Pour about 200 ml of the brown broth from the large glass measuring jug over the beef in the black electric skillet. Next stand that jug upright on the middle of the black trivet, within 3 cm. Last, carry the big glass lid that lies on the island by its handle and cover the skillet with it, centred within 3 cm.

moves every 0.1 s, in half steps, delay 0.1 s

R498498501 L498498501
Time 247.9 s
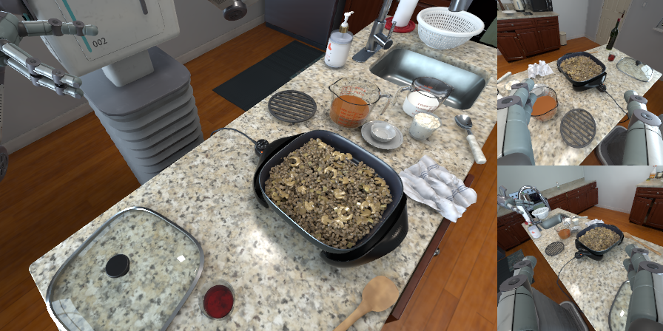C553 R428559353590539517513512402126t500425646i512574647m488574647e335620345 L541571455510546411401496487126t500575645i512426647m488426647e481611543

R498504501e488498497 L497502499e502510495
R497516499e468502493 L497516499e506530484
R497534499e456512492 L497532499e508550479
R497548499e458526495 L499548498e505562478
R499554498e466534498 L499552498e503564479
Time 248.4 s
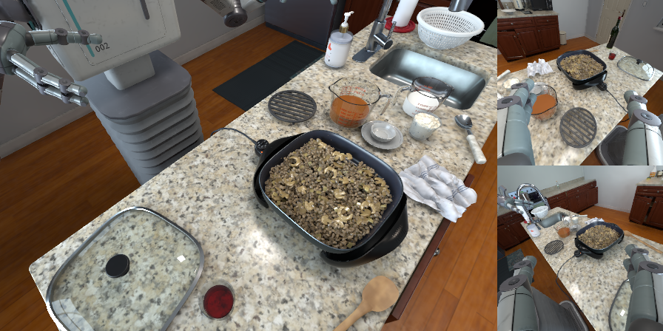C553 R429564353590540517513512402126t500425646i512574647m488574647e329621344 L541576454509546412401496487126t500575645i512426647m488426647e482616540

R499546498e478534495 L498546501e505558482
R498542501e484534494 L498542501e506554484
R496542502e488536493 L498540501e507552486
R496538502e490534489 L496536502e510552484
R496528502e492526479 L496528502e516548486
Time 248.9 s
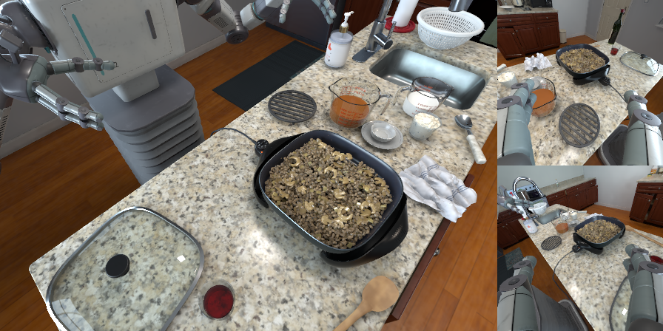C553 R429577353590540516513512402126t500425646i512574647m488574647e323630343 L542589454509546412401496487126t500575645i512426647m488426647e483632535

R496512502e493512481 L496512502e515532489
R496500502e496502491 Le508514494
hold
hold
hold
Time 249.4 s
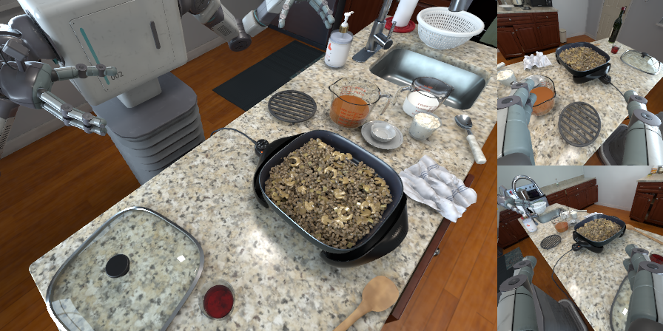C553 R428580353590539517513512402126t500425646i512574647m488574647e322633340 L541592455509546411401496487126t500575645i512426647m488426647e485639533

hold
Lt500503499i500497499m500497499
L498498501t500511494i500489495m500489495
Lt500520487i500480488m500480488
Lt500524482i500476484m500476484
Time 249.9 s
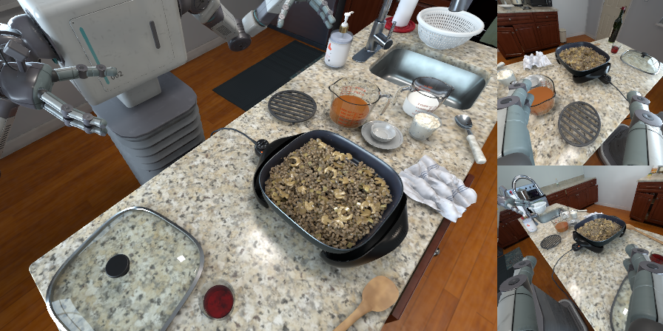C553 R429580353590539517513512402126t500425646i512574647m488574647e322633340 L541592454509546412401496487126t500585640i512416642m488416642e485639533

Lt500517485i500481486m500481486
Lt500509491
hold
hold
L505508502499498498500t500499501i500501501m500501501
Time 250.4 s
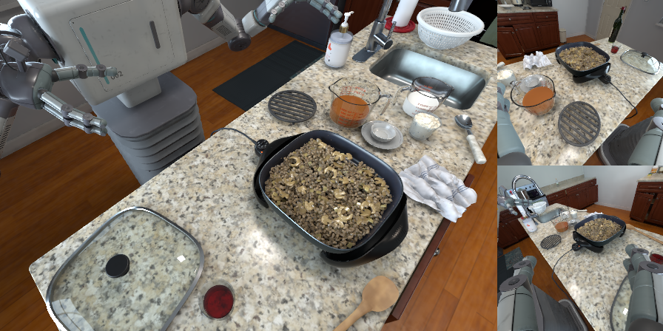C553 R429580353590539517513512402126t500425646i512574647m488574647e322633340 L541592454509546412401496487126t500602626i512398629m488398629e485639533

L514520502499496498500t500495505i500506504m500506504
L523536502497492499500
L532550503497488499500t500495504i500505503m500505503
L541564503496486497500t500495505i500505503m500505503
L550578503496484495500t500496503i500501501m500501501
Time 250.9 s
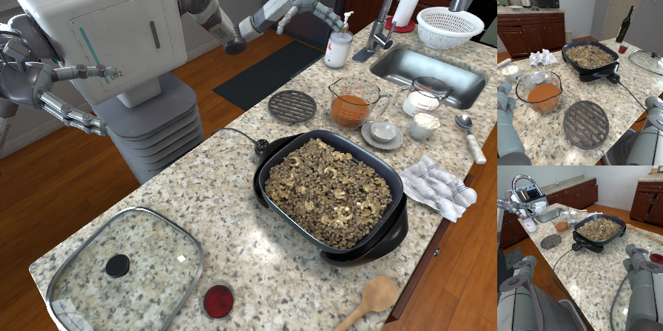C553 R428580353590539517513512402126t500425646i512574647m488574647e322633340 L549603455517544412402497480126t500596631i512405633m488405633e478644530

L554582503496482495500t500487508i500508505m500508505
L557586504496480497500t500497502i500501500m500501500
L557586504496480497500t500491505i500505503m500505503
L553580504496482495500t500505497i500499499m500499499
L546568503497484495500
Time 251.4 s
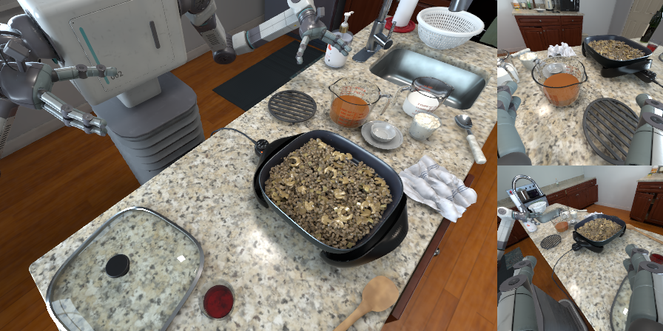C553 R428580353590539517513512402126t500425646i512574647m488574647e322633340 L564625455532539414407499464126t500587637i512409636m488409636e468651524

L534554502498488496500
L525540502499490498500e490514478
L516524501
L507510501500496500500
hold
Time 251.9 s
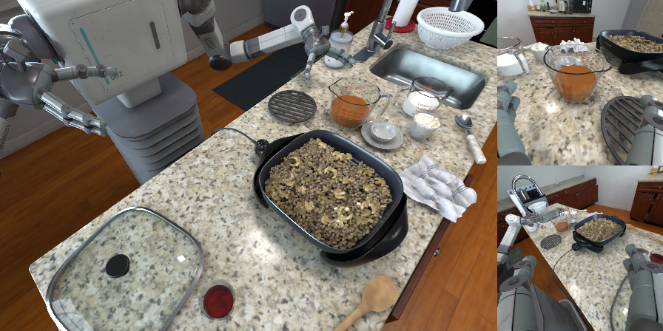C553 R428580353590539517513512402126t500425646i512574647m488574647e322633340 L571635455539538416409500458126t500593634i512408635m488408635e465654520

hold
hold
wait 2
L496494502
hold
L497494504
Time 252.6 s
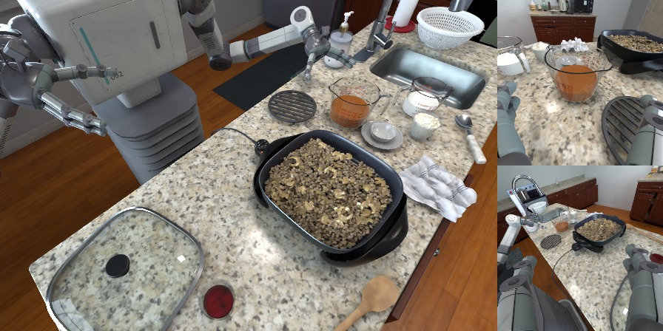C553 R428580353590539517513512402126t500425646i512574647m488574647e322633340 L571635455539538416410500457126t500593634i512408635m488408635e465654519

hold
hold
hold
L505504491499502498500t500496503i500504503m500504503
L511510481497504499500t500493504i500504502m500504502
L519520469497508499500t500498502i500503502m500503502
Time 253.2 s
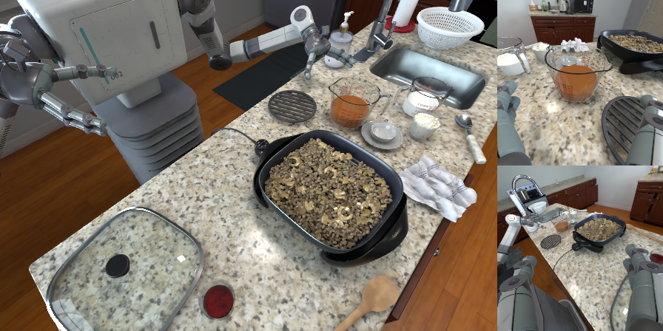C553 R428580353590539517513512402126t500425646i512574647m488574647e322633340 L571635455539538416409500458126t500592634i512409635m488409635e466654519

L526528461497510499500t500493504i500506503m500506503
L533534452497512499500t500486507i500512506m500512506
L535536444497512499500t500501499i500499500m500499500e545502468
L533534443499512498500t500506497i500496498m500496498e543502464
L526528448499508498500i500494497m500494497
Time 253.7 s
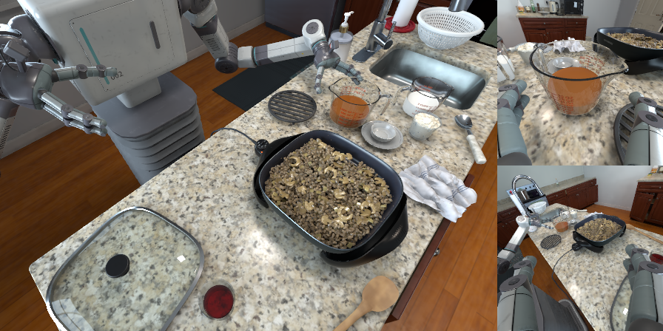C553 R428580353590539517513512402126t500425646i512574647m488574647e322633340 L578643443531535412406500467126t500580641i512418641m488418641e474655514

L521520455
L513514463
L509508472500500500500
L504506476
L503500488
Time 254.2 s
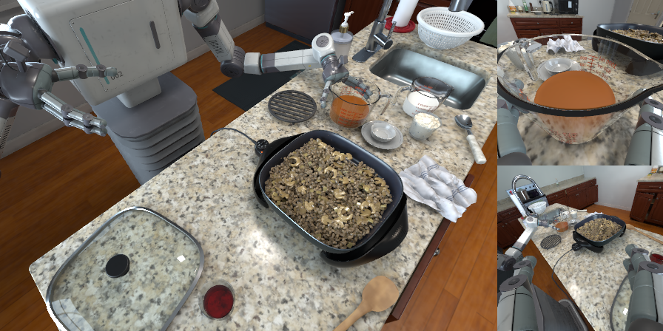C553 R428580353590539517513512402126t500425646i512574647m488574647e322633340 L583649432528535410405500470126t500589637i512412638m488412638e480655507

hold
L498498501
hold
hold
hold
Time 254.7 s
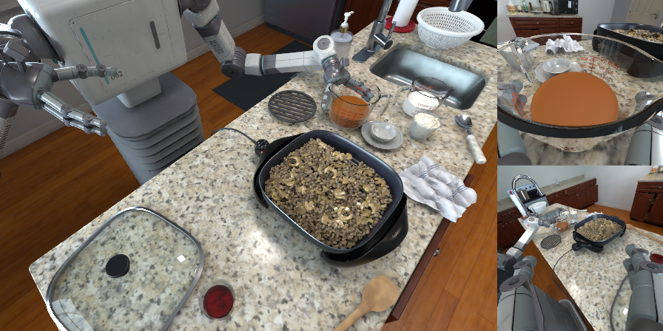C553 R428580353590539517513512402126t500425646i512574647m488574647e322633340 L584649430528535410405500470126t500589637i512412638m488412638e481655507

Lt500493504i500504503m500504503
hold
Lt500494504i500499500m500504503
Lt500497502m500505503
Lt500497502m500505503
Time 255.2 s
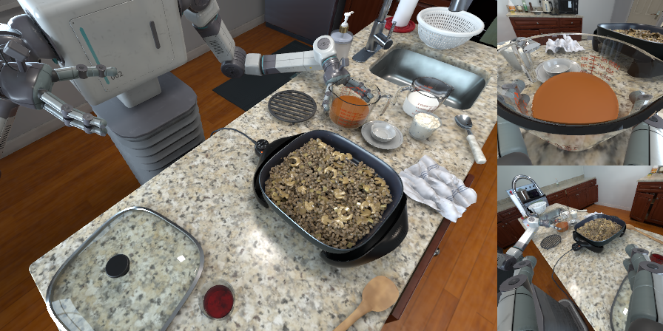C553 R428580353590539517513512402126t500425646i512574647m488574647e322633340 L584649430528535410405500470126t500583640i512414639m488416640e481655507

Lt500497502m500505503
Lt500497502m500504503
Lt500497502m500504503
Lt500497502m500499500
Lt500497502m500499499
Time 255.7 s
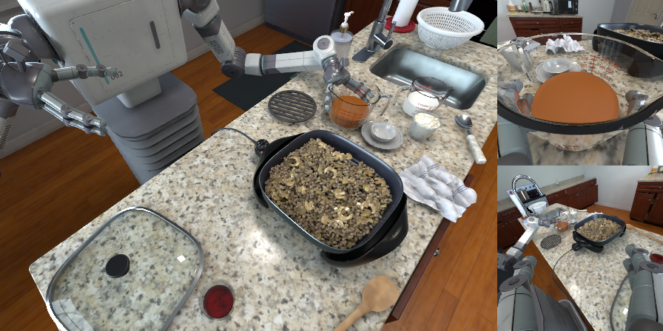C553 R428580353590539517513512402126t500425646i512574647m488574647e322633340 L584649430528535411405500470126t500579643i512412638m488421644e481655507

hold
Lt500498501
Lt500497500i500507503m500507503
hold
Lt500498500i500506503m500507503
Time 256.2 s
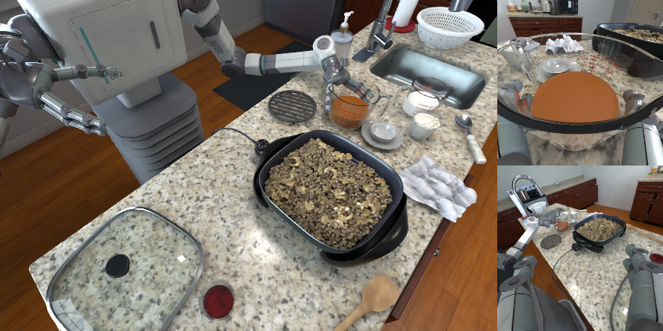C553 R428580353590539517513512402126t500425646i512574647m488574647e322633340 L584649430528535410405500470126t500576645i512413639m488420643e481655507

Lt500498501i500503502m500506503
L497496499t500497501i500503501
Lt500496502i500503501m500505502
Lt500494503i500504502m500507503
Lt500493503m500509503
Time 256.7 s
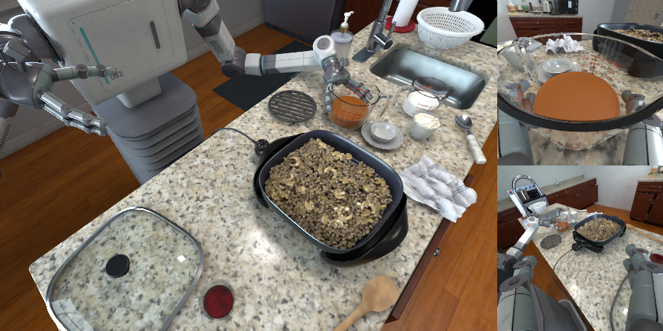C553 R428580353590539517513512402126t500425646i512574647m488574647e322633340 L584649430528535411405500470126t500573645i512420641m488424645e481655507

Lt500491503i500504502
Lt500490503i500506503m500511504
Lt500490503i500507503
Lt500488504i500508504m500513505
Lt500487504i500509504m500514505
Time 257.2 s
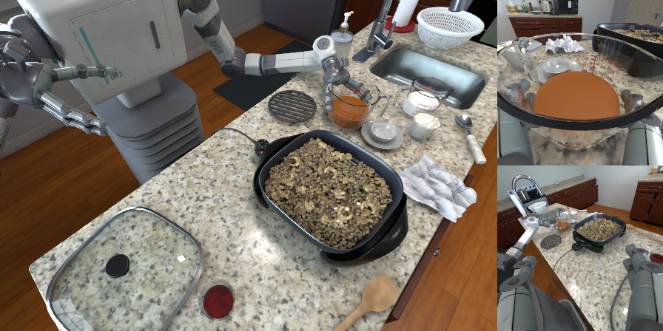C553 R428580353590539517513512402126t500425646i512574647m488574647e322633340 L584649430528535410405500470126t500572646i512420642m488425646e481655507

Lt500486504
Lt500484505i500509504m500515505
hold
Lt500482505i500511504m500516505
hold
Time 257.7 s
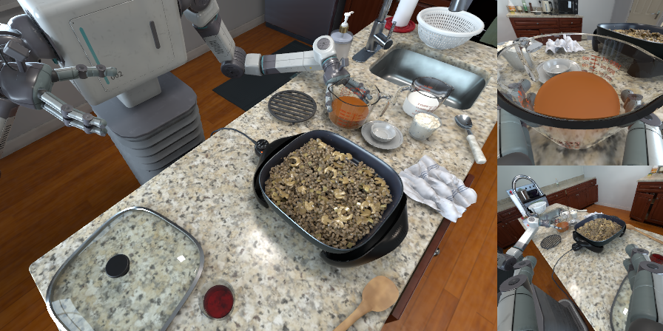C553 R428580353590539517513512402126t500425646i512574647m488574647e322633340 L584649430528535410405500470126t500572646i512421643m488425646e481655507

Lt500480505i500512505m500518505
hold
Lt500478505i500513505m500519505
Lt500477506i500514506m500520506
hold
Lt500475505i500516506m500522506
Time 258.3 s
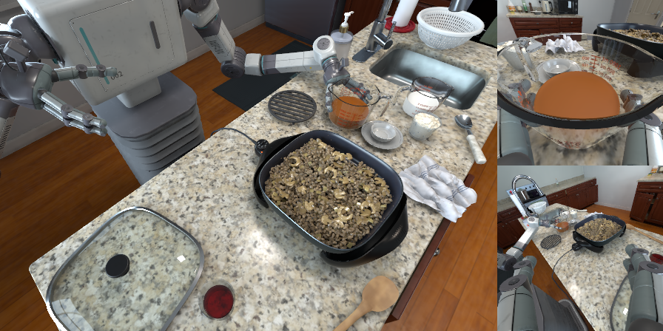C553 R428580353590539517513512402126t500425646i512574647m488574647e322633340 L584649430528535410405500470126t500572646i512421643m488425646e481655507

hold
Lt500473505i500518506m500524506
L498496501
L498494501t500471506i500518507m500525507
hold
L498492501t500469506i500519507m500526507
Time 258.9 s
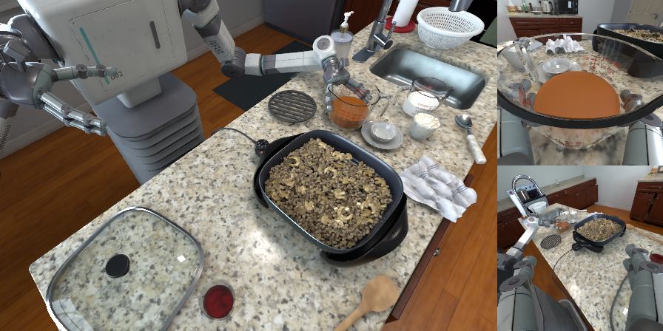C553 R429580353590539517513512402126t500425646i512574647m488574647e322633340 L584649430528535410405500470126t500572646i512421643m488426646e481655507

L498488501t500468506i500521507m500527507
R496498502 L498480501498500501500t500466506m500528507
L498472501497500499500
L497464504496500497500t500464506i500522507m500530507
L497460504495500498500e507500492
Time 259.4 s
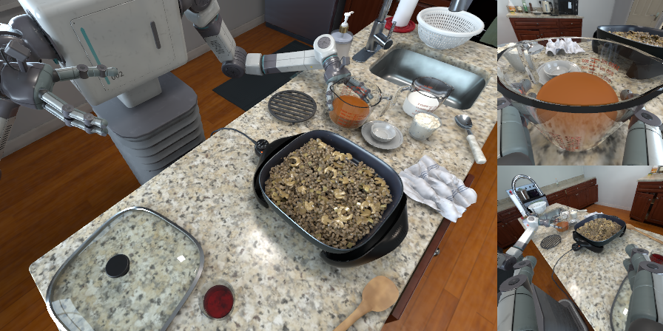C553 R429580353590540517513512402126t500425646i512574647m488574647e322633340 L584646430528534410405500470126t500571647i512422643m488426646e482655507

L495456503495500498500
L495462503
L496472502496500497500
hold
hold
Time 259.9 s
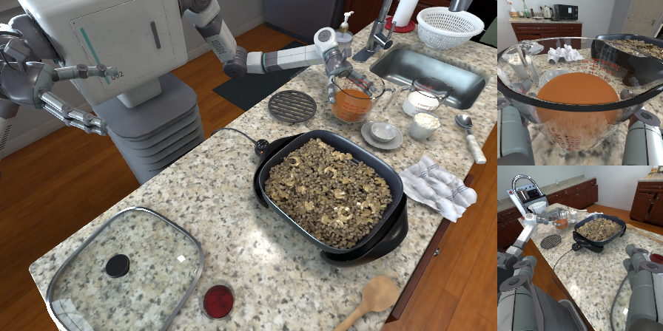C553 R429580353590539517513512402126t500425646i512574647m488574647e322633340 L584641430528532409405499470126t500571647i512422643m488425646e483654507

L496490502
hold
hold
hold
L494488501498500496500
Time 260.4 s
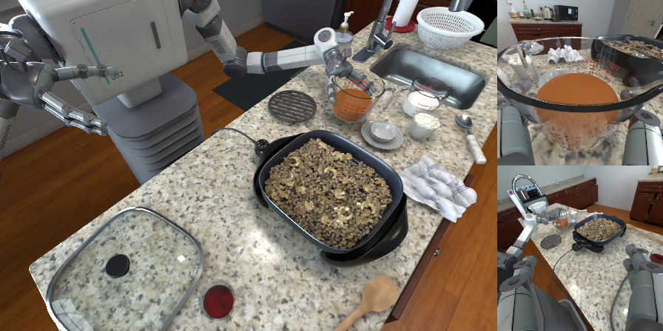C553 R429580353590539517513512402126t500425646i512574647m488574647e322633340 L584641430528531409405499470126t500571647i512422643m488425646e483655506

hold
L494490501499500498500
hold
hold
L497478499
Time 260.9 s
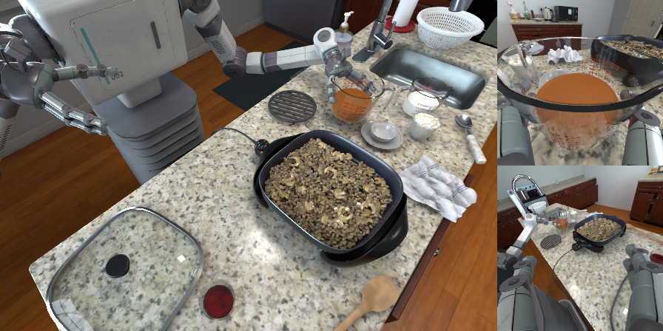C553 R429580353590540517513512402126t500425646i512574647m488574647e322633340 L584640430528531409405500470126t500571647i512422643m488425646e482655506

L496464497
L496444495
L495436494
L496418486e535484499
L494410478e541482494
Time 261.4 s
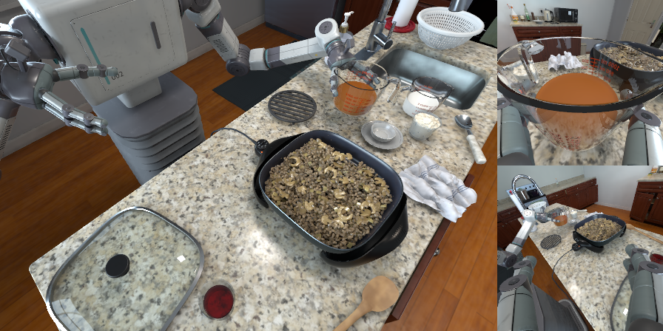C553 R429580353590539517513512402126t500425646i512574647m488574647e322633340 L584631428528531409405500470126t500571647i512422643m488425646e486653508

L494406463498500496500e545482488
L492418446499498494500e543482482
L491434425498496492500e537488471
L489452410498496492500e531492463
L487474402498496492500e523498456
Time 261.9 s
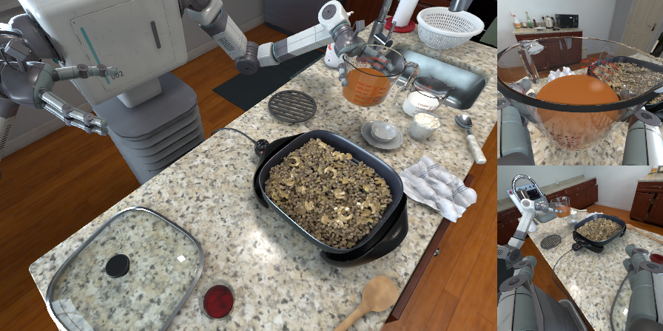C553 R429580353590540517513512402126t500425646i512574647m488574647e322633341 L583612414531530410405503469126t500571647i512422643m488425646e496648504

L489482401498496490500e517500452
L488488399498496490500i500521506m500531507e515502447
L487488398498496490500e515500442
L488488399498496490500e514500440
L488488399498496490500e512498437
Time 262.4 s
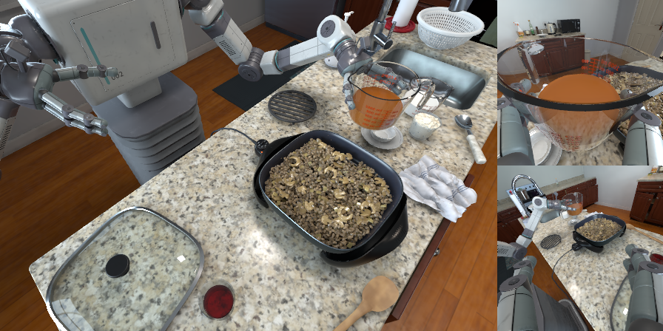C553 R429580353590540517513512402126t500425646i512574647m488574647e322633341 L581610388536527411407509465126t500571647i512422643m488426646e501648492

L488488399498496490500e511496433
L488486399498496490500e507492430
L488486399498494490500e506490429
L488488404499494487500e504490429
L488488408499496483500e503490435
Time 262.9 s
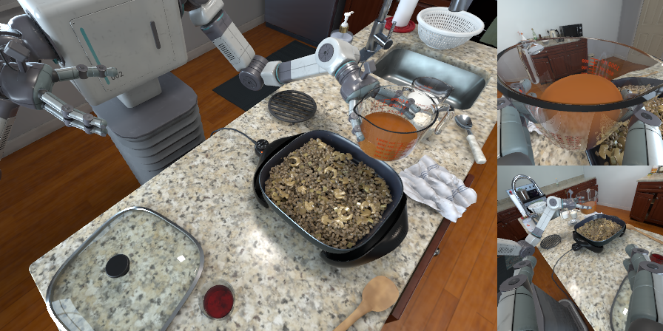C553 R429580353590539517513512402126t500425646i512574647m488574647e322633341 L579609361541524412409516461126t500571647i512422643m488426646e503647475

L492486417499498478500e501488442
L496482440500498476500e502488462
L496484464499498474500
L499484485499498474500
L501486497500498476500i500519506
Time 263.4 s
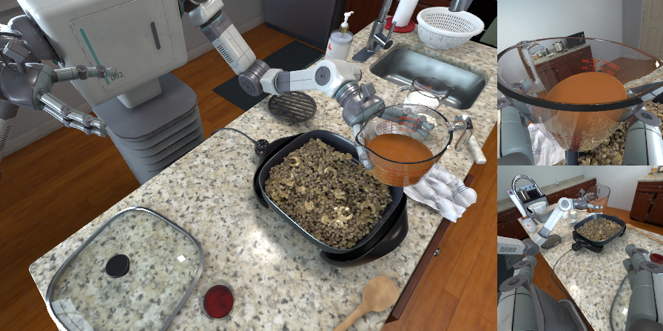C553 R428580352590539517513512402126t500425646i512574647m488574647e322633341 L578608344547516413414533460126t500572647i512422643m488426646e503644463

L504486503501500478500
L501488502501500478500
L502488504501500478500
L499488503501500479500
L500486504499500485500
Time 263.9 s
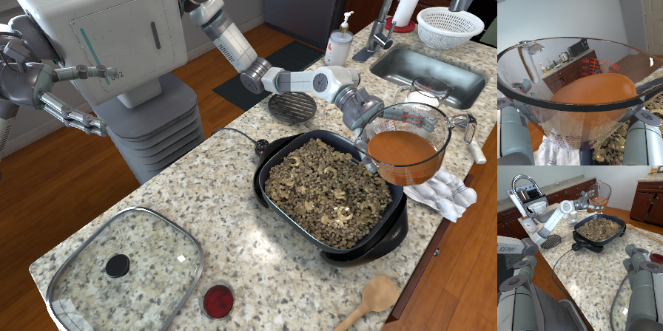C553 R429580353590539517513512402126t500425646i512574647m488574647e322633341 L579607343549507413423549460126t500572646i512422643m488426646e505644466

L500486504499500489500
L499490503499500494500
hold
hold
hold
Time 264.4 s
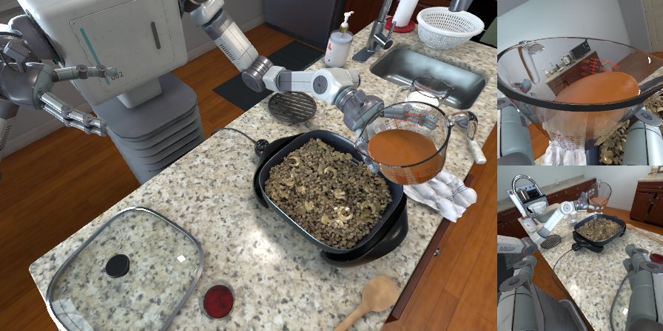C553 R429580353590539517513512402126t500425646i512574647m488574647e322633341 L580606343550505413426554460126t500572646i512422643m488426646e506643468

hold
hold
L496488506
hold
hold
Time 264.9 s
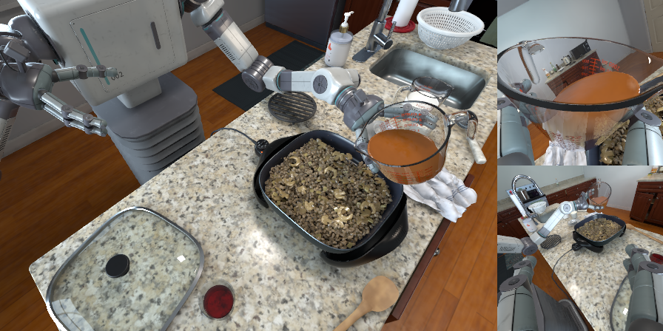C553 R429580353590539517513512402126t500425646i512574647m488574647e322633341 L579606344550505413426554460126t500572646i512422643m488426646e506643468

hold
hold
hold
hold
hold
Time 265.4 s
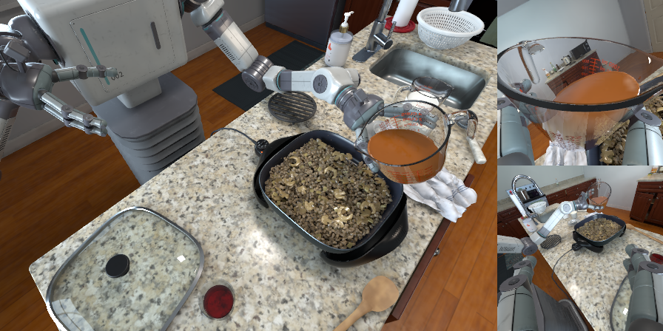C553 R429580353590539517513512402126t500425646i512574647m488574647e322633341 L579606344550505413426554460126t500572646i512422643m488426646e506643468

hold
Lt500463506i500518506m500530507
hold
hold
L497490504500500496500
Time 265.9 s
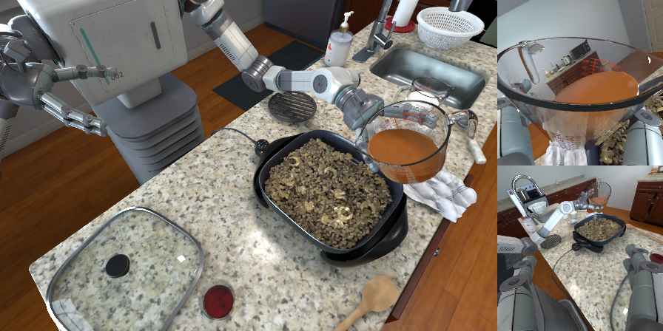C553 R429580353590539517513512402126t500425646i512574647m488574647e322633341 L579606344550505413426554460126t500572646i512422643m488426646e506643468

L497490504498500492500
L497490504499500489500
L497492504499500489500
L497492504500500487500
L496492502500500487500
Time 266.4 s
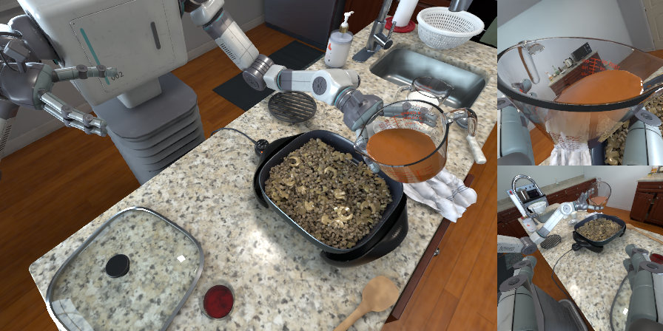C553 R429580353590539517513512402126t500425646i512574647m488574647e322633341 L580606344550502413430560461126t500572646i512422643m488426646e507643470

L496490502500500487500
L496488502499500489500
L495490503499500489500
L495492503499500489500i500517506
L497490504498500492500
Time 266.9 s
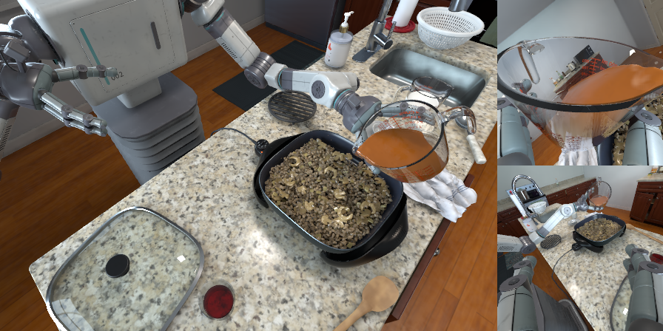C553 R429580353590539517513512402126t500425646i512574647m488574647e322633341 L579606344550497413436567461126t500572646i512422643m488426646e509642472

L497488504498500492500e502498499
L496490502498500492500
L495492503499500494500
L496490502499500494500
L495490503499500494500
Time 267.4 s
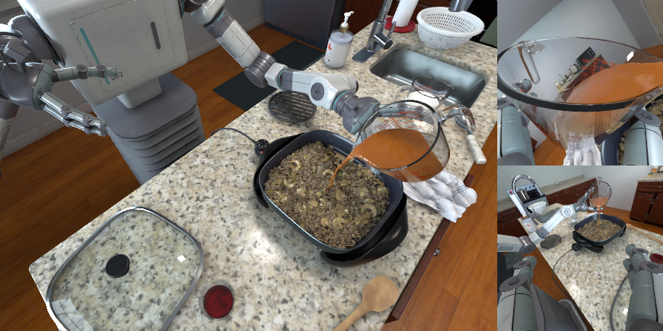C553 R429580353590539517513512402126t500425646i512574647m488574647e322633341 L579606344550495413440570461126t500572646i512422644m488426646e509642473

L496490502499500494500
L495490503499500494500
L496490502499500494500
L496492502499500494500t500462505i500516505
L497490504499500494500
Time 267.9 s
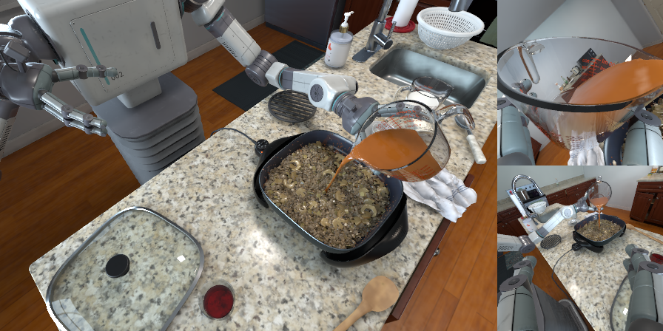C553 R429580353590539517513512402126t500425646i512574647m488574647e322633341 L579606344550493413443573461126t500572646i512422644m488426646e510641474

L495490503499500494500
hold
L496492502500500496500
hold
hold
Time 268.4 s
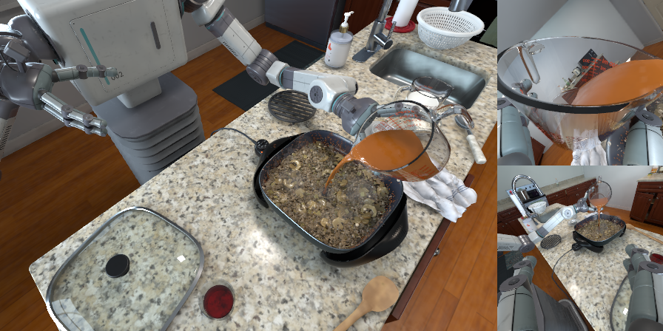C553 R428580353590539517513512402126t500425646i512574647m488574647e322633341 L579606344549492413446575462126t500572646i512423644m488427647e511641475

hold
hold
hold
hold
hold
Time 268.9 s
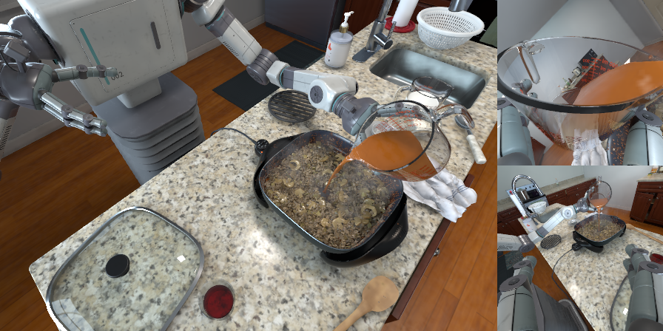C553 R429580353590539517513512402126t500425646i512574647m488574647e322633341 L579606344549492413446575462126t500572646i512423644m488427647e511641475

hold
Lt500461506i500514505m500529507
hold
hold
hold
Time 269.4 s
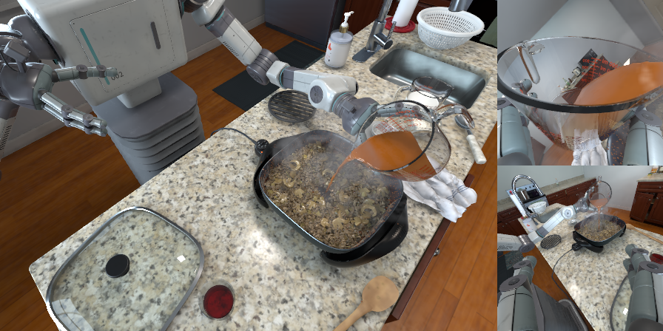C553 R429580353590539517513512402126t500425646i512574647m488574647e322633341 L579605344549492413446575462126t500572646i512422644m488426647e511641475

hold
hold
hold
hold
hold
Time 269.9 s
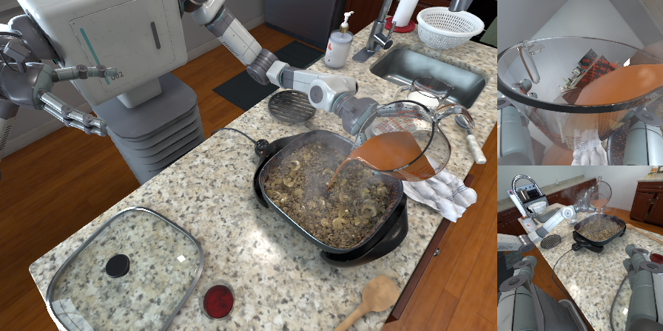C553 R429580353590539517513512402126t500425646i512574647m488574647e322633341 L579605344549492413446575462126t500572646i512422644m488426647e511641475

hold
hold
hold
hold
L496490502499500498500t500460505m500528506
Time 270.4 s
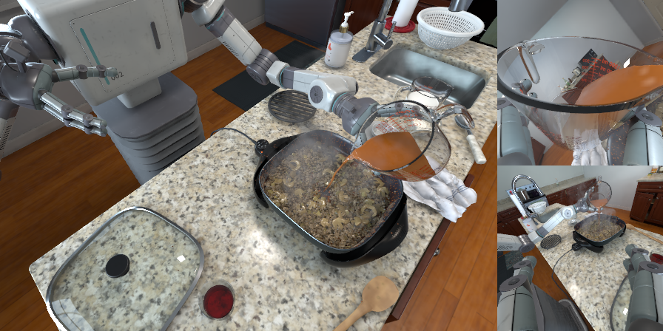C553 R429580353590539517513512402126t500425646i512574647m488574647e322633341 L579605344549492413446575462126t500572646i512422644m488426647e511641475

L496490502498500496500
hold
L497492504
hold
hold
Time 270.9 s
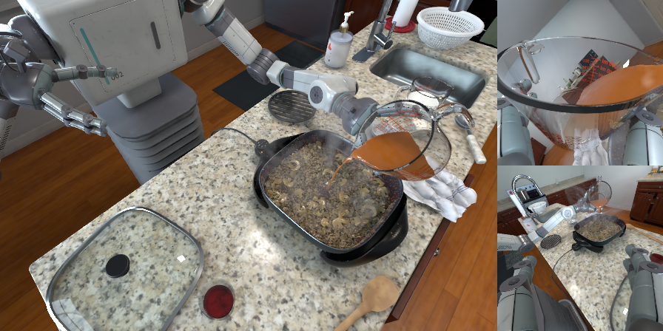C553 R429580353590539517513512402126t500425646i512574647m488574647e322633341 L579605344549491413447575462126t500572646i512422643m488426646e511640475

L496492502499500503500
L496492502499500507500
L497492504497500512500i500513505
L499490503497500517500
L499492503497500521500
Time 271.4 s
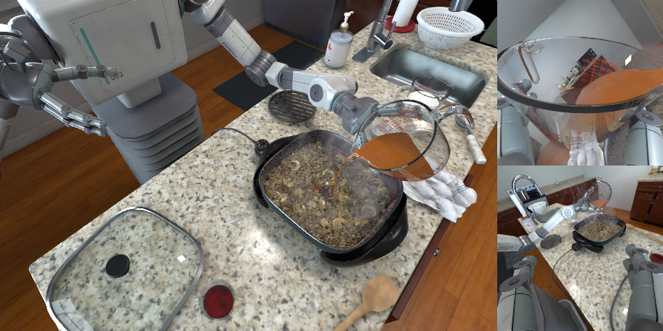C553 R428580353590539517513512402126t500425646i512574647m488574647e322633341 L579606344550494413441571461126t500572646i512422643m488426646e510641474

L499490503498500523500
L499492503497500526500
L499492503496500524500
L496492502497500526500
L495494503498500528500
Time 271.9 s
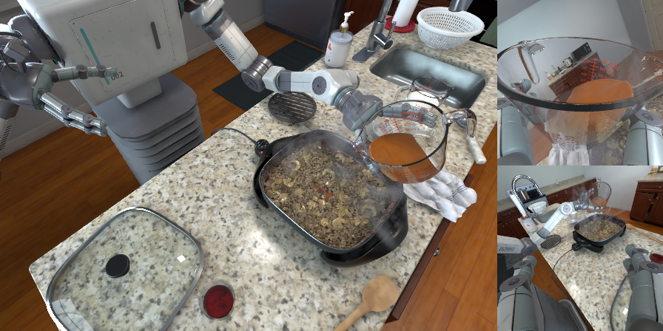C553 R428580353590539517513512402126t500425646i512574647m488574647e322633341 L579606344550505413425553460126t500571646i512421643m488426646e506644467

L492496502496500529500
L492498506496500529500
L486498513497500530500e486506480
L480496529497500530500e486510493
L469498556498502528500e481518520
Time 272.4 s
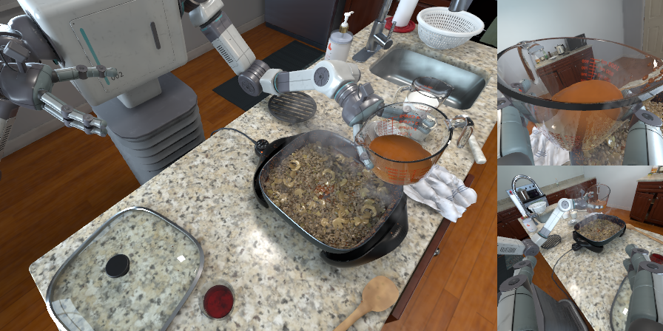C553 R429580353590539517513512402126t500425646i512574647m488574647e322633341 L577608345547516413415532459126t500571646i512421643m488425646e503645464

L461496582497504521500e481524549
L457494597498504514500t500460505i500514505m500530507e478526566
L455496603500504509500e477524573
L456494600501504506500e475520574
L455494598498506505500e471516575
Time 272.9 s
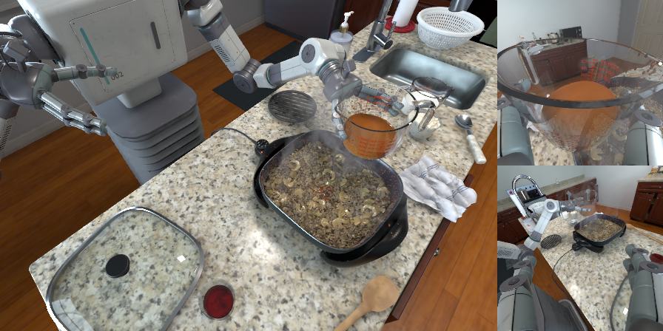C553 R428580353590539517513512402126t500425646i512574647m488574647e322633341 L568609367542523412409518462126t500570647i512420643m488425646e497651476

L455494598498506505500e469514574
L454496601501504506500e464512574
L454496601501504506500e461508571
L456494600498506505500e455506570
L455494598498506505500t500462505m500532508e450504568
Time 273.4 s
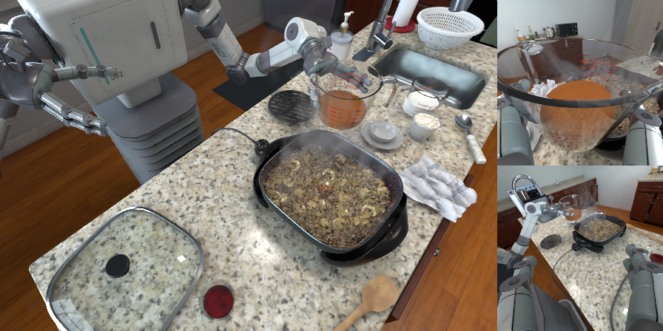C553 R428580353590539517513512402126t500425646i512574647m488574647e322633341 L556609395536525410407511466126t500570647i512420643m488425646e486655499

L456496600500504504500e446502563
L455496598501504506500e441500558
L454498601499504507500e436500552
L455498598499506507500e432502547
L458504595498506505500e429498538
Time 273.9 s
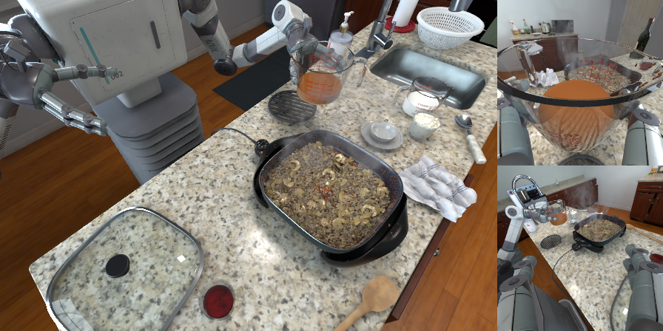C553 R428580353590539517513512402126t500425646i512574647m488574647e322633341 L545610420531528409405504469126t500569647i512420642m488424645e469655514

L460518589500504504500i500516506m500534508e419498529
L464534579500502504500
L470550567499502503500
L474560554498502501500
L481568540
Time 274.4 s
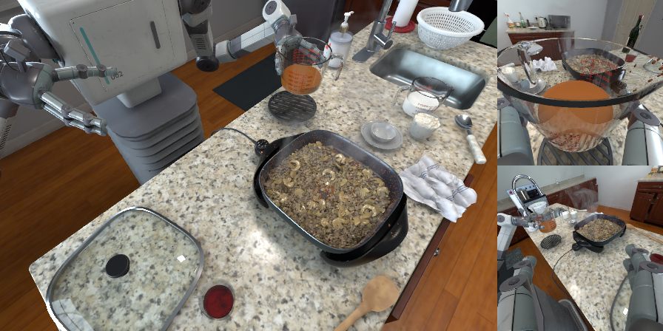C553 R428580353590539517513512402126t500425646i512574647m488574647e322633340 L538619438528528408404501471126t500569647i512420642m488424645e452655519

L485566529
L488560521
L489550519
L492534515e473498489
L494520511e484500490
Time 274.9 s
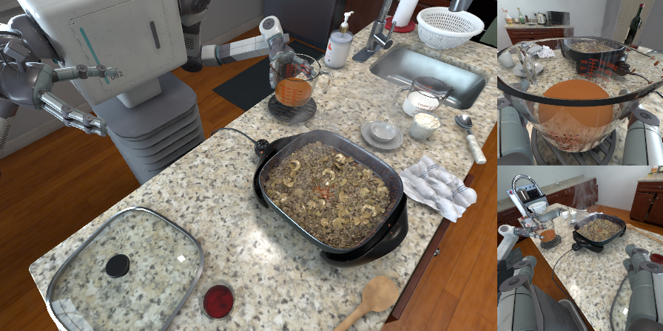C553 R429580353590539517513512402126t500425646i512574647m488574647e322633340 L535636444527528408404501472126t500569647i512420642m488424645e434654517

L496508506e493500494
Le499500498
hold
L496492502t500464505i500517506m500535508
hold
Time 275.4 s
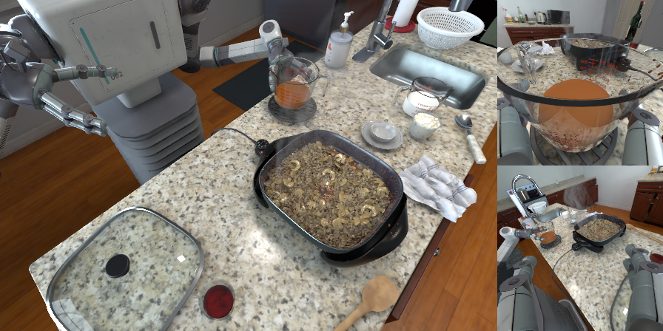C553 R429580353590539517513512402126t500425646i512574647m488574647e322633340 L535638445527529408404501472126t500569647i512420642m488424645e432654516

hold
L498494501
hold
L498494501
hold
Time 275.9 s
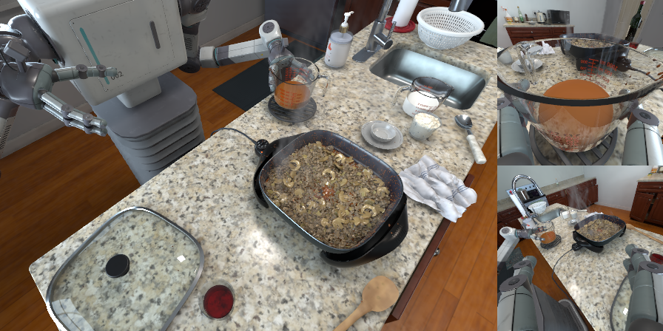C553 R428580353590539517513512402126t500425646i512574647m488574647e322633340 L535639445527529408404501472126t500569647i512420642m488424645e432654515

hold
hold
hold
hold
hold
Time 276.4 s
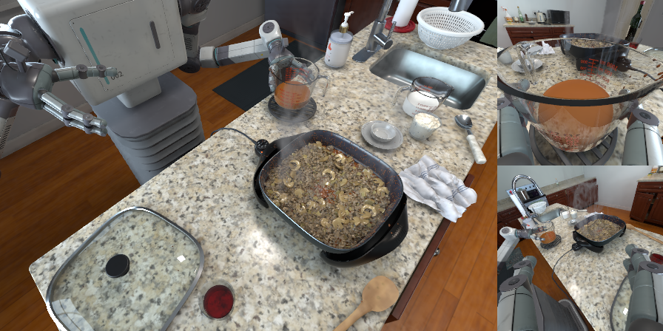C553 R428580353590539517513512402126t500425646i512574647m488574647e322633340 L535639445527529408404501472126t500569647i512420642m488424645e432654515

hold
Lm500536508
hold
hold
hold
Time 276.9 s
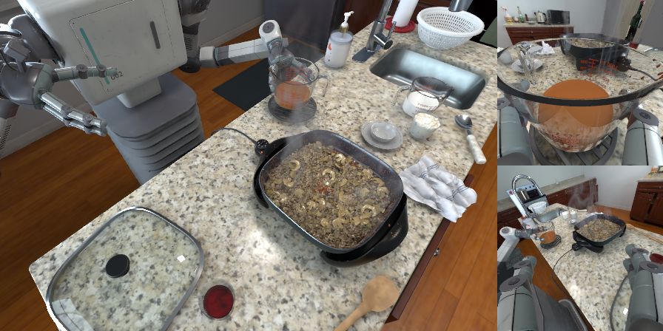C553 R428580353590539517513512402126t500425646i512574647m488574647e322633340 L535639445527529408404501472126t500569647i512420642m488424645e432654515

hold
hold
hold
hold
Lt500465505m500537508
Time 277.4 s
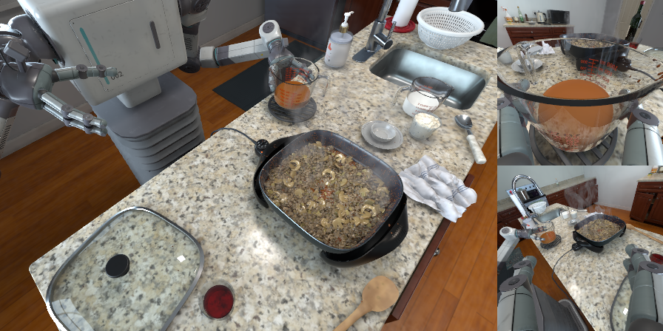C553 R428580353590539517513512402126t500425646i512574647m488574647e322633340 L535639445527529408404501472126t500569647i512420642m488424645e432654515

hold
hold
hold
hold
hold
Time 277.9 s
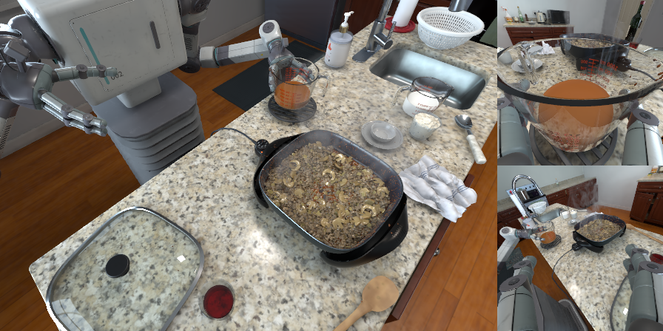C553 R428580353590539517513512402126t500425646i512574647m488574647e322633340 L535639445527529408404501472126t500570647i512420642m488424645e432654515

hold
hold
hold
hold
hold
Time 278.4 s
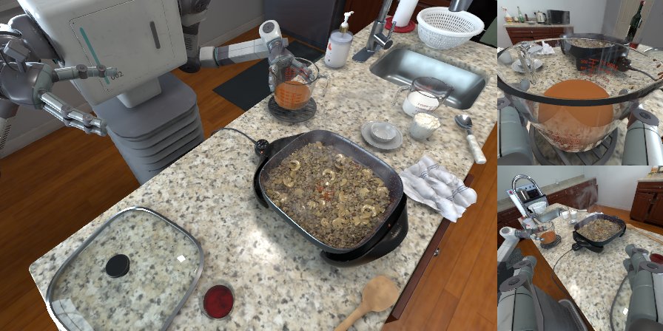C553 R428580353590539517513512402126t500425646i512574647m488574647e322633340 L535639445527529408404501472126t500570647i512420642m488424645e432654515

hold
hold
hold
hold
hold
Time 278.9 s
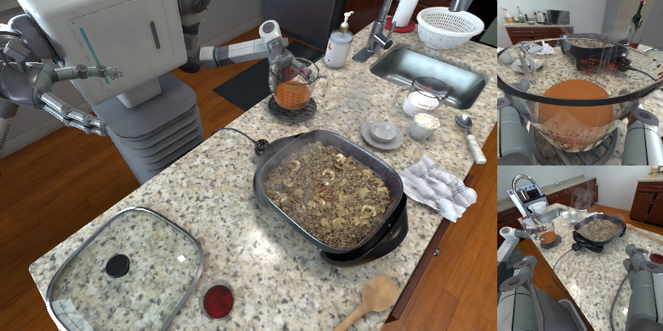C553 R428580353590539517513512402126t500425646i512574647m488574647e322633340 L535639445527529408404501472126t500570647i512420642m488424645e432654515

hold
hold
hold
hold
hold
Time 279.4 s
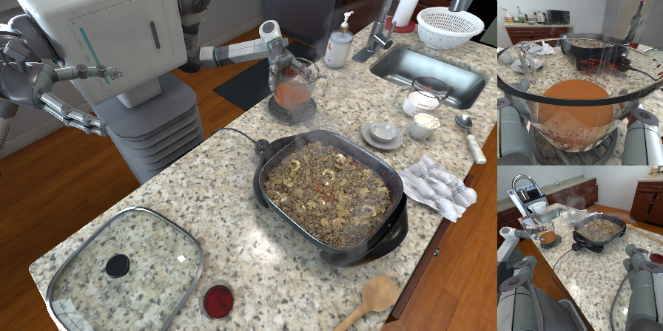C553 R428580353590539517513512402126t500425646i512574647m488574647e322633340 L535639445527529408404501472126t500570647i512420642m488424645e432654515

Lt500466505i500517506m500538508
hold
hold
hold
hold
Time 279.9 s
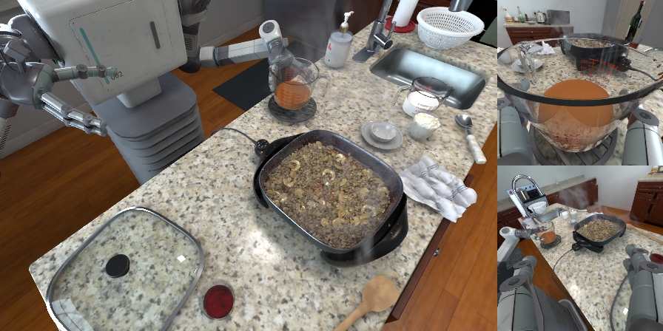C553 R428580353590539517513512402126t500425646i512574647m488574647e322633340 L535639445527529408404501472126t500570647i512420643m488424646e432654515

hold
hold
hold
hold
hold
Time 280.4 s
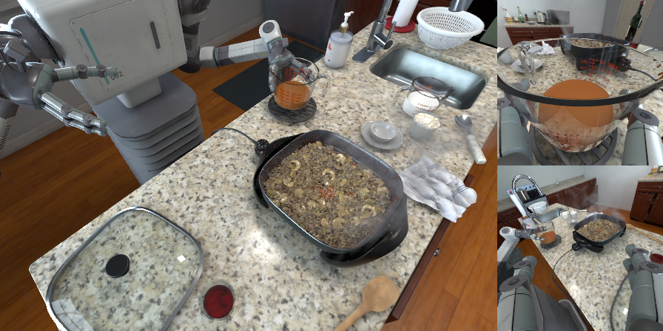C553 R428580353590539517513512402126t500425646i512574647m488574647e322633340 L535639445527529408404501472126t500570647i512420643m488424646e432654515

hold
hold
hold
hold
hold
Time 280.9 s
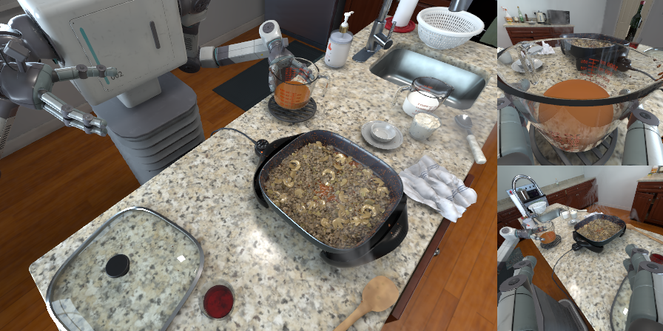C553 R428580353590539517513512402126t500425646i512574647m488574647e322633340 L535639445527529408404501472126t500570647i512420643m488424646e432654515

hold
hold
hold
L496504502497500499500
L495514503496502497500
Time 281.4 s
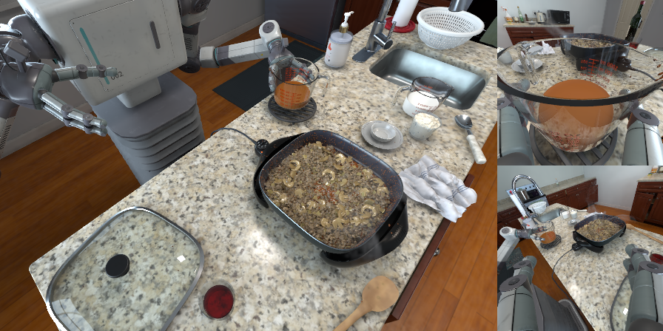C553 R428580353590539517513512402126t500425646i512574647m488574647e322633340 L535639445527528408404501472126t500570647i512420643m488424646e432654515

L495518503496502497500
L496514502t500467505i500518506m500539508
L496510502497500499500
L496506502
hold
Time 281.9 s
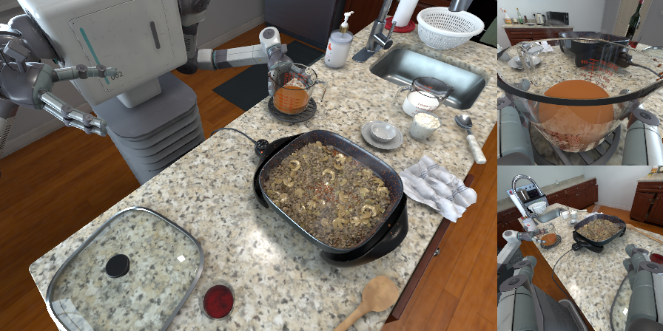C553 R428580353590539517513512402126t500425646i512574647m488574647e322633340 L534644445527526407404501473126t500570647i512421643m488425646e429654513

hold
hold
hold
hold
hold
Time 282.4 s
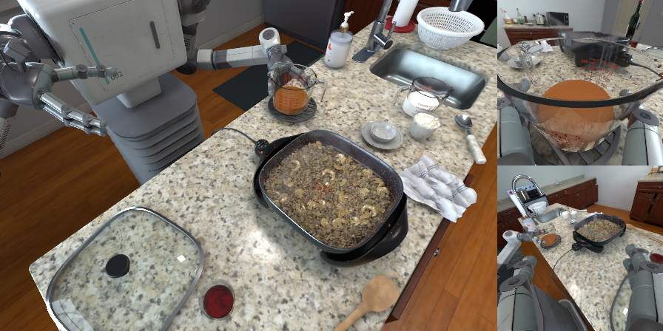C553 R428580353590539517513512402126t500425646i512574647m488574647e322633340 L534644445527526407404501473126t500570647i512421643m488425646e429654513

hold
hold
hold
hold
R497498499 Lt500469505i500516506m500535507
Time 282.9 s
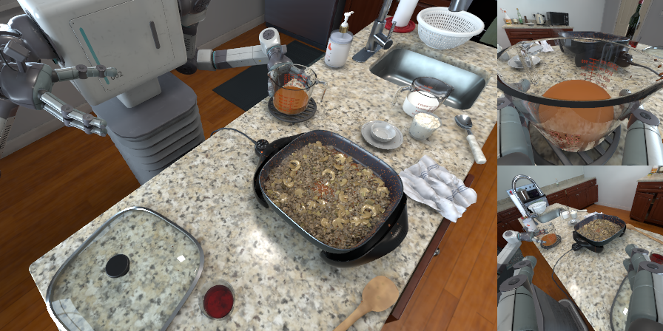C553 R428580353590539517513512402126t500425646i512574647m488574647e322633340 L534644445527526407404501473126t500570647i512421643m488425646e429654513

R495504489499500503500t500506500i500494500m500494500 L498500501500500500500t500485504i500508503m500517506
R492512477497502508500t500512500i500489500m500489500 L498502501t500501500i500500501m500500501
R488520459497502512500t500511500i500489500m500489500 Li500499499m500499499
R484530443495502518500t500509499i500490499m500490499 Lt500501500i500499499m500499499
R481538427493504523500t500507500i500489500m500489500 Lt500501500i500498499m500499499
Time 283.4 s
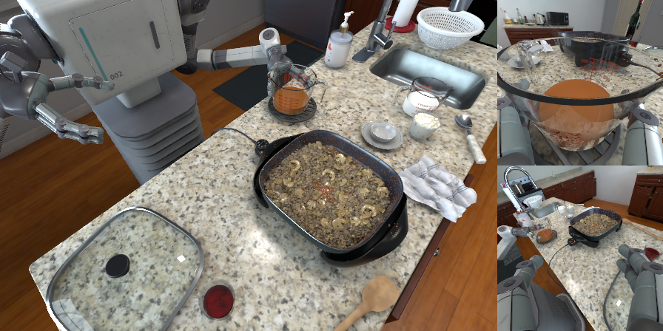C553 R426585344587547515511511401106t500438646i512561647m488561647e319632341 L534645445527526407404501473126t500573646i512419642m488422645e429654513

R480544414493506528500t500506500i500489500m500489500 Lt500502499i500497498m500498499
R479548408493506528500t500506500i500490500m500490500 Lt500514492i500489493m500490494
R478550406491504528500t500506500i500496500m500496500 Lt500522485i500483489m500486490
R477550405490504531500t500507500i500496500m500496500 Lt500518487i500484490m500486490
R478550406492506530500t500499500 Li500492495
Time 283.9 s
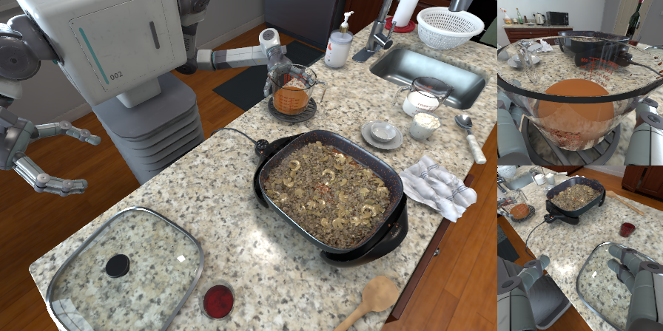C553 R420597323575566509505507400086t500446646i512549647m488549647e314625338 L534645445527526407404501473126t500589637i512405634m488412638e429654513

R479550408492506530500t500510501i500488500m500488500 Li500499499m500496497
R479552408492506530500t500502500i500499500m500499500 Li500503501
R483558417492506530500t500504500i500498500m500498500 Li500504502
R488566428492506530500t500500499i500504500m500504500 Li500503502
R497566451494504525500e505468482
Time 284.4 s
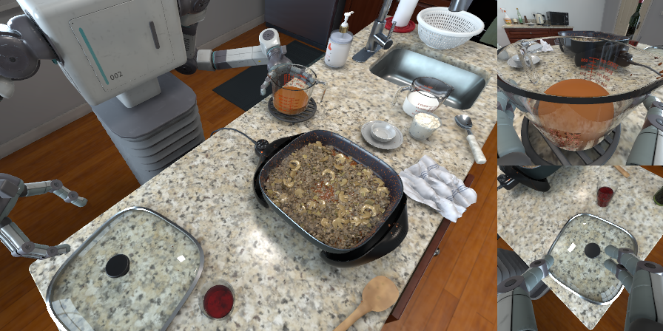C553 R415613299554584502499502400075t500452646i512544647m488544647e310612333 L534645445527526407404501473126t500595631i512405633m488406634e429654513

R504562471497504521500e511486486
R507548490498502514500
R506532499498502510500
R504514503
Ri500501500m500501500
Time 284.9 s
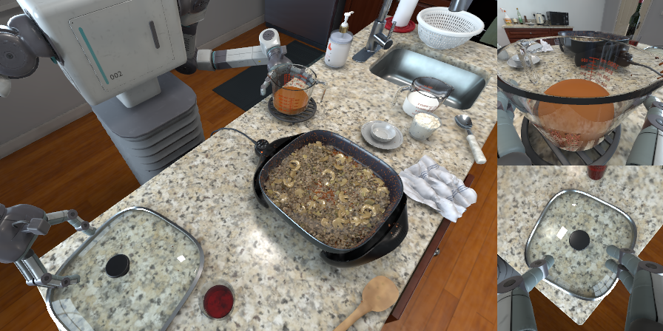C553 R415627293541591499497500400077t500452646i512546647m488546647e312608329 L534645445527527407404501473126t500595631i512405634m488406634e429654513

hold
hold
hold
hold
R501494506 L503500505
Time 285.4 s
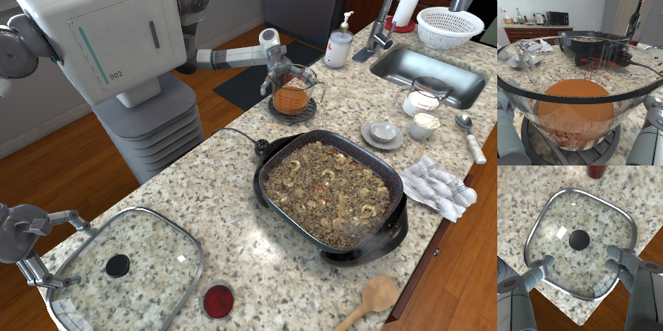C553 R415627293541591499497500400077t500452645i512547647m488547647e312608329 L534645445527527407404501473126t500595631i512405634m488406634e429654513

hold
hold
hold
R499496503
hold
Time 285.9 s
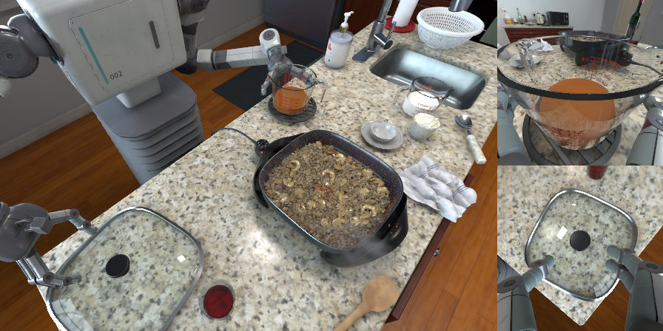C553 R415626293541591499497500400077t500452645i512547647m488547647e312608329 L534645445527527407404501473126t500595631i512405634m488406634e429654513

hold
hold
hold
hold
hold
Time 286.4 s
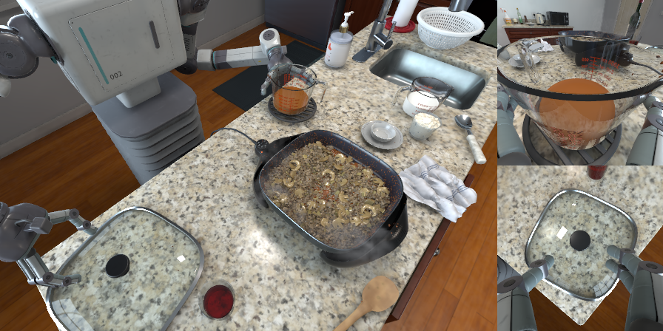C553 R415626293541591499497500400077t500452645i512547647m488547647e312608329 L534645445527526407404501473126t500595631i512405634m488406634e429654513

hold
hold
R508508503500500504500t500503500i500498500m500498500 L497496512
R517520503499500507500t500505500i500496500m500496500 L492494526
R526534503501500511500t500504500 L487494544
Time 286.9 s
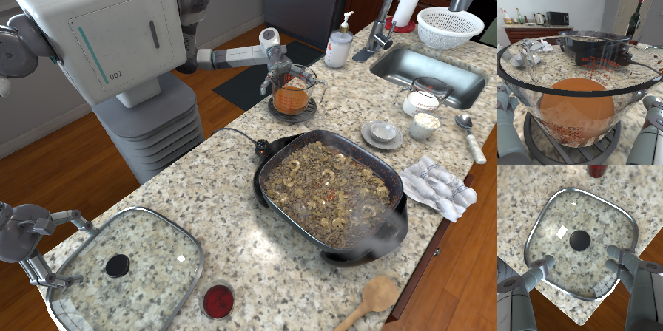C553 R416628293539592499497500400075t500454645i512546647m488546647e313608329 L534645446527527407404501473126t500595631i512405634m488406634e429653513

R530542503500500513500t500507500i500494500m500494500 L484492556
R529546502500500513500t500501500i500498500m500498500 L481488564
R523542502500500509500t500507499i500494499m500494499 L481486564500500500500e477486513
R517538503t500498500i500501500m500501500 L479476567503498501500e477484517
R508530503499500503500i500501500m500501500 L478464566505496502500
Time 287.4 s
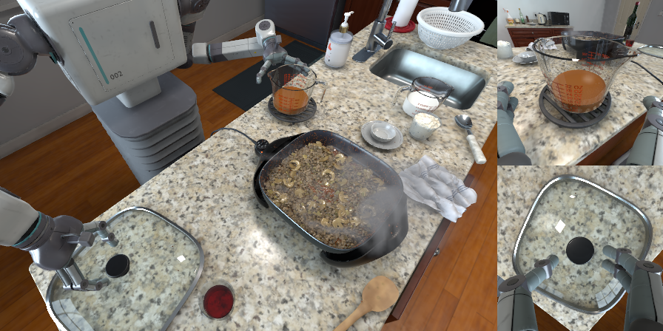C553 R423639293530595500497501400062t500461645i512540646m488540646e322612325 L530643461527527408404501472126t500595631i512405634m488406634e424650517

R504524503 L479448563511494504500
R504520503 L481438558513492505500
L485438549513492505500
L488448541511492506500
R498498501 L491462528509494505500
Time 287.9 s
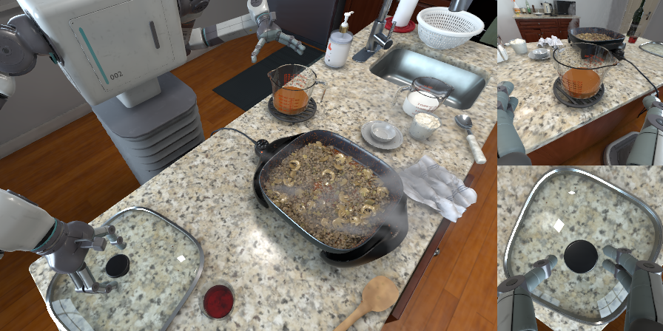C553 R424645293529596499497500400067t500457646i512541647m488541647e323615326 L525628476532538413406500466126t500595631i512405634m488406634e420642528

L493474519
hold
L500494504500500500500
hold
hold
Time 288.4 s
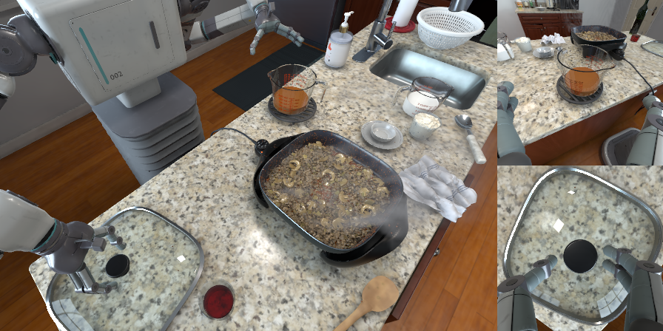C553 R424645293529596499497500400067t500457646i512541647m488541647e323615326 L524625479533541415407500464126t500595631i512405634m488406634e420640531

hold
hold
Rt500504500i500496500m500496500
Rt500505500i500495500m500495500
Rt500505500i500495500m500495500
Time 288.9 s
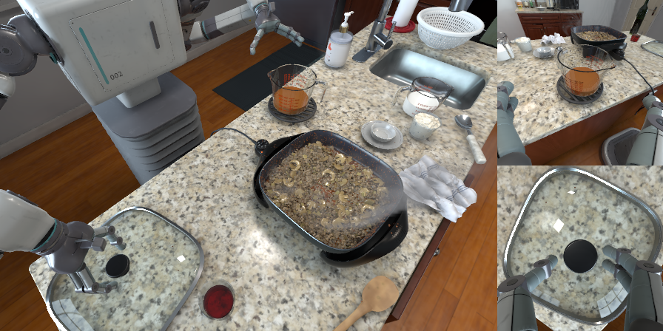C553 R424645293529596499497500400064t500459646i512540647m488540647e323615326 L524625479533541415407500464126t500595631i512405634m488406634e420640531

Rt500505500i500495500m500495500
Rt500505500i500495500m500495500
Rt500505500i500495500m500495500
Rt500505500i500495500m500495500
Rt500505500i500495500m500495500
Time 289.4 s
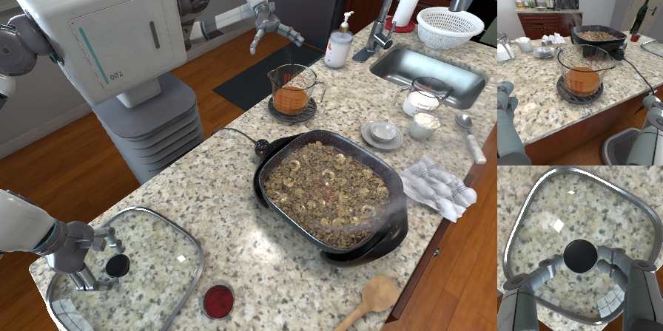C553 R424645293529596499497500400049t500466646i512533647m488533647e323615326 L525625479533541415407500464126t500595631i512405634m488406634e420640531

Rt500505500i500499500m500495500
Rt500500499m500495500
Rt500508498i500493499m500494499
Rt500521494i500483496m500485496
Rt500532488i500475492m500477492
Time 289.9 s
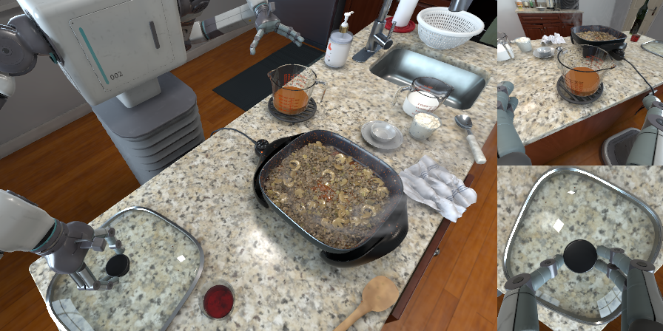C553 R424645293529596499497500400045t500468645i512531647m488529647e323615326 L524625479533541415407500464126t500595631i512405634m488406634e420640531

Rt500533487i500474492m500476492
Ri500473492m500475492
hold
hold
hold
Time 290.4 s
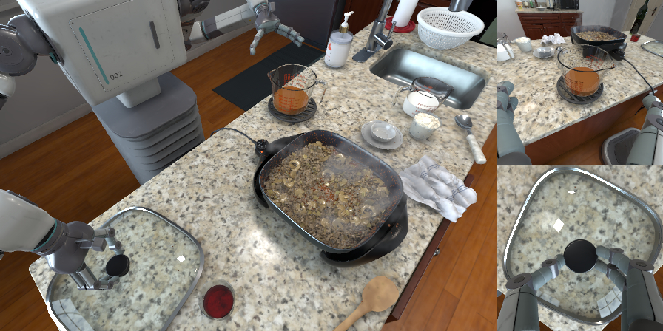C553 R424645293529596499497500400042t500470645i512530647m488528646e323615326 L525625479533541415407500464126t500595631i512405634m488406634e420640531

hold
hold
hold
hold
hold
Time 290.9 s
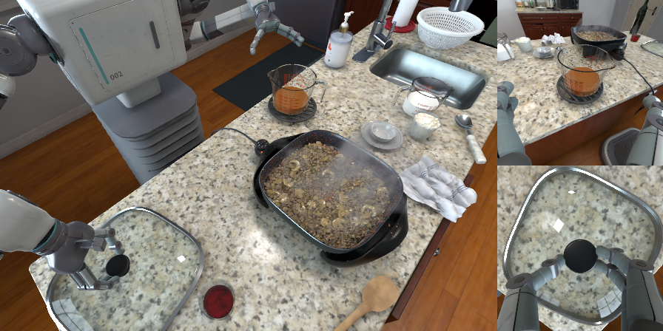C553 R424645293529596499497500400042t500470645i512530647m488528646e323615326 L525625479533541415407500464126t500595631i512405634m488406634e420640531

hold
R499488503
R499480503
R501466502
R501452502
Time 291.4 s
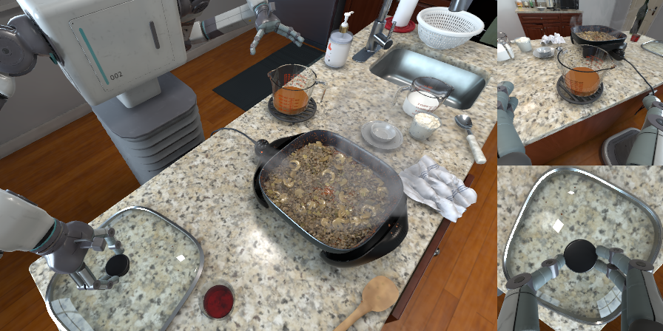C553 R424644293529596499497500400042t500470645i512530647m488528647e323614326 L525625478533541415407500464126t500595631i512405634m488406634e420640531

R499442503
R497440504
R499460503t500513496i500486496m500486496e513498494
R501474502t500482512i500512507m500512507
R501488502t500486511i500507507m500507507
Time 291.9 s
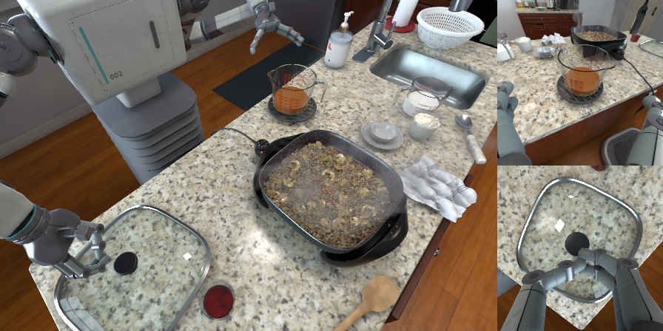C553 R424632293529596499497500400000t500498637i512507642m488506642e326612323 L525625479533541415407500464126t500595631i512405634m488406634e420640531

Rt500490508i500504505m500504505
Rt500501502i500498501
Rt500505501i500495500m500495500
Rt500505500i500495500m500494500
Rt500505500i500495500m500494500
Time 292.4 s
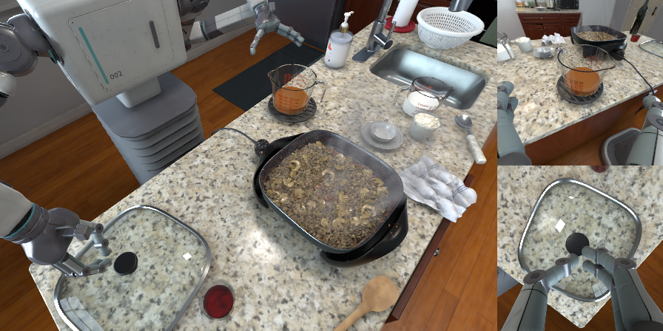C553 R424631293529596499497500400002t500490646i512510647m488510647e326612323 L525625479533541415407500464126t500595631i512405634m488406634e420640531

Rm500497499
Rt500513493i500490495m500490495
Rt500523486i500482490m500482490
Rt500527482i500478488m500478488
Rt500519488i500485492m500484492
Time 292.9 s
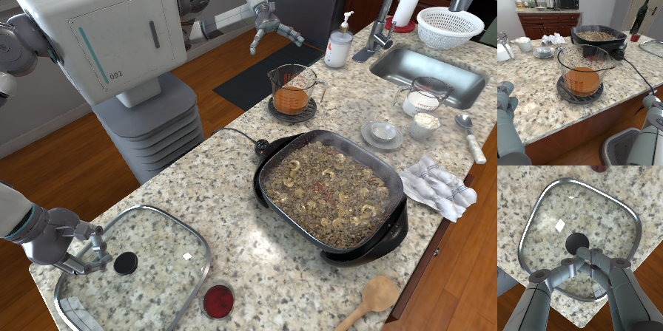C553 R424631293529596499497500400000t500499643i512503644m488503645e326612323 L525625479533541415407500464126t500595631i512405634m488406634e420640531

R501498502t500512492i500491495m500490495
R504502503t500490500i500511501m500511501
R504504505t500469503i500532503m500532503
R506506504498500501500t500464504i500539503m500538503
R506506504t500466502i500530501m500531501
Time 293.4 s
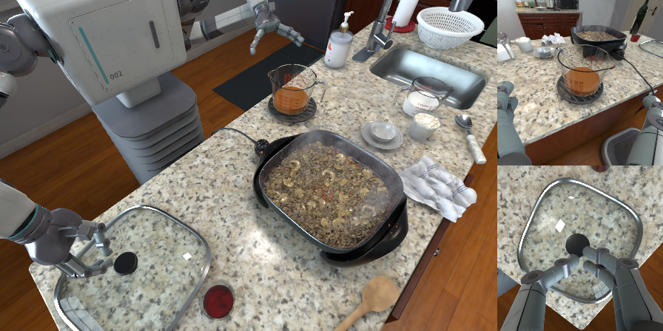C553 R425632293529596499497500400020t500482644i512519647m488519647e326612323 L525625479533541415407500464126t500595631i512405634m488406634e420640531

R506506504t500481500i500516499
R506506504
R506506504
R504504505497500499500t500499500i500500499m500500499
R504504505i500499500
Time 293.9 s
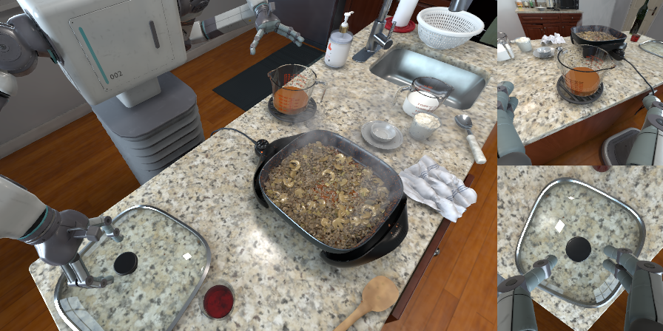C553 R427635294529596498497499400068t500457645i512542646m488542647e328613323 L525625479533541415407500464126t500595631i512405634m488406634e420640531

R504506505498500501500
R506506504
R505506502t500501500
R505506502
R506506504498500501500
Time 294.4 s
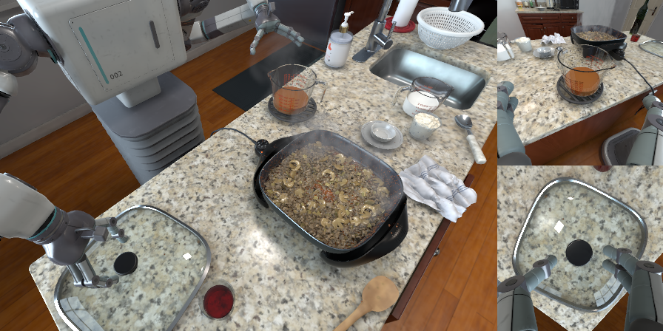C553 R428637294529596497497498400067t500457645i512541647m488541646e329614323 L525625479533541415407500464126t500595631i512405634m488406634e420640531

R506508504
R504510505
R502516504
R502520504
R499522503
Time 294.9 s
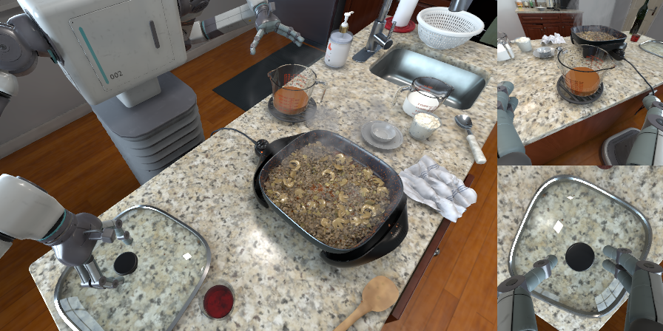C553 R429641294528596497497497400067t500457645i512541647m488541646e329615323 L525625479533541415407500464126t500595631i512405634m488406634e420640531

R499522503
R498520501
R498514501
R498506501
R501500502
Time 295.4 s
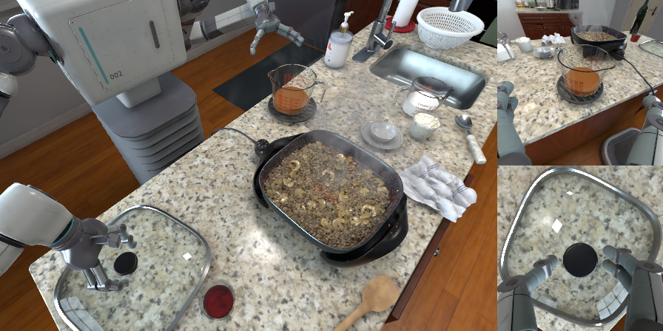C553 R429646294528596497497498400067t500458645i512541647m488541646e328616324 L525625479533541415407500464126t500595631i512405634m488406634e420640531

hold
hold
hold
Rt500501500i500499500m500499500
Rt500505500i500495500m500495500
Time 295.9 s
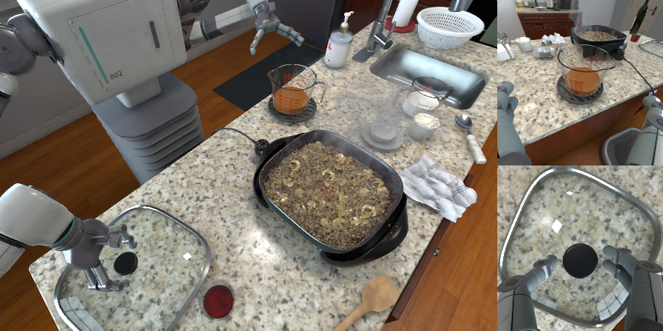C553 R430646294528596497497498400066t500458645i512541647m488541646e328617324 L525625479533541415407500464126t500595631i512405634m488406634e420640531

hold
Rt500505500i500495500m500495500
Rt500505500i500495500m500495500
Rt500505500i500495500m500495500
Rt500505500i500495500m500495500
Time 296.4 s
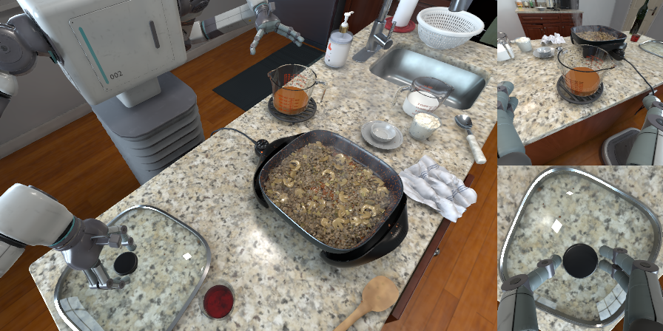C553 R430646294528596497497497400054t500464645i512535647m488535646e328617324 L525625479533541415407500464126t500595631i512405634m488406634e420640531

Rt500505500i500495500m500495500
Rt500500499i500495500m500496500
Rt500499500i500495500m500501500
Rt500509498i500494499m500494499
Rt500523494i500486496m500485497
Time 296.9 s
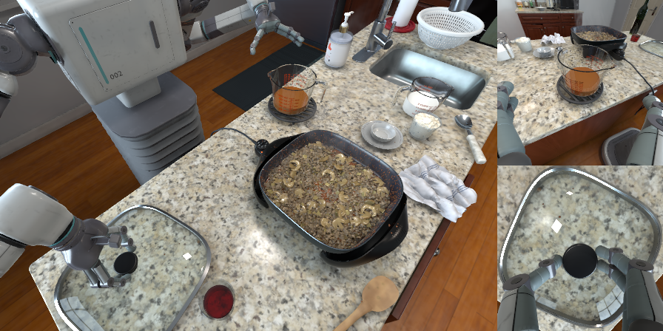C553 R430646294528596497497497400047t500466645i512529647m488531646e328617324 L525625478533541415407500464126t500595631i512405634m488406634e420640531

Rt500533488i500478493m500477494
Rt500533487i500476492m500476493
Rt500533487i500475492m500475492
Rm500474492
hold
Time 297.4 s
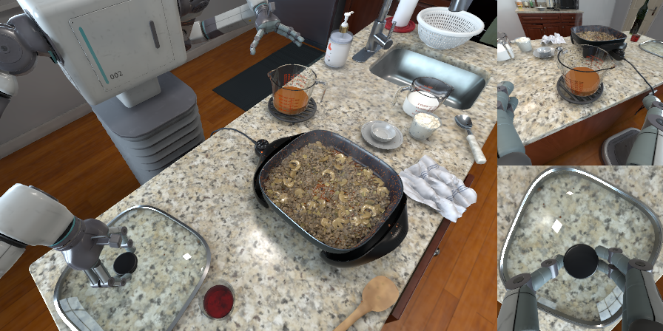C553 R430646294528596497497498400043t500470645i512529646m488530646e328617324 L525625479533541415407500464126t500595631i512405634m488406634e420640531

hold
hold
hold
R498496501
hold
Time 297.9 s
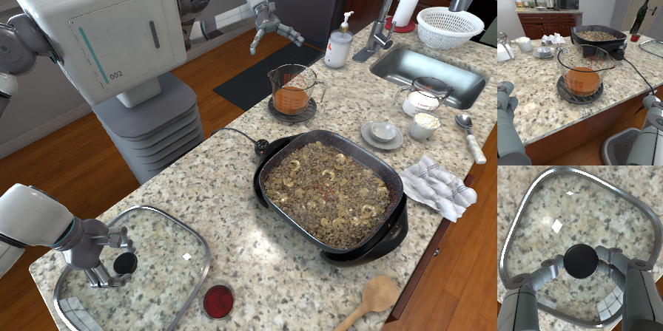C553 R430646294528596497497498400043t500470645i512529646m488530646e328617324 L525625478533541415407500464126t500595631i512405634m488406634e420640531

hold
hold
hold
hold
hold
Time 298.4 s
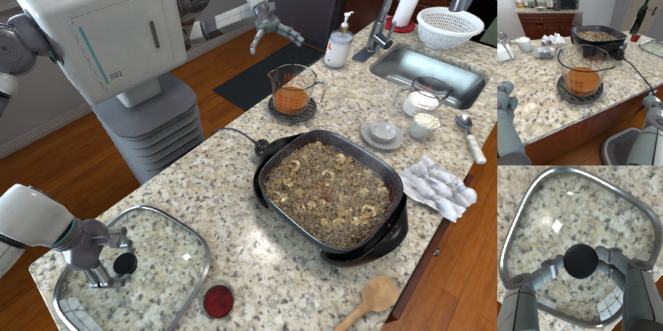C553 R430646294528596497497498400043t500470645i512529646m488530646e328616324 L525625479533541415407500464126t500595631i512405634m488406634e420640531

hold
hold
hold
R499494503
R499492503
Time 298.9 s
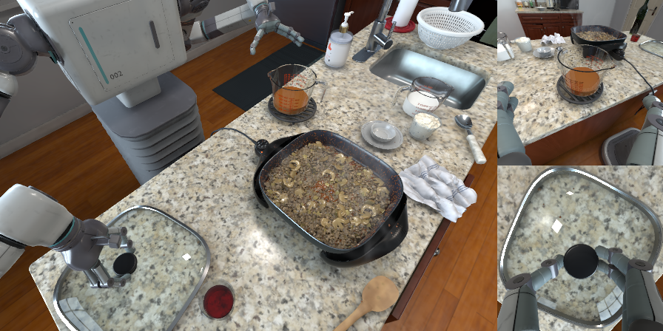C553 R429646294528596497497498400043t500470645i512529646m488530646e328616324 L525625478533541415407500464126t500595631i512405634m488406634e420640531

R499488503
R499482503
R499476503
R499466503
R499458503
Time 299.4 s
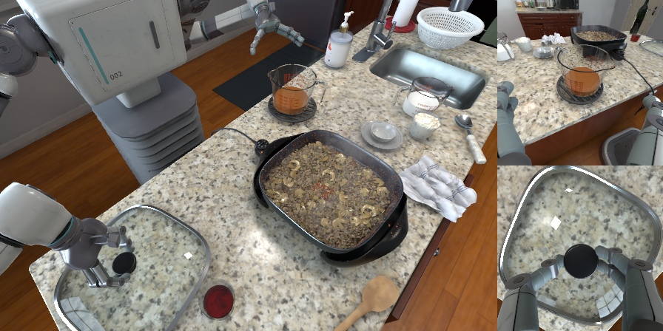C553 R429645294528596497497498400043t500470645i512529646m488530646e328616324 L525625478533541415407500464126t500595631i512405634m488406634e420640531

R497452504e508496494
R497458504
R499472503
hold
hold
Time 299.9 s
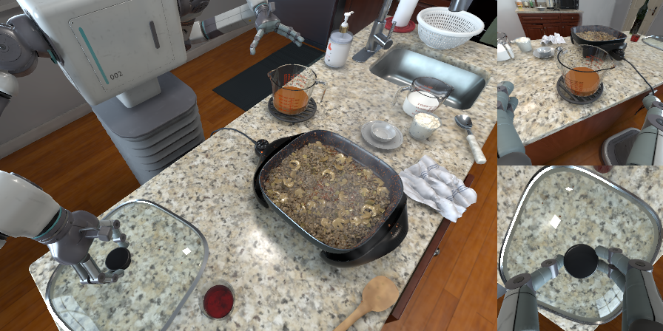C553 R429637294528596497497498400043t500470645i512529646m488530646e330615323 L524625478533541415407500464126t500595631i512405634m488406634e420640531

hold
hold
hold
hold
hold
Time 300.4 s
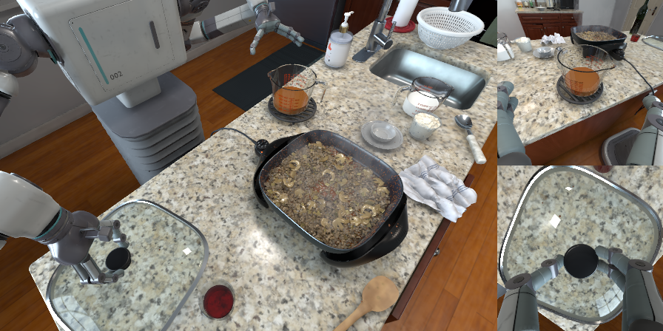C553 R429637294528596497497498400043t500470645i512529646m488530646e330615323 L524625478533541415407500464126t500595631i512405634m488406634e420640531

hold
hold
hold
hold
hold
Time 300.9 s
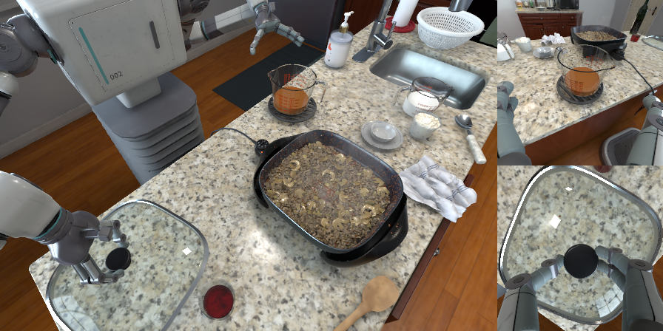C553 R429637294528596497497498400043t500470645i512529646m488530646e330615323 L525625478533541415407500464126t500595631i512405634m488406634e420640531

hold
Rt500531488
hold
hold
hold
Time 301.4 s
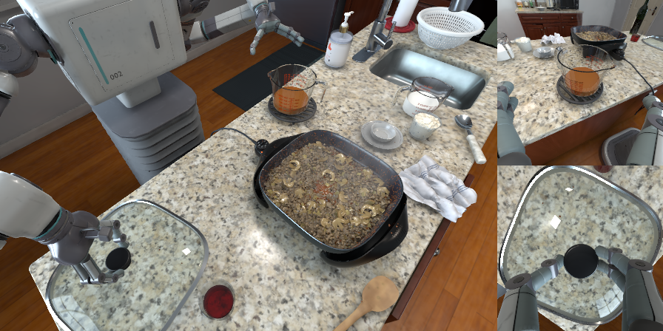C553 R429637294528596497497498400043t500470645i512529646m488530646e330615323 L525625478533541415407500464126t500595631i512405634m488406634e420640531

hold
hold
hold
hold
hold
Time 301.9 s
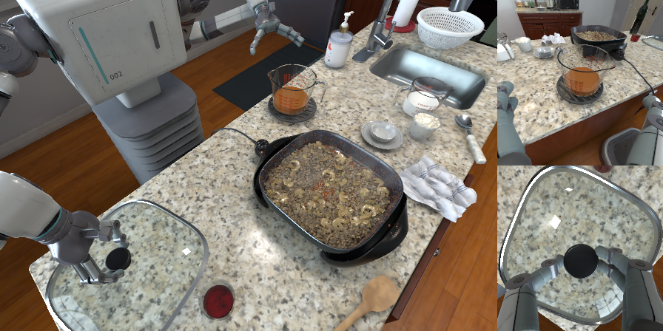C553 R429637294528596497497498400043t500470645i512529646m488530646e330615323 L525625478533541415407500464126t500595631i512405634m488406634e420640531

hold
hold
hold
hold
hold
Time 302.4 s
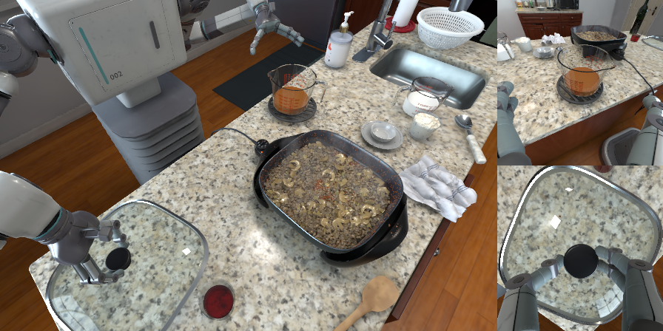C553 R429637294528596497497498400043t500470645i512529646m488530646e330615323 L525625478533541415407500464126t500595631i512405634m488406634e420640531

hold
hold
hold
hold
hold
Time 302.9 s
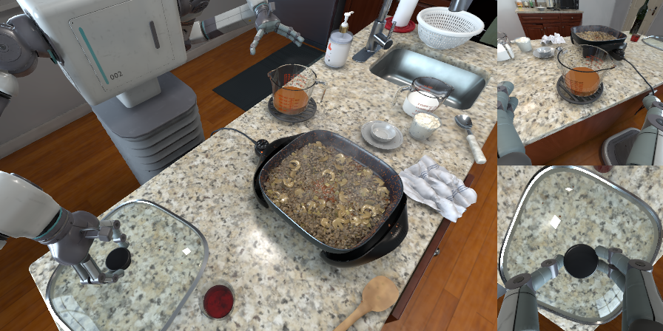C553 R429637294528596497497498400043t500470645i512529646m488530646e330615323 L525625478533541415407500464126t500595631i512405634m488406634e420640531

hold
hold
hold
hold
hold
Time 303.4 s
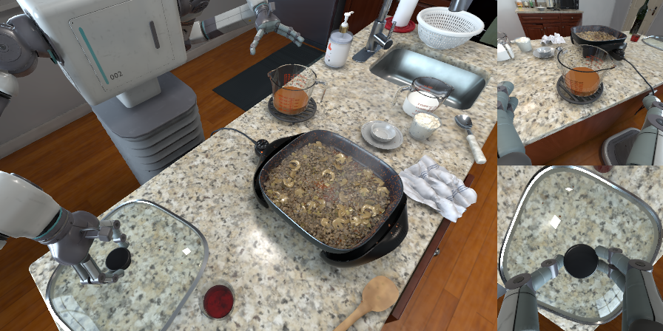C553 R429637294528596497497498400043t500470645i512529646m488530646e330615323 L525625478533541415407500464126t500595631i512405634m488406634e420640531

hold
hold
hold
hold
hold
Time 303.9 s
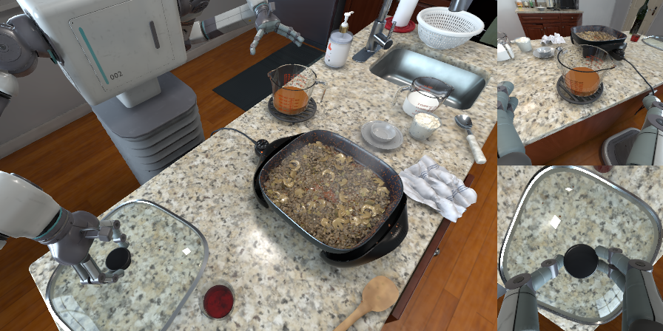C553 R429637294528596497497498400043t500470645i512529646m488530646e330615323 L525625478533541415407500464126t500595631i512405634m488406634e420640531

hold
hold
hold
hold
hold
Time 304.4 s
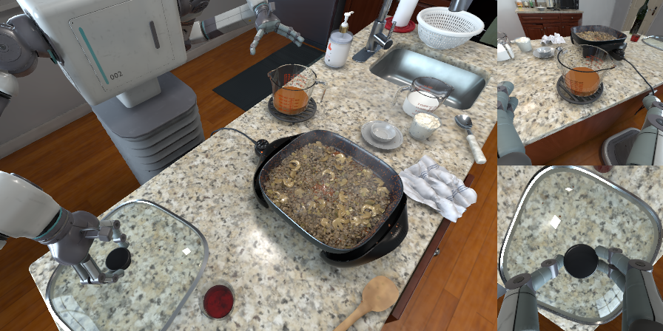C553 R429637294528596497497498400043t500470645i512529646m488530646e330615323 L525625478533541415407500464126t500595631i512405634m488406634e420640531

hold
hold
hold
hold
hold
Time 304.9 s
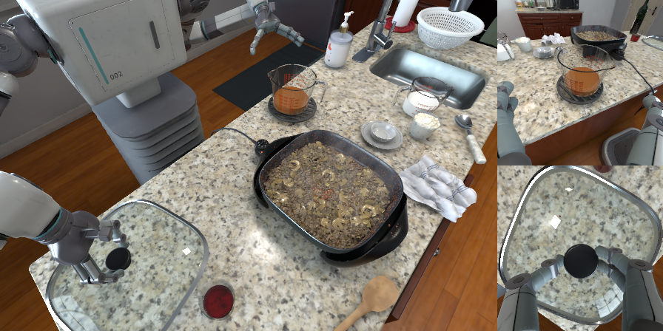C553 R429637294528596497497498400043t500470645i512529646m488530646e330615323 L525625478533541415407500464126t500595631i512405634m488406634e420640531

hold
hold
hold
R499478503
R499464503
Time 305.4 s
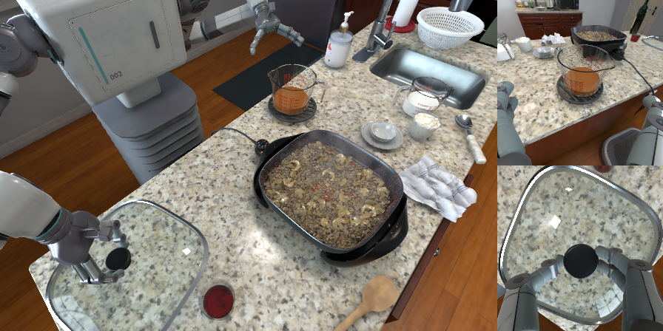C553 R429637294528596497497498400043t500470645i512529646m488530646e330615323 L525625478533541415407500464126t500595631i512405634m488406634e420640531

R499446503
R500434504
R503420505e515468480
R509410509e516448473
R524408513497502499500e525440468
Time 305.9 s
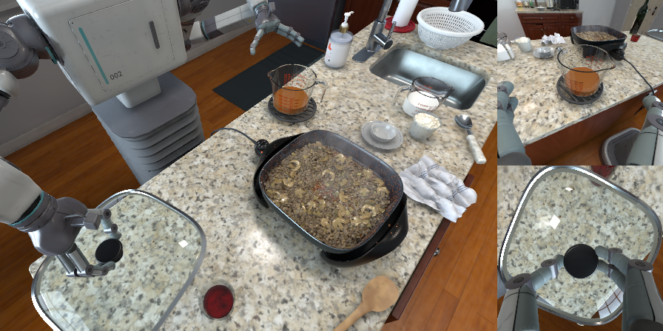C553 R430621294528596497497498400043t500470645i512529646m488530646e333608318 L524625478533541415407500464126t500595631i512405634m488406634e420640531

R539414522499504498500e541444470
R560428529500504500500e560456472
R577444537500504500500e572460475
R589464544499506498500e581470480
R594478544499506498500e585486489
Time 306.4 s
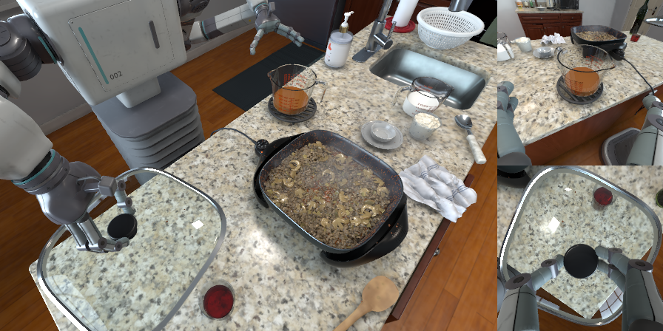C553 R444607300528596496494497400043t500470645i512529646m488530646e345598312 L525625478533541415407500464126t500595631i512405634m488406634e420640531

R597488547499506498500
R597490547499506498500
R595492546499506498500
R594490544499506498500
R596492545499506498500
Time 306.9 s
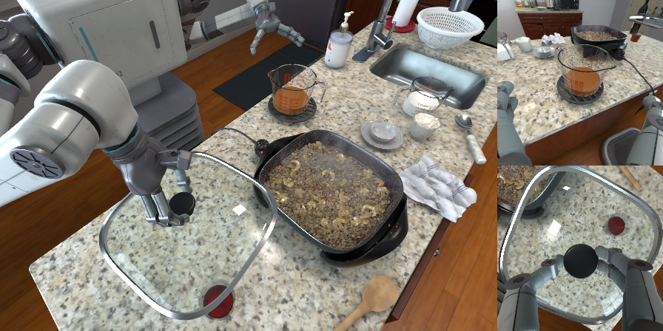C553 R470607311528596494488497401043t500470645i512529646m488530646e368595311 L525625478533541415407500464126t500595631i512405634m488406634e420640531

R597492547499506498500
R594492544498506496500
R594492544500506496500
R592492545501508497500
R592490545499506498500t500531489i500475491m500473491e587484545
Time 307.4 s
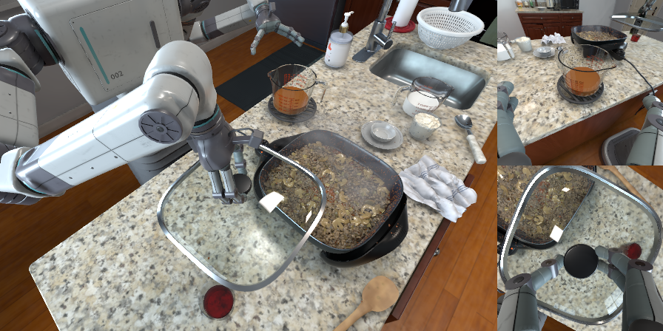C553 R499607323529595492481498402043t500470645i512529646m488530646e397591319 L525625479533541415407500464126t500595631i512405634m488406634e420640531

R594492544499506498500e586482550
R594492544499506498500
R593492543499506498500
R593490543498506496500
R588496541500506496500
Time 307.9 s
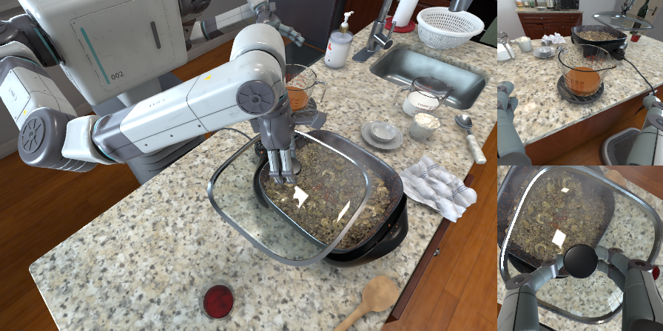C553 R522608332528595491477497403043t500469645i512529646m488530646e415585330 L525625479533541415407500464126t500595631i512405634m488406634e420640531

R579498536
R567504530498502496500
R561508527498502496500
R550510523
R542508520500500496500
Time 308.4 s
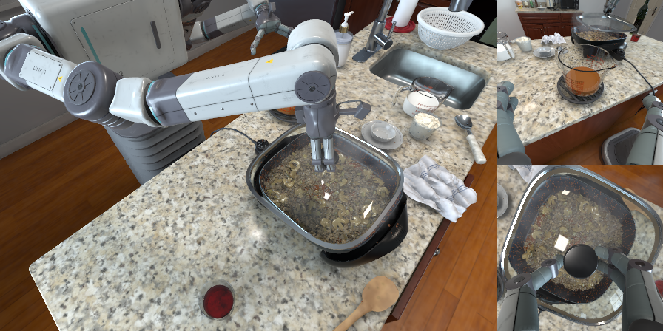C553 R542611341530595490474498404043t500469645i512528646m488530646e431576349 L525625479533541415407500464126t500595631i512405634m488406634e420640531

R531504514
R518502509498500496500
R504496505
hold
R493490499
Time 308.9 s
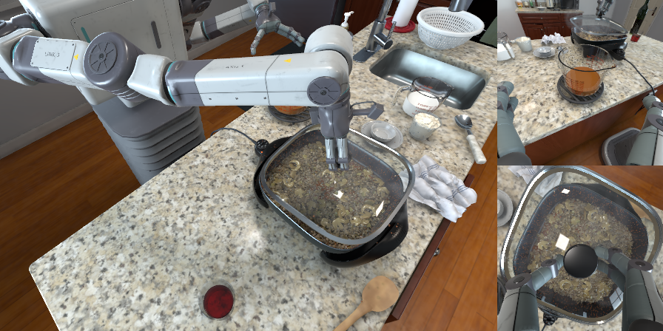C553 R549614343531594489474498404043t500469645i512528646m488530646e438570362 L525625479533541415407500464126t500595631i512405634m488406634e420640531

hold
hold
hold
hold
hold
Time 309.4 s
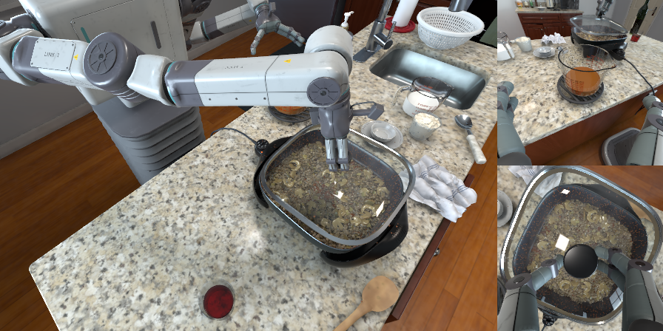C553 R550614343531594489474498404043t500469645i512528646m488530646e438571362 L525625479533541415407500464126t500595631i512405634m488406634e420640531

hold
hold
hold
hold
hold
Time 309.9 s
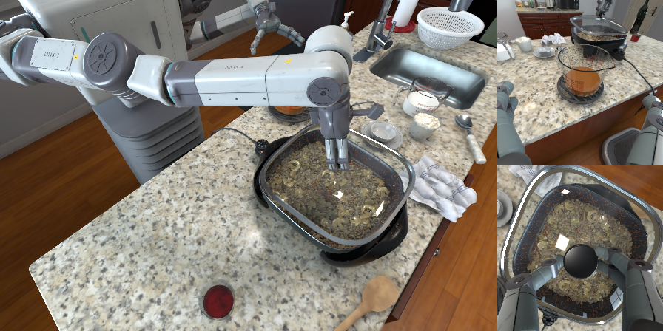C553 R549614343531594489474498404043t500469645i512528646m488530646e438571362 L525625479533541415407500464126t500595631i512405634m488406634e420640531

hold
hold
R492498502500500500500
R492506502501500502500
R492510502
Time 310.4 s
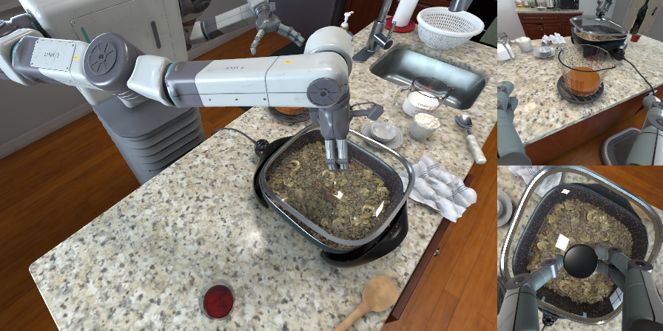C553 R549615343531594489474498404043t500469645i512528646m488530646e438571362 L525625479533541415407500464126t500595631i512405634m488406634e420640531

R493510503501500502500
R492510502
R492508502499500503500
R492504502
R491502504
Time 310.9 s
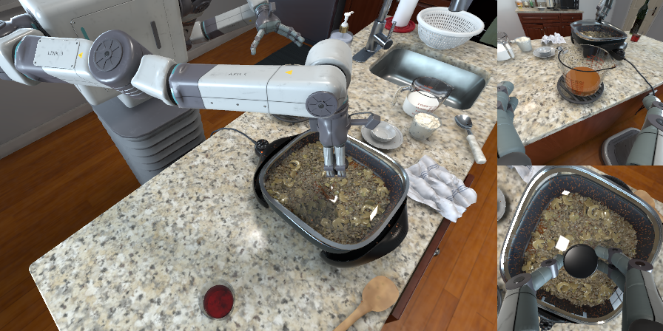C553 R549620343529595490474497404043t500469645i512528646m488530646e439571365 L525625479533541415407500464126t500595631i512405634m488406634e420640531

R490502502
R491502500
R493500499
R492500502e503500505
R493498503500500500500e501498506
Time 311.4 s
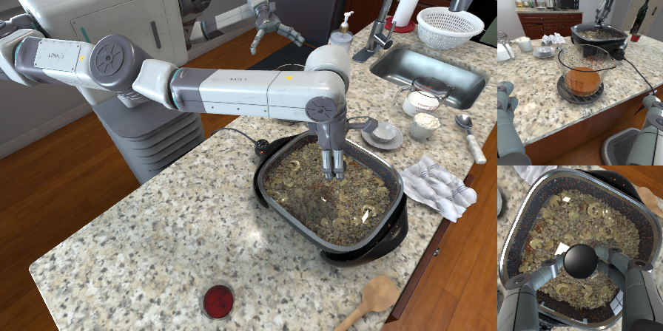C553 R549622343529595490474497404043t500469645i512529646m488530646e439573364 L525625479533541415407500464126t500595631i512405634m488406634e420640531

Re501498506
Re501500502
hold
hold
hold
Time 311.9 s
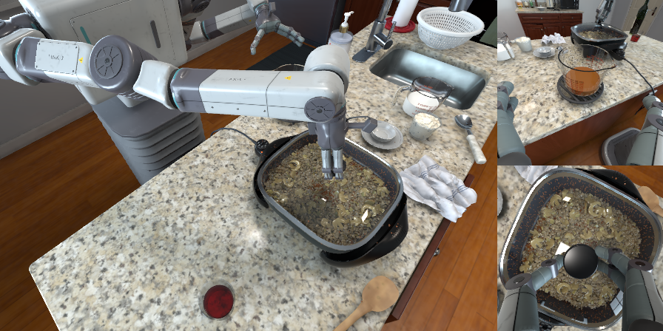C553 R549623344529595490474498404043t500469645i512528646m488530646e439573364 L525625479533541415407500464126t500595631i512405634m488406634e420640531

hold
hold
hold
hold
hold
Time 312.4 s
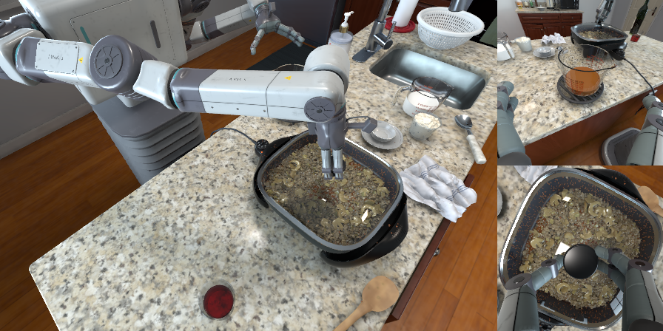C553 R549623344528595490474498404043t500469645i512528646m488530646e439573364 L525625479533541415407500464126t500595631i512405634m488406634e420640531

hold
hold
hold
hold
hold
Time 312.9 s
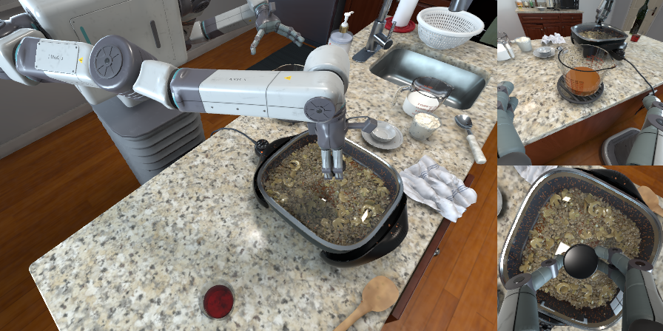C553 R549623344528595490474498404043t500469645i512528646m488530646e439573364 L525625479533541415407500464126t500595631i512405634m488406634e420640531

hold
hold
R494492501
hold
hold
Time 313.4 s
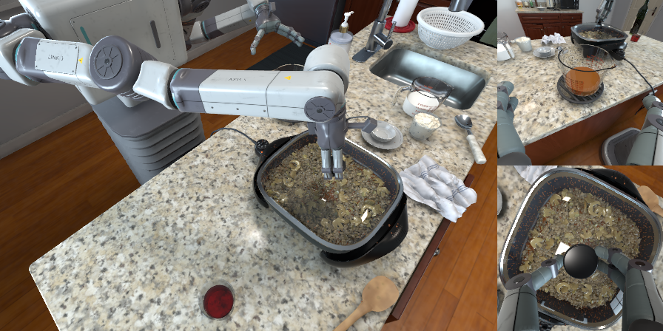C553 R549622343528595490474498404043t500469645i512528646m488530646e439573364 L525625479533541415407500464126t500595631i512405634m488406634e420640531

hold
R492490502
hold
hold
hold
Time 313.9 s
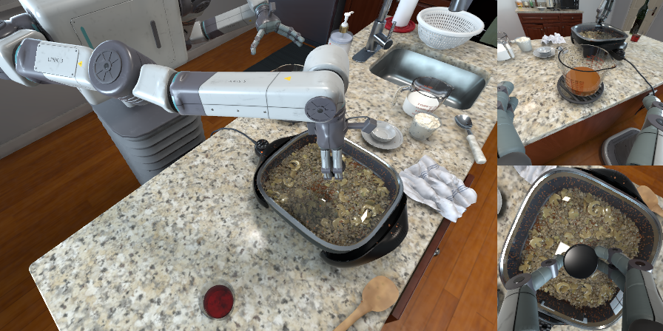C553 R548622343528595490474498404043t500469645i512528646m488530646e438574363 L525625479533541415407500464126t500595631i512405634m488406634e420640531

R492490502
hold
hold
hold
R496496500t500527491i500479494m500477493
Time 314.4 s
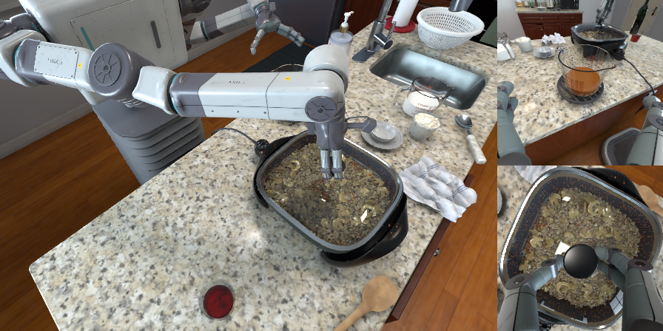C553 R548622343528595490474498404043t500469645i512528646m488530646e438575362 L525625479533541415407500464126t500595631i512405634m488406634e420640530

Rt500512497i500491498m500490498
R495496503500500500500t500499500i500501500m500501500
Rt500499500
Rt500499500i500501500m500501500
Rt500498500i500501500m500502500
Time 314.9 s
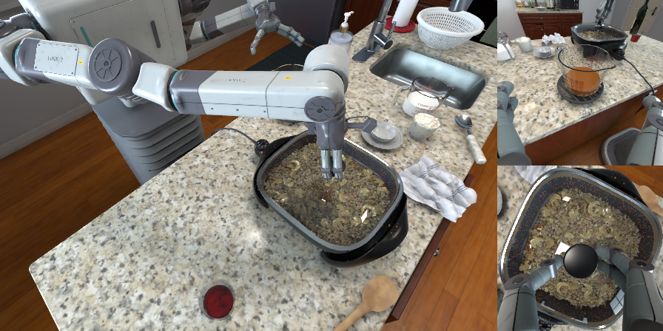C553 R548622343528595490474498404047t500467645i512531647m488532646e438573363 L525625479533541415407500464126t500595631i512405634m488406634e420640530

Rt500496500i500504500m500504500
Rt500490500i500512500m500511500
Rm500509500
Rt500494500i500507500m500506500
hold
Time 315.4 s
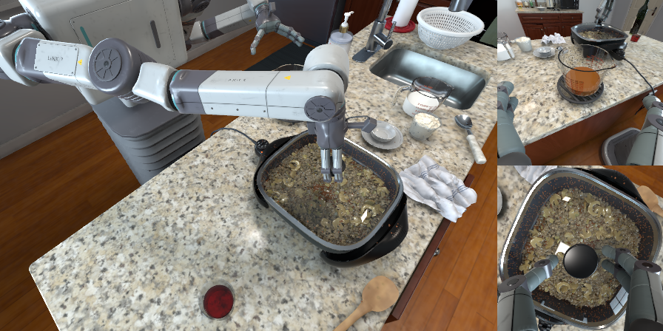C553 R548622343528595490474497404067t500457646i512541647m488541646e438573363 L525625479533541415407500464126t500595631i512405634m488406634e420640531

hold
hold
hold
R494496501
hold
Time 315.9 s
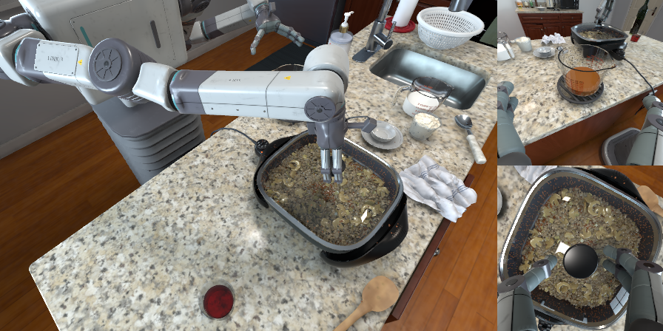C553 R548622343528595490474497404068t500457646i512542647m488542646e438574363 L525625479533541415407500464126t500595631i512405634m488406634e420640531

hold
R494490501501500497500t500499500i500501500m500501500
R490480502500500496500t500493500i500507500m500507500
R481464502501502493500t500488500i500512500m500512500
R472450502500502491500t500486500i500515500m500515500
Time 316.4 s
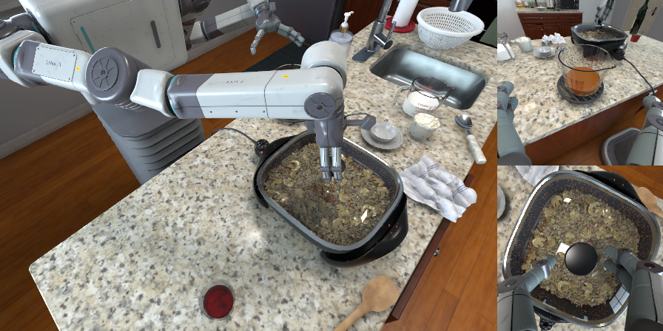C553 R547619344531595490473498404079t500451646i512547647m488547647e436578357 L525625479533541415407500464126t500595631i512405634m488406634e420640531

R459444502499502489500
R446444503499502489500
R427450504499502489500
R413454503498502492500
R403458501498502492500
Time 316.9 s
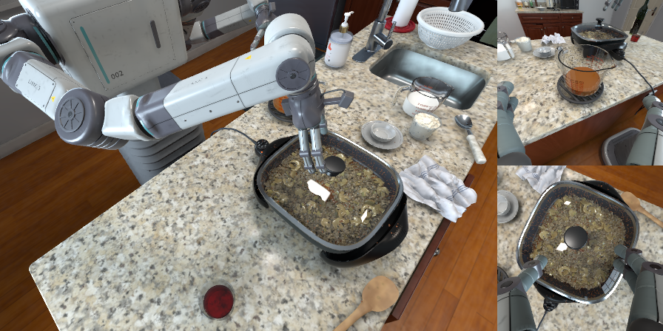C553 R535607345539591488471500404099t500442646i512558647m488558646e426584341 L525625479533541415407500464126t500595631i512405634m488406634e420640531

R406460502499504494500e441530446
R404462503499504494500
R406460502499504494500
R410460500499504494500
R410462500497504495500
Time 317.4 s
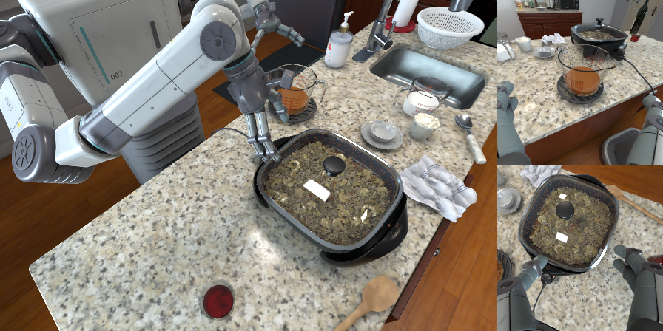C553 R511598345545588485468500405099t500441646i512558647m488558646e409592326 L525625479533541415407500464126t500595631i512405634m488406634e420640531

R420468500497502495500
R436472499498502496500e453486471
R453478500498502496500e463482478
R470484501e478486486
R483492501
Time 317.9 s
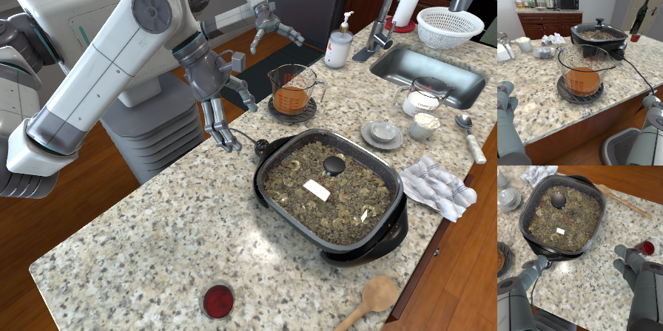C553 R494591345549586482466500406099t500441646i512558647m488558646e395590318 L525625479533541415407500464126t500595631i512405634m488406634e420640531

hold
hold
hold
hold
hold
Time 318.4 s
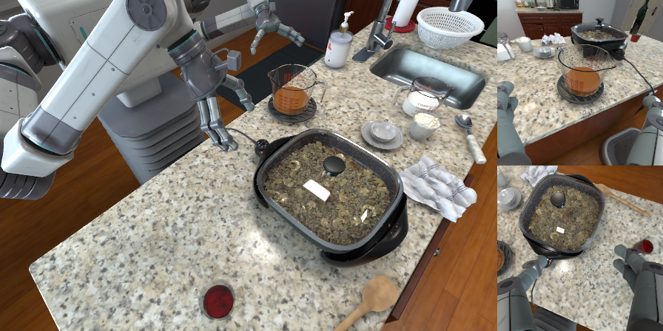C553 R494591345548586482466499406099t500441646i512558647m488558646e395590318 L525625479533541415407500464126t500595631i512405634m488406634e420640531

R496498500
hold
R496498500
R496498500
hold
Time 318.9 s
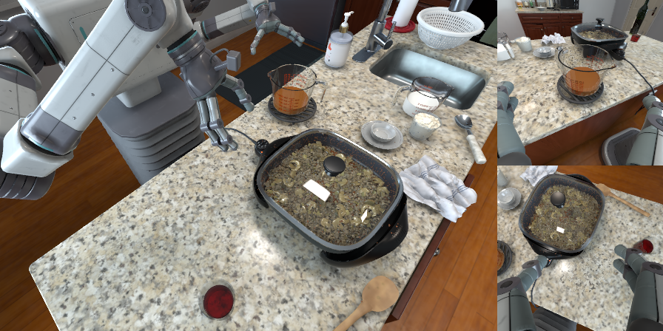C553 R493591345548586482466499406099t500441646i512558647m488558646e395590318 L525625479533541415407500464126t500595631i512405634m488406634e420640531

hold
hold
hold
hold
hold
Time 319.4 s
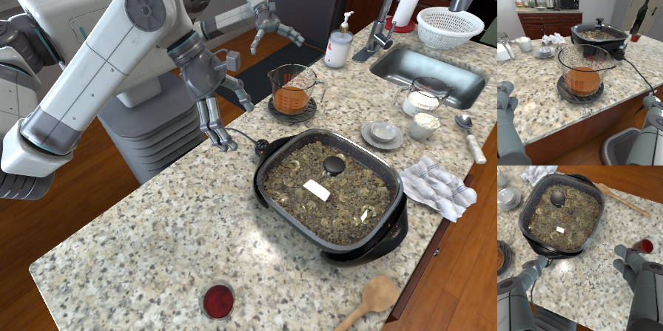C553 R493591345548586482466500406099t500441646i512558647m488558646e395590317 L525625479533541415407500464126t500595631i512405634m488406634e420640531

hold
hold
hold
hold
hold
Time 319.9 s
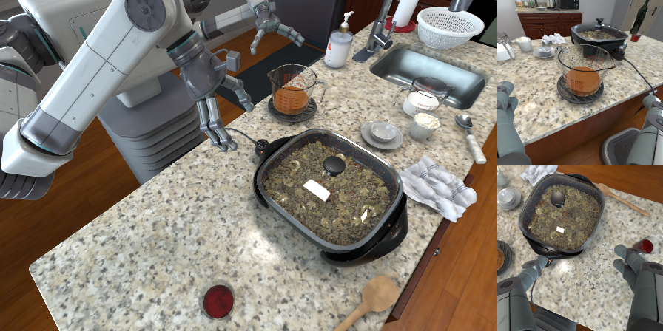C553 R493591345548586482466499406099t500441646i512558647m488558646e395590317 L525625479533541415407500464126t500595631i512405634m488406634e420640531

hold
hold
hold
hold
hold
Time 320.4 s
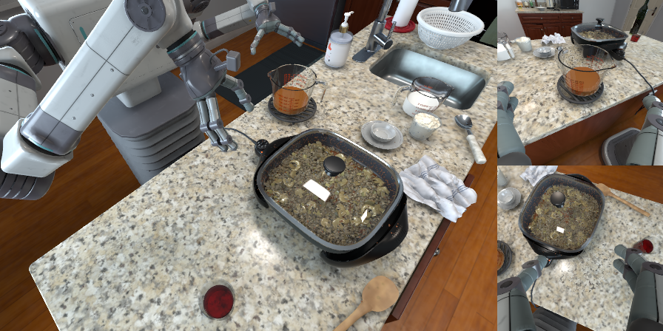C553 R493591345548586482466499406099t500441646i512558647m488558646e395590317 L525625479533541415407500464126t500595631i512405634m488406634e420640531

hold
hold
hold
hold
hold
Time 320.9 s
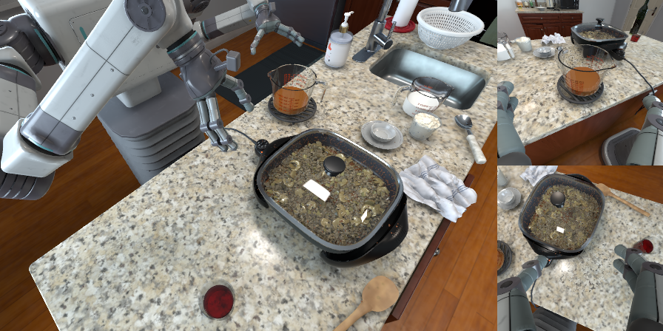C553 R493591345548586482466499406099t500441646i512558647m488558646e395590317 L525625479533541415407500464126t500595631i512405634m488406634e420640531

hold
hold
hold
hold
hold
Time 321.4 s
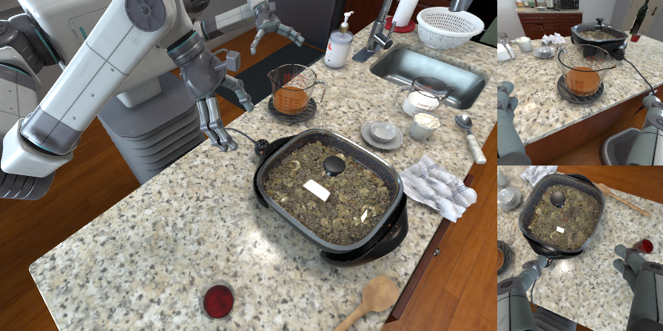C553 R493591345548586482466500406099t500441646i512558647m488558646e395590317 L525625479533541415407500464126t500595631i512405634m488406634e420640531

hold
hold
hold
hold
hold
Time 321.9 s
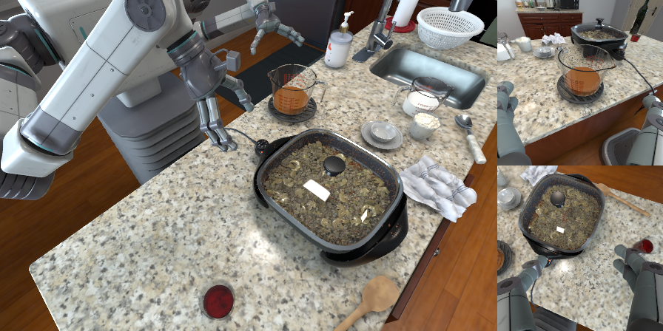C553 R493591345548586482466499406099t500441646i512558647m488558646e395590317 L525625479533541415407500464126t500595631i512405634m488406634e420640531

hold
hold
hold
hold
hold
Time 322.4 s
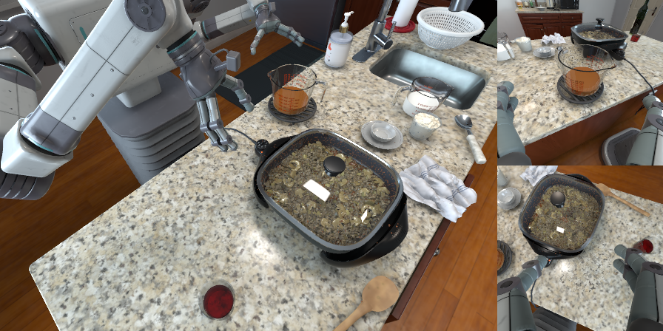C553 R493591345548586482466500406099t500441646i512558647m488558646e395590317 L525625479533541415407500464126t500595631i512405634m488406634e420640531

hold
hold
hold
hold
hold
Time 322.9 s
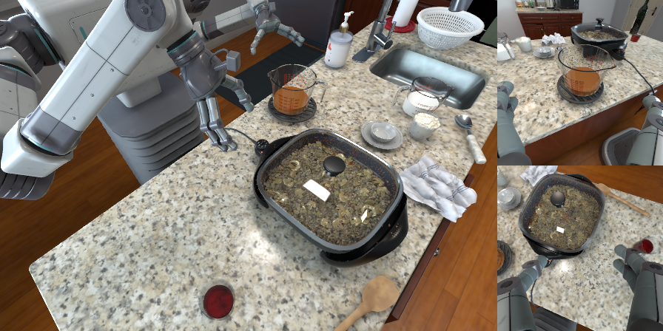C553 R493591345548586482466499406099t500441646i512558647m488558646e395590317 L525625479533541415407500464126t500595631i512405634m488406634e420640531

hold
hold
hold
hold
hold
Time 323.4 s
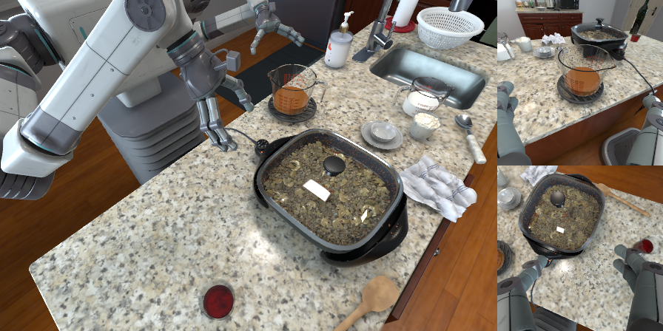C553 R493591345548586482466499406099t500441646i512558647m488558646e395590317 L525625479533541415407500464126t500595631i512405634m488406634e420640531

hold
hold
hold
hold
hold
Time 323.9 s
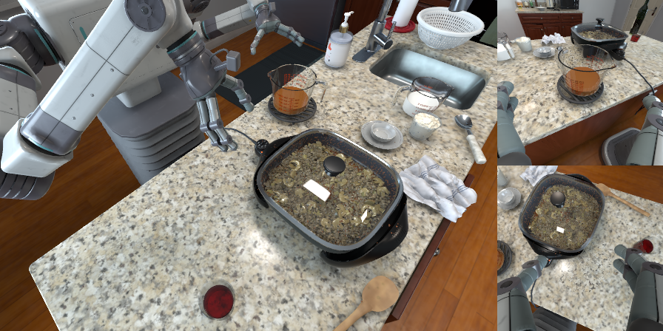C553 R493591345548586482466499406099t500441646i512558647m488558646e395590317 L525625479533541415407500464126t500595631i512405634m488406634e420640531

hold
hold
hold
hold
hold
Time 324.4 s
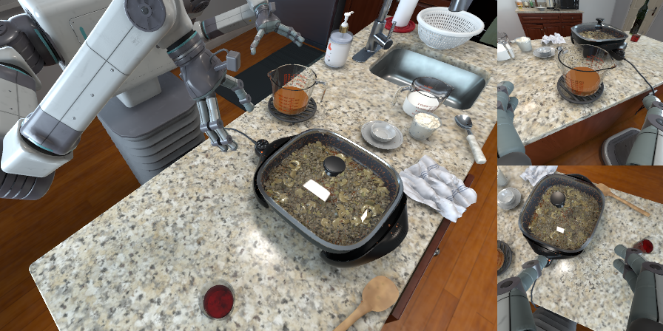C553 R493591345548586482466500406099t500441646i512558647m488558646e395590317 L525625479533541415407500464126t500595631i512405634m488406634e420640531

hold
hold
hold
hold
hold
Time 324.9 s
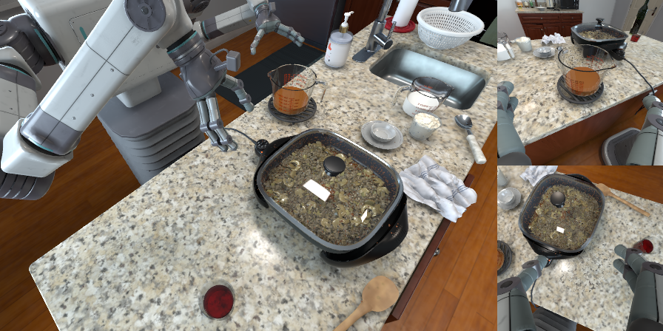C553 R493591345548586482466499406099t500441646i512558647m488558646e395590317 L525625479533541415407500464126t500595631i512405634m488406634e420640531

hold
hold
hold
hold
hold
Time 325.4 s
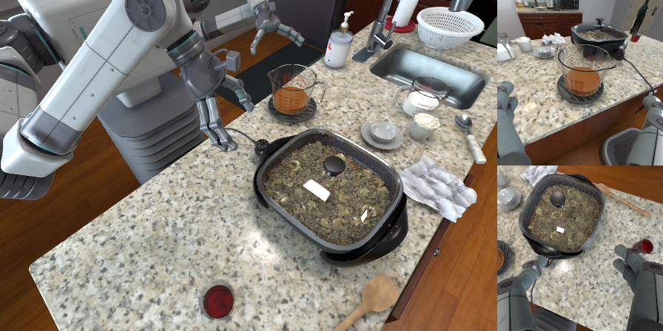C553 R493591345548586482466499406099t500441646i512558647m488558646e395590317 L525625479533541415407500464126t500595631i512405634m488406634e420640531

hold
hold
hold
hold
hold
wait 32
done
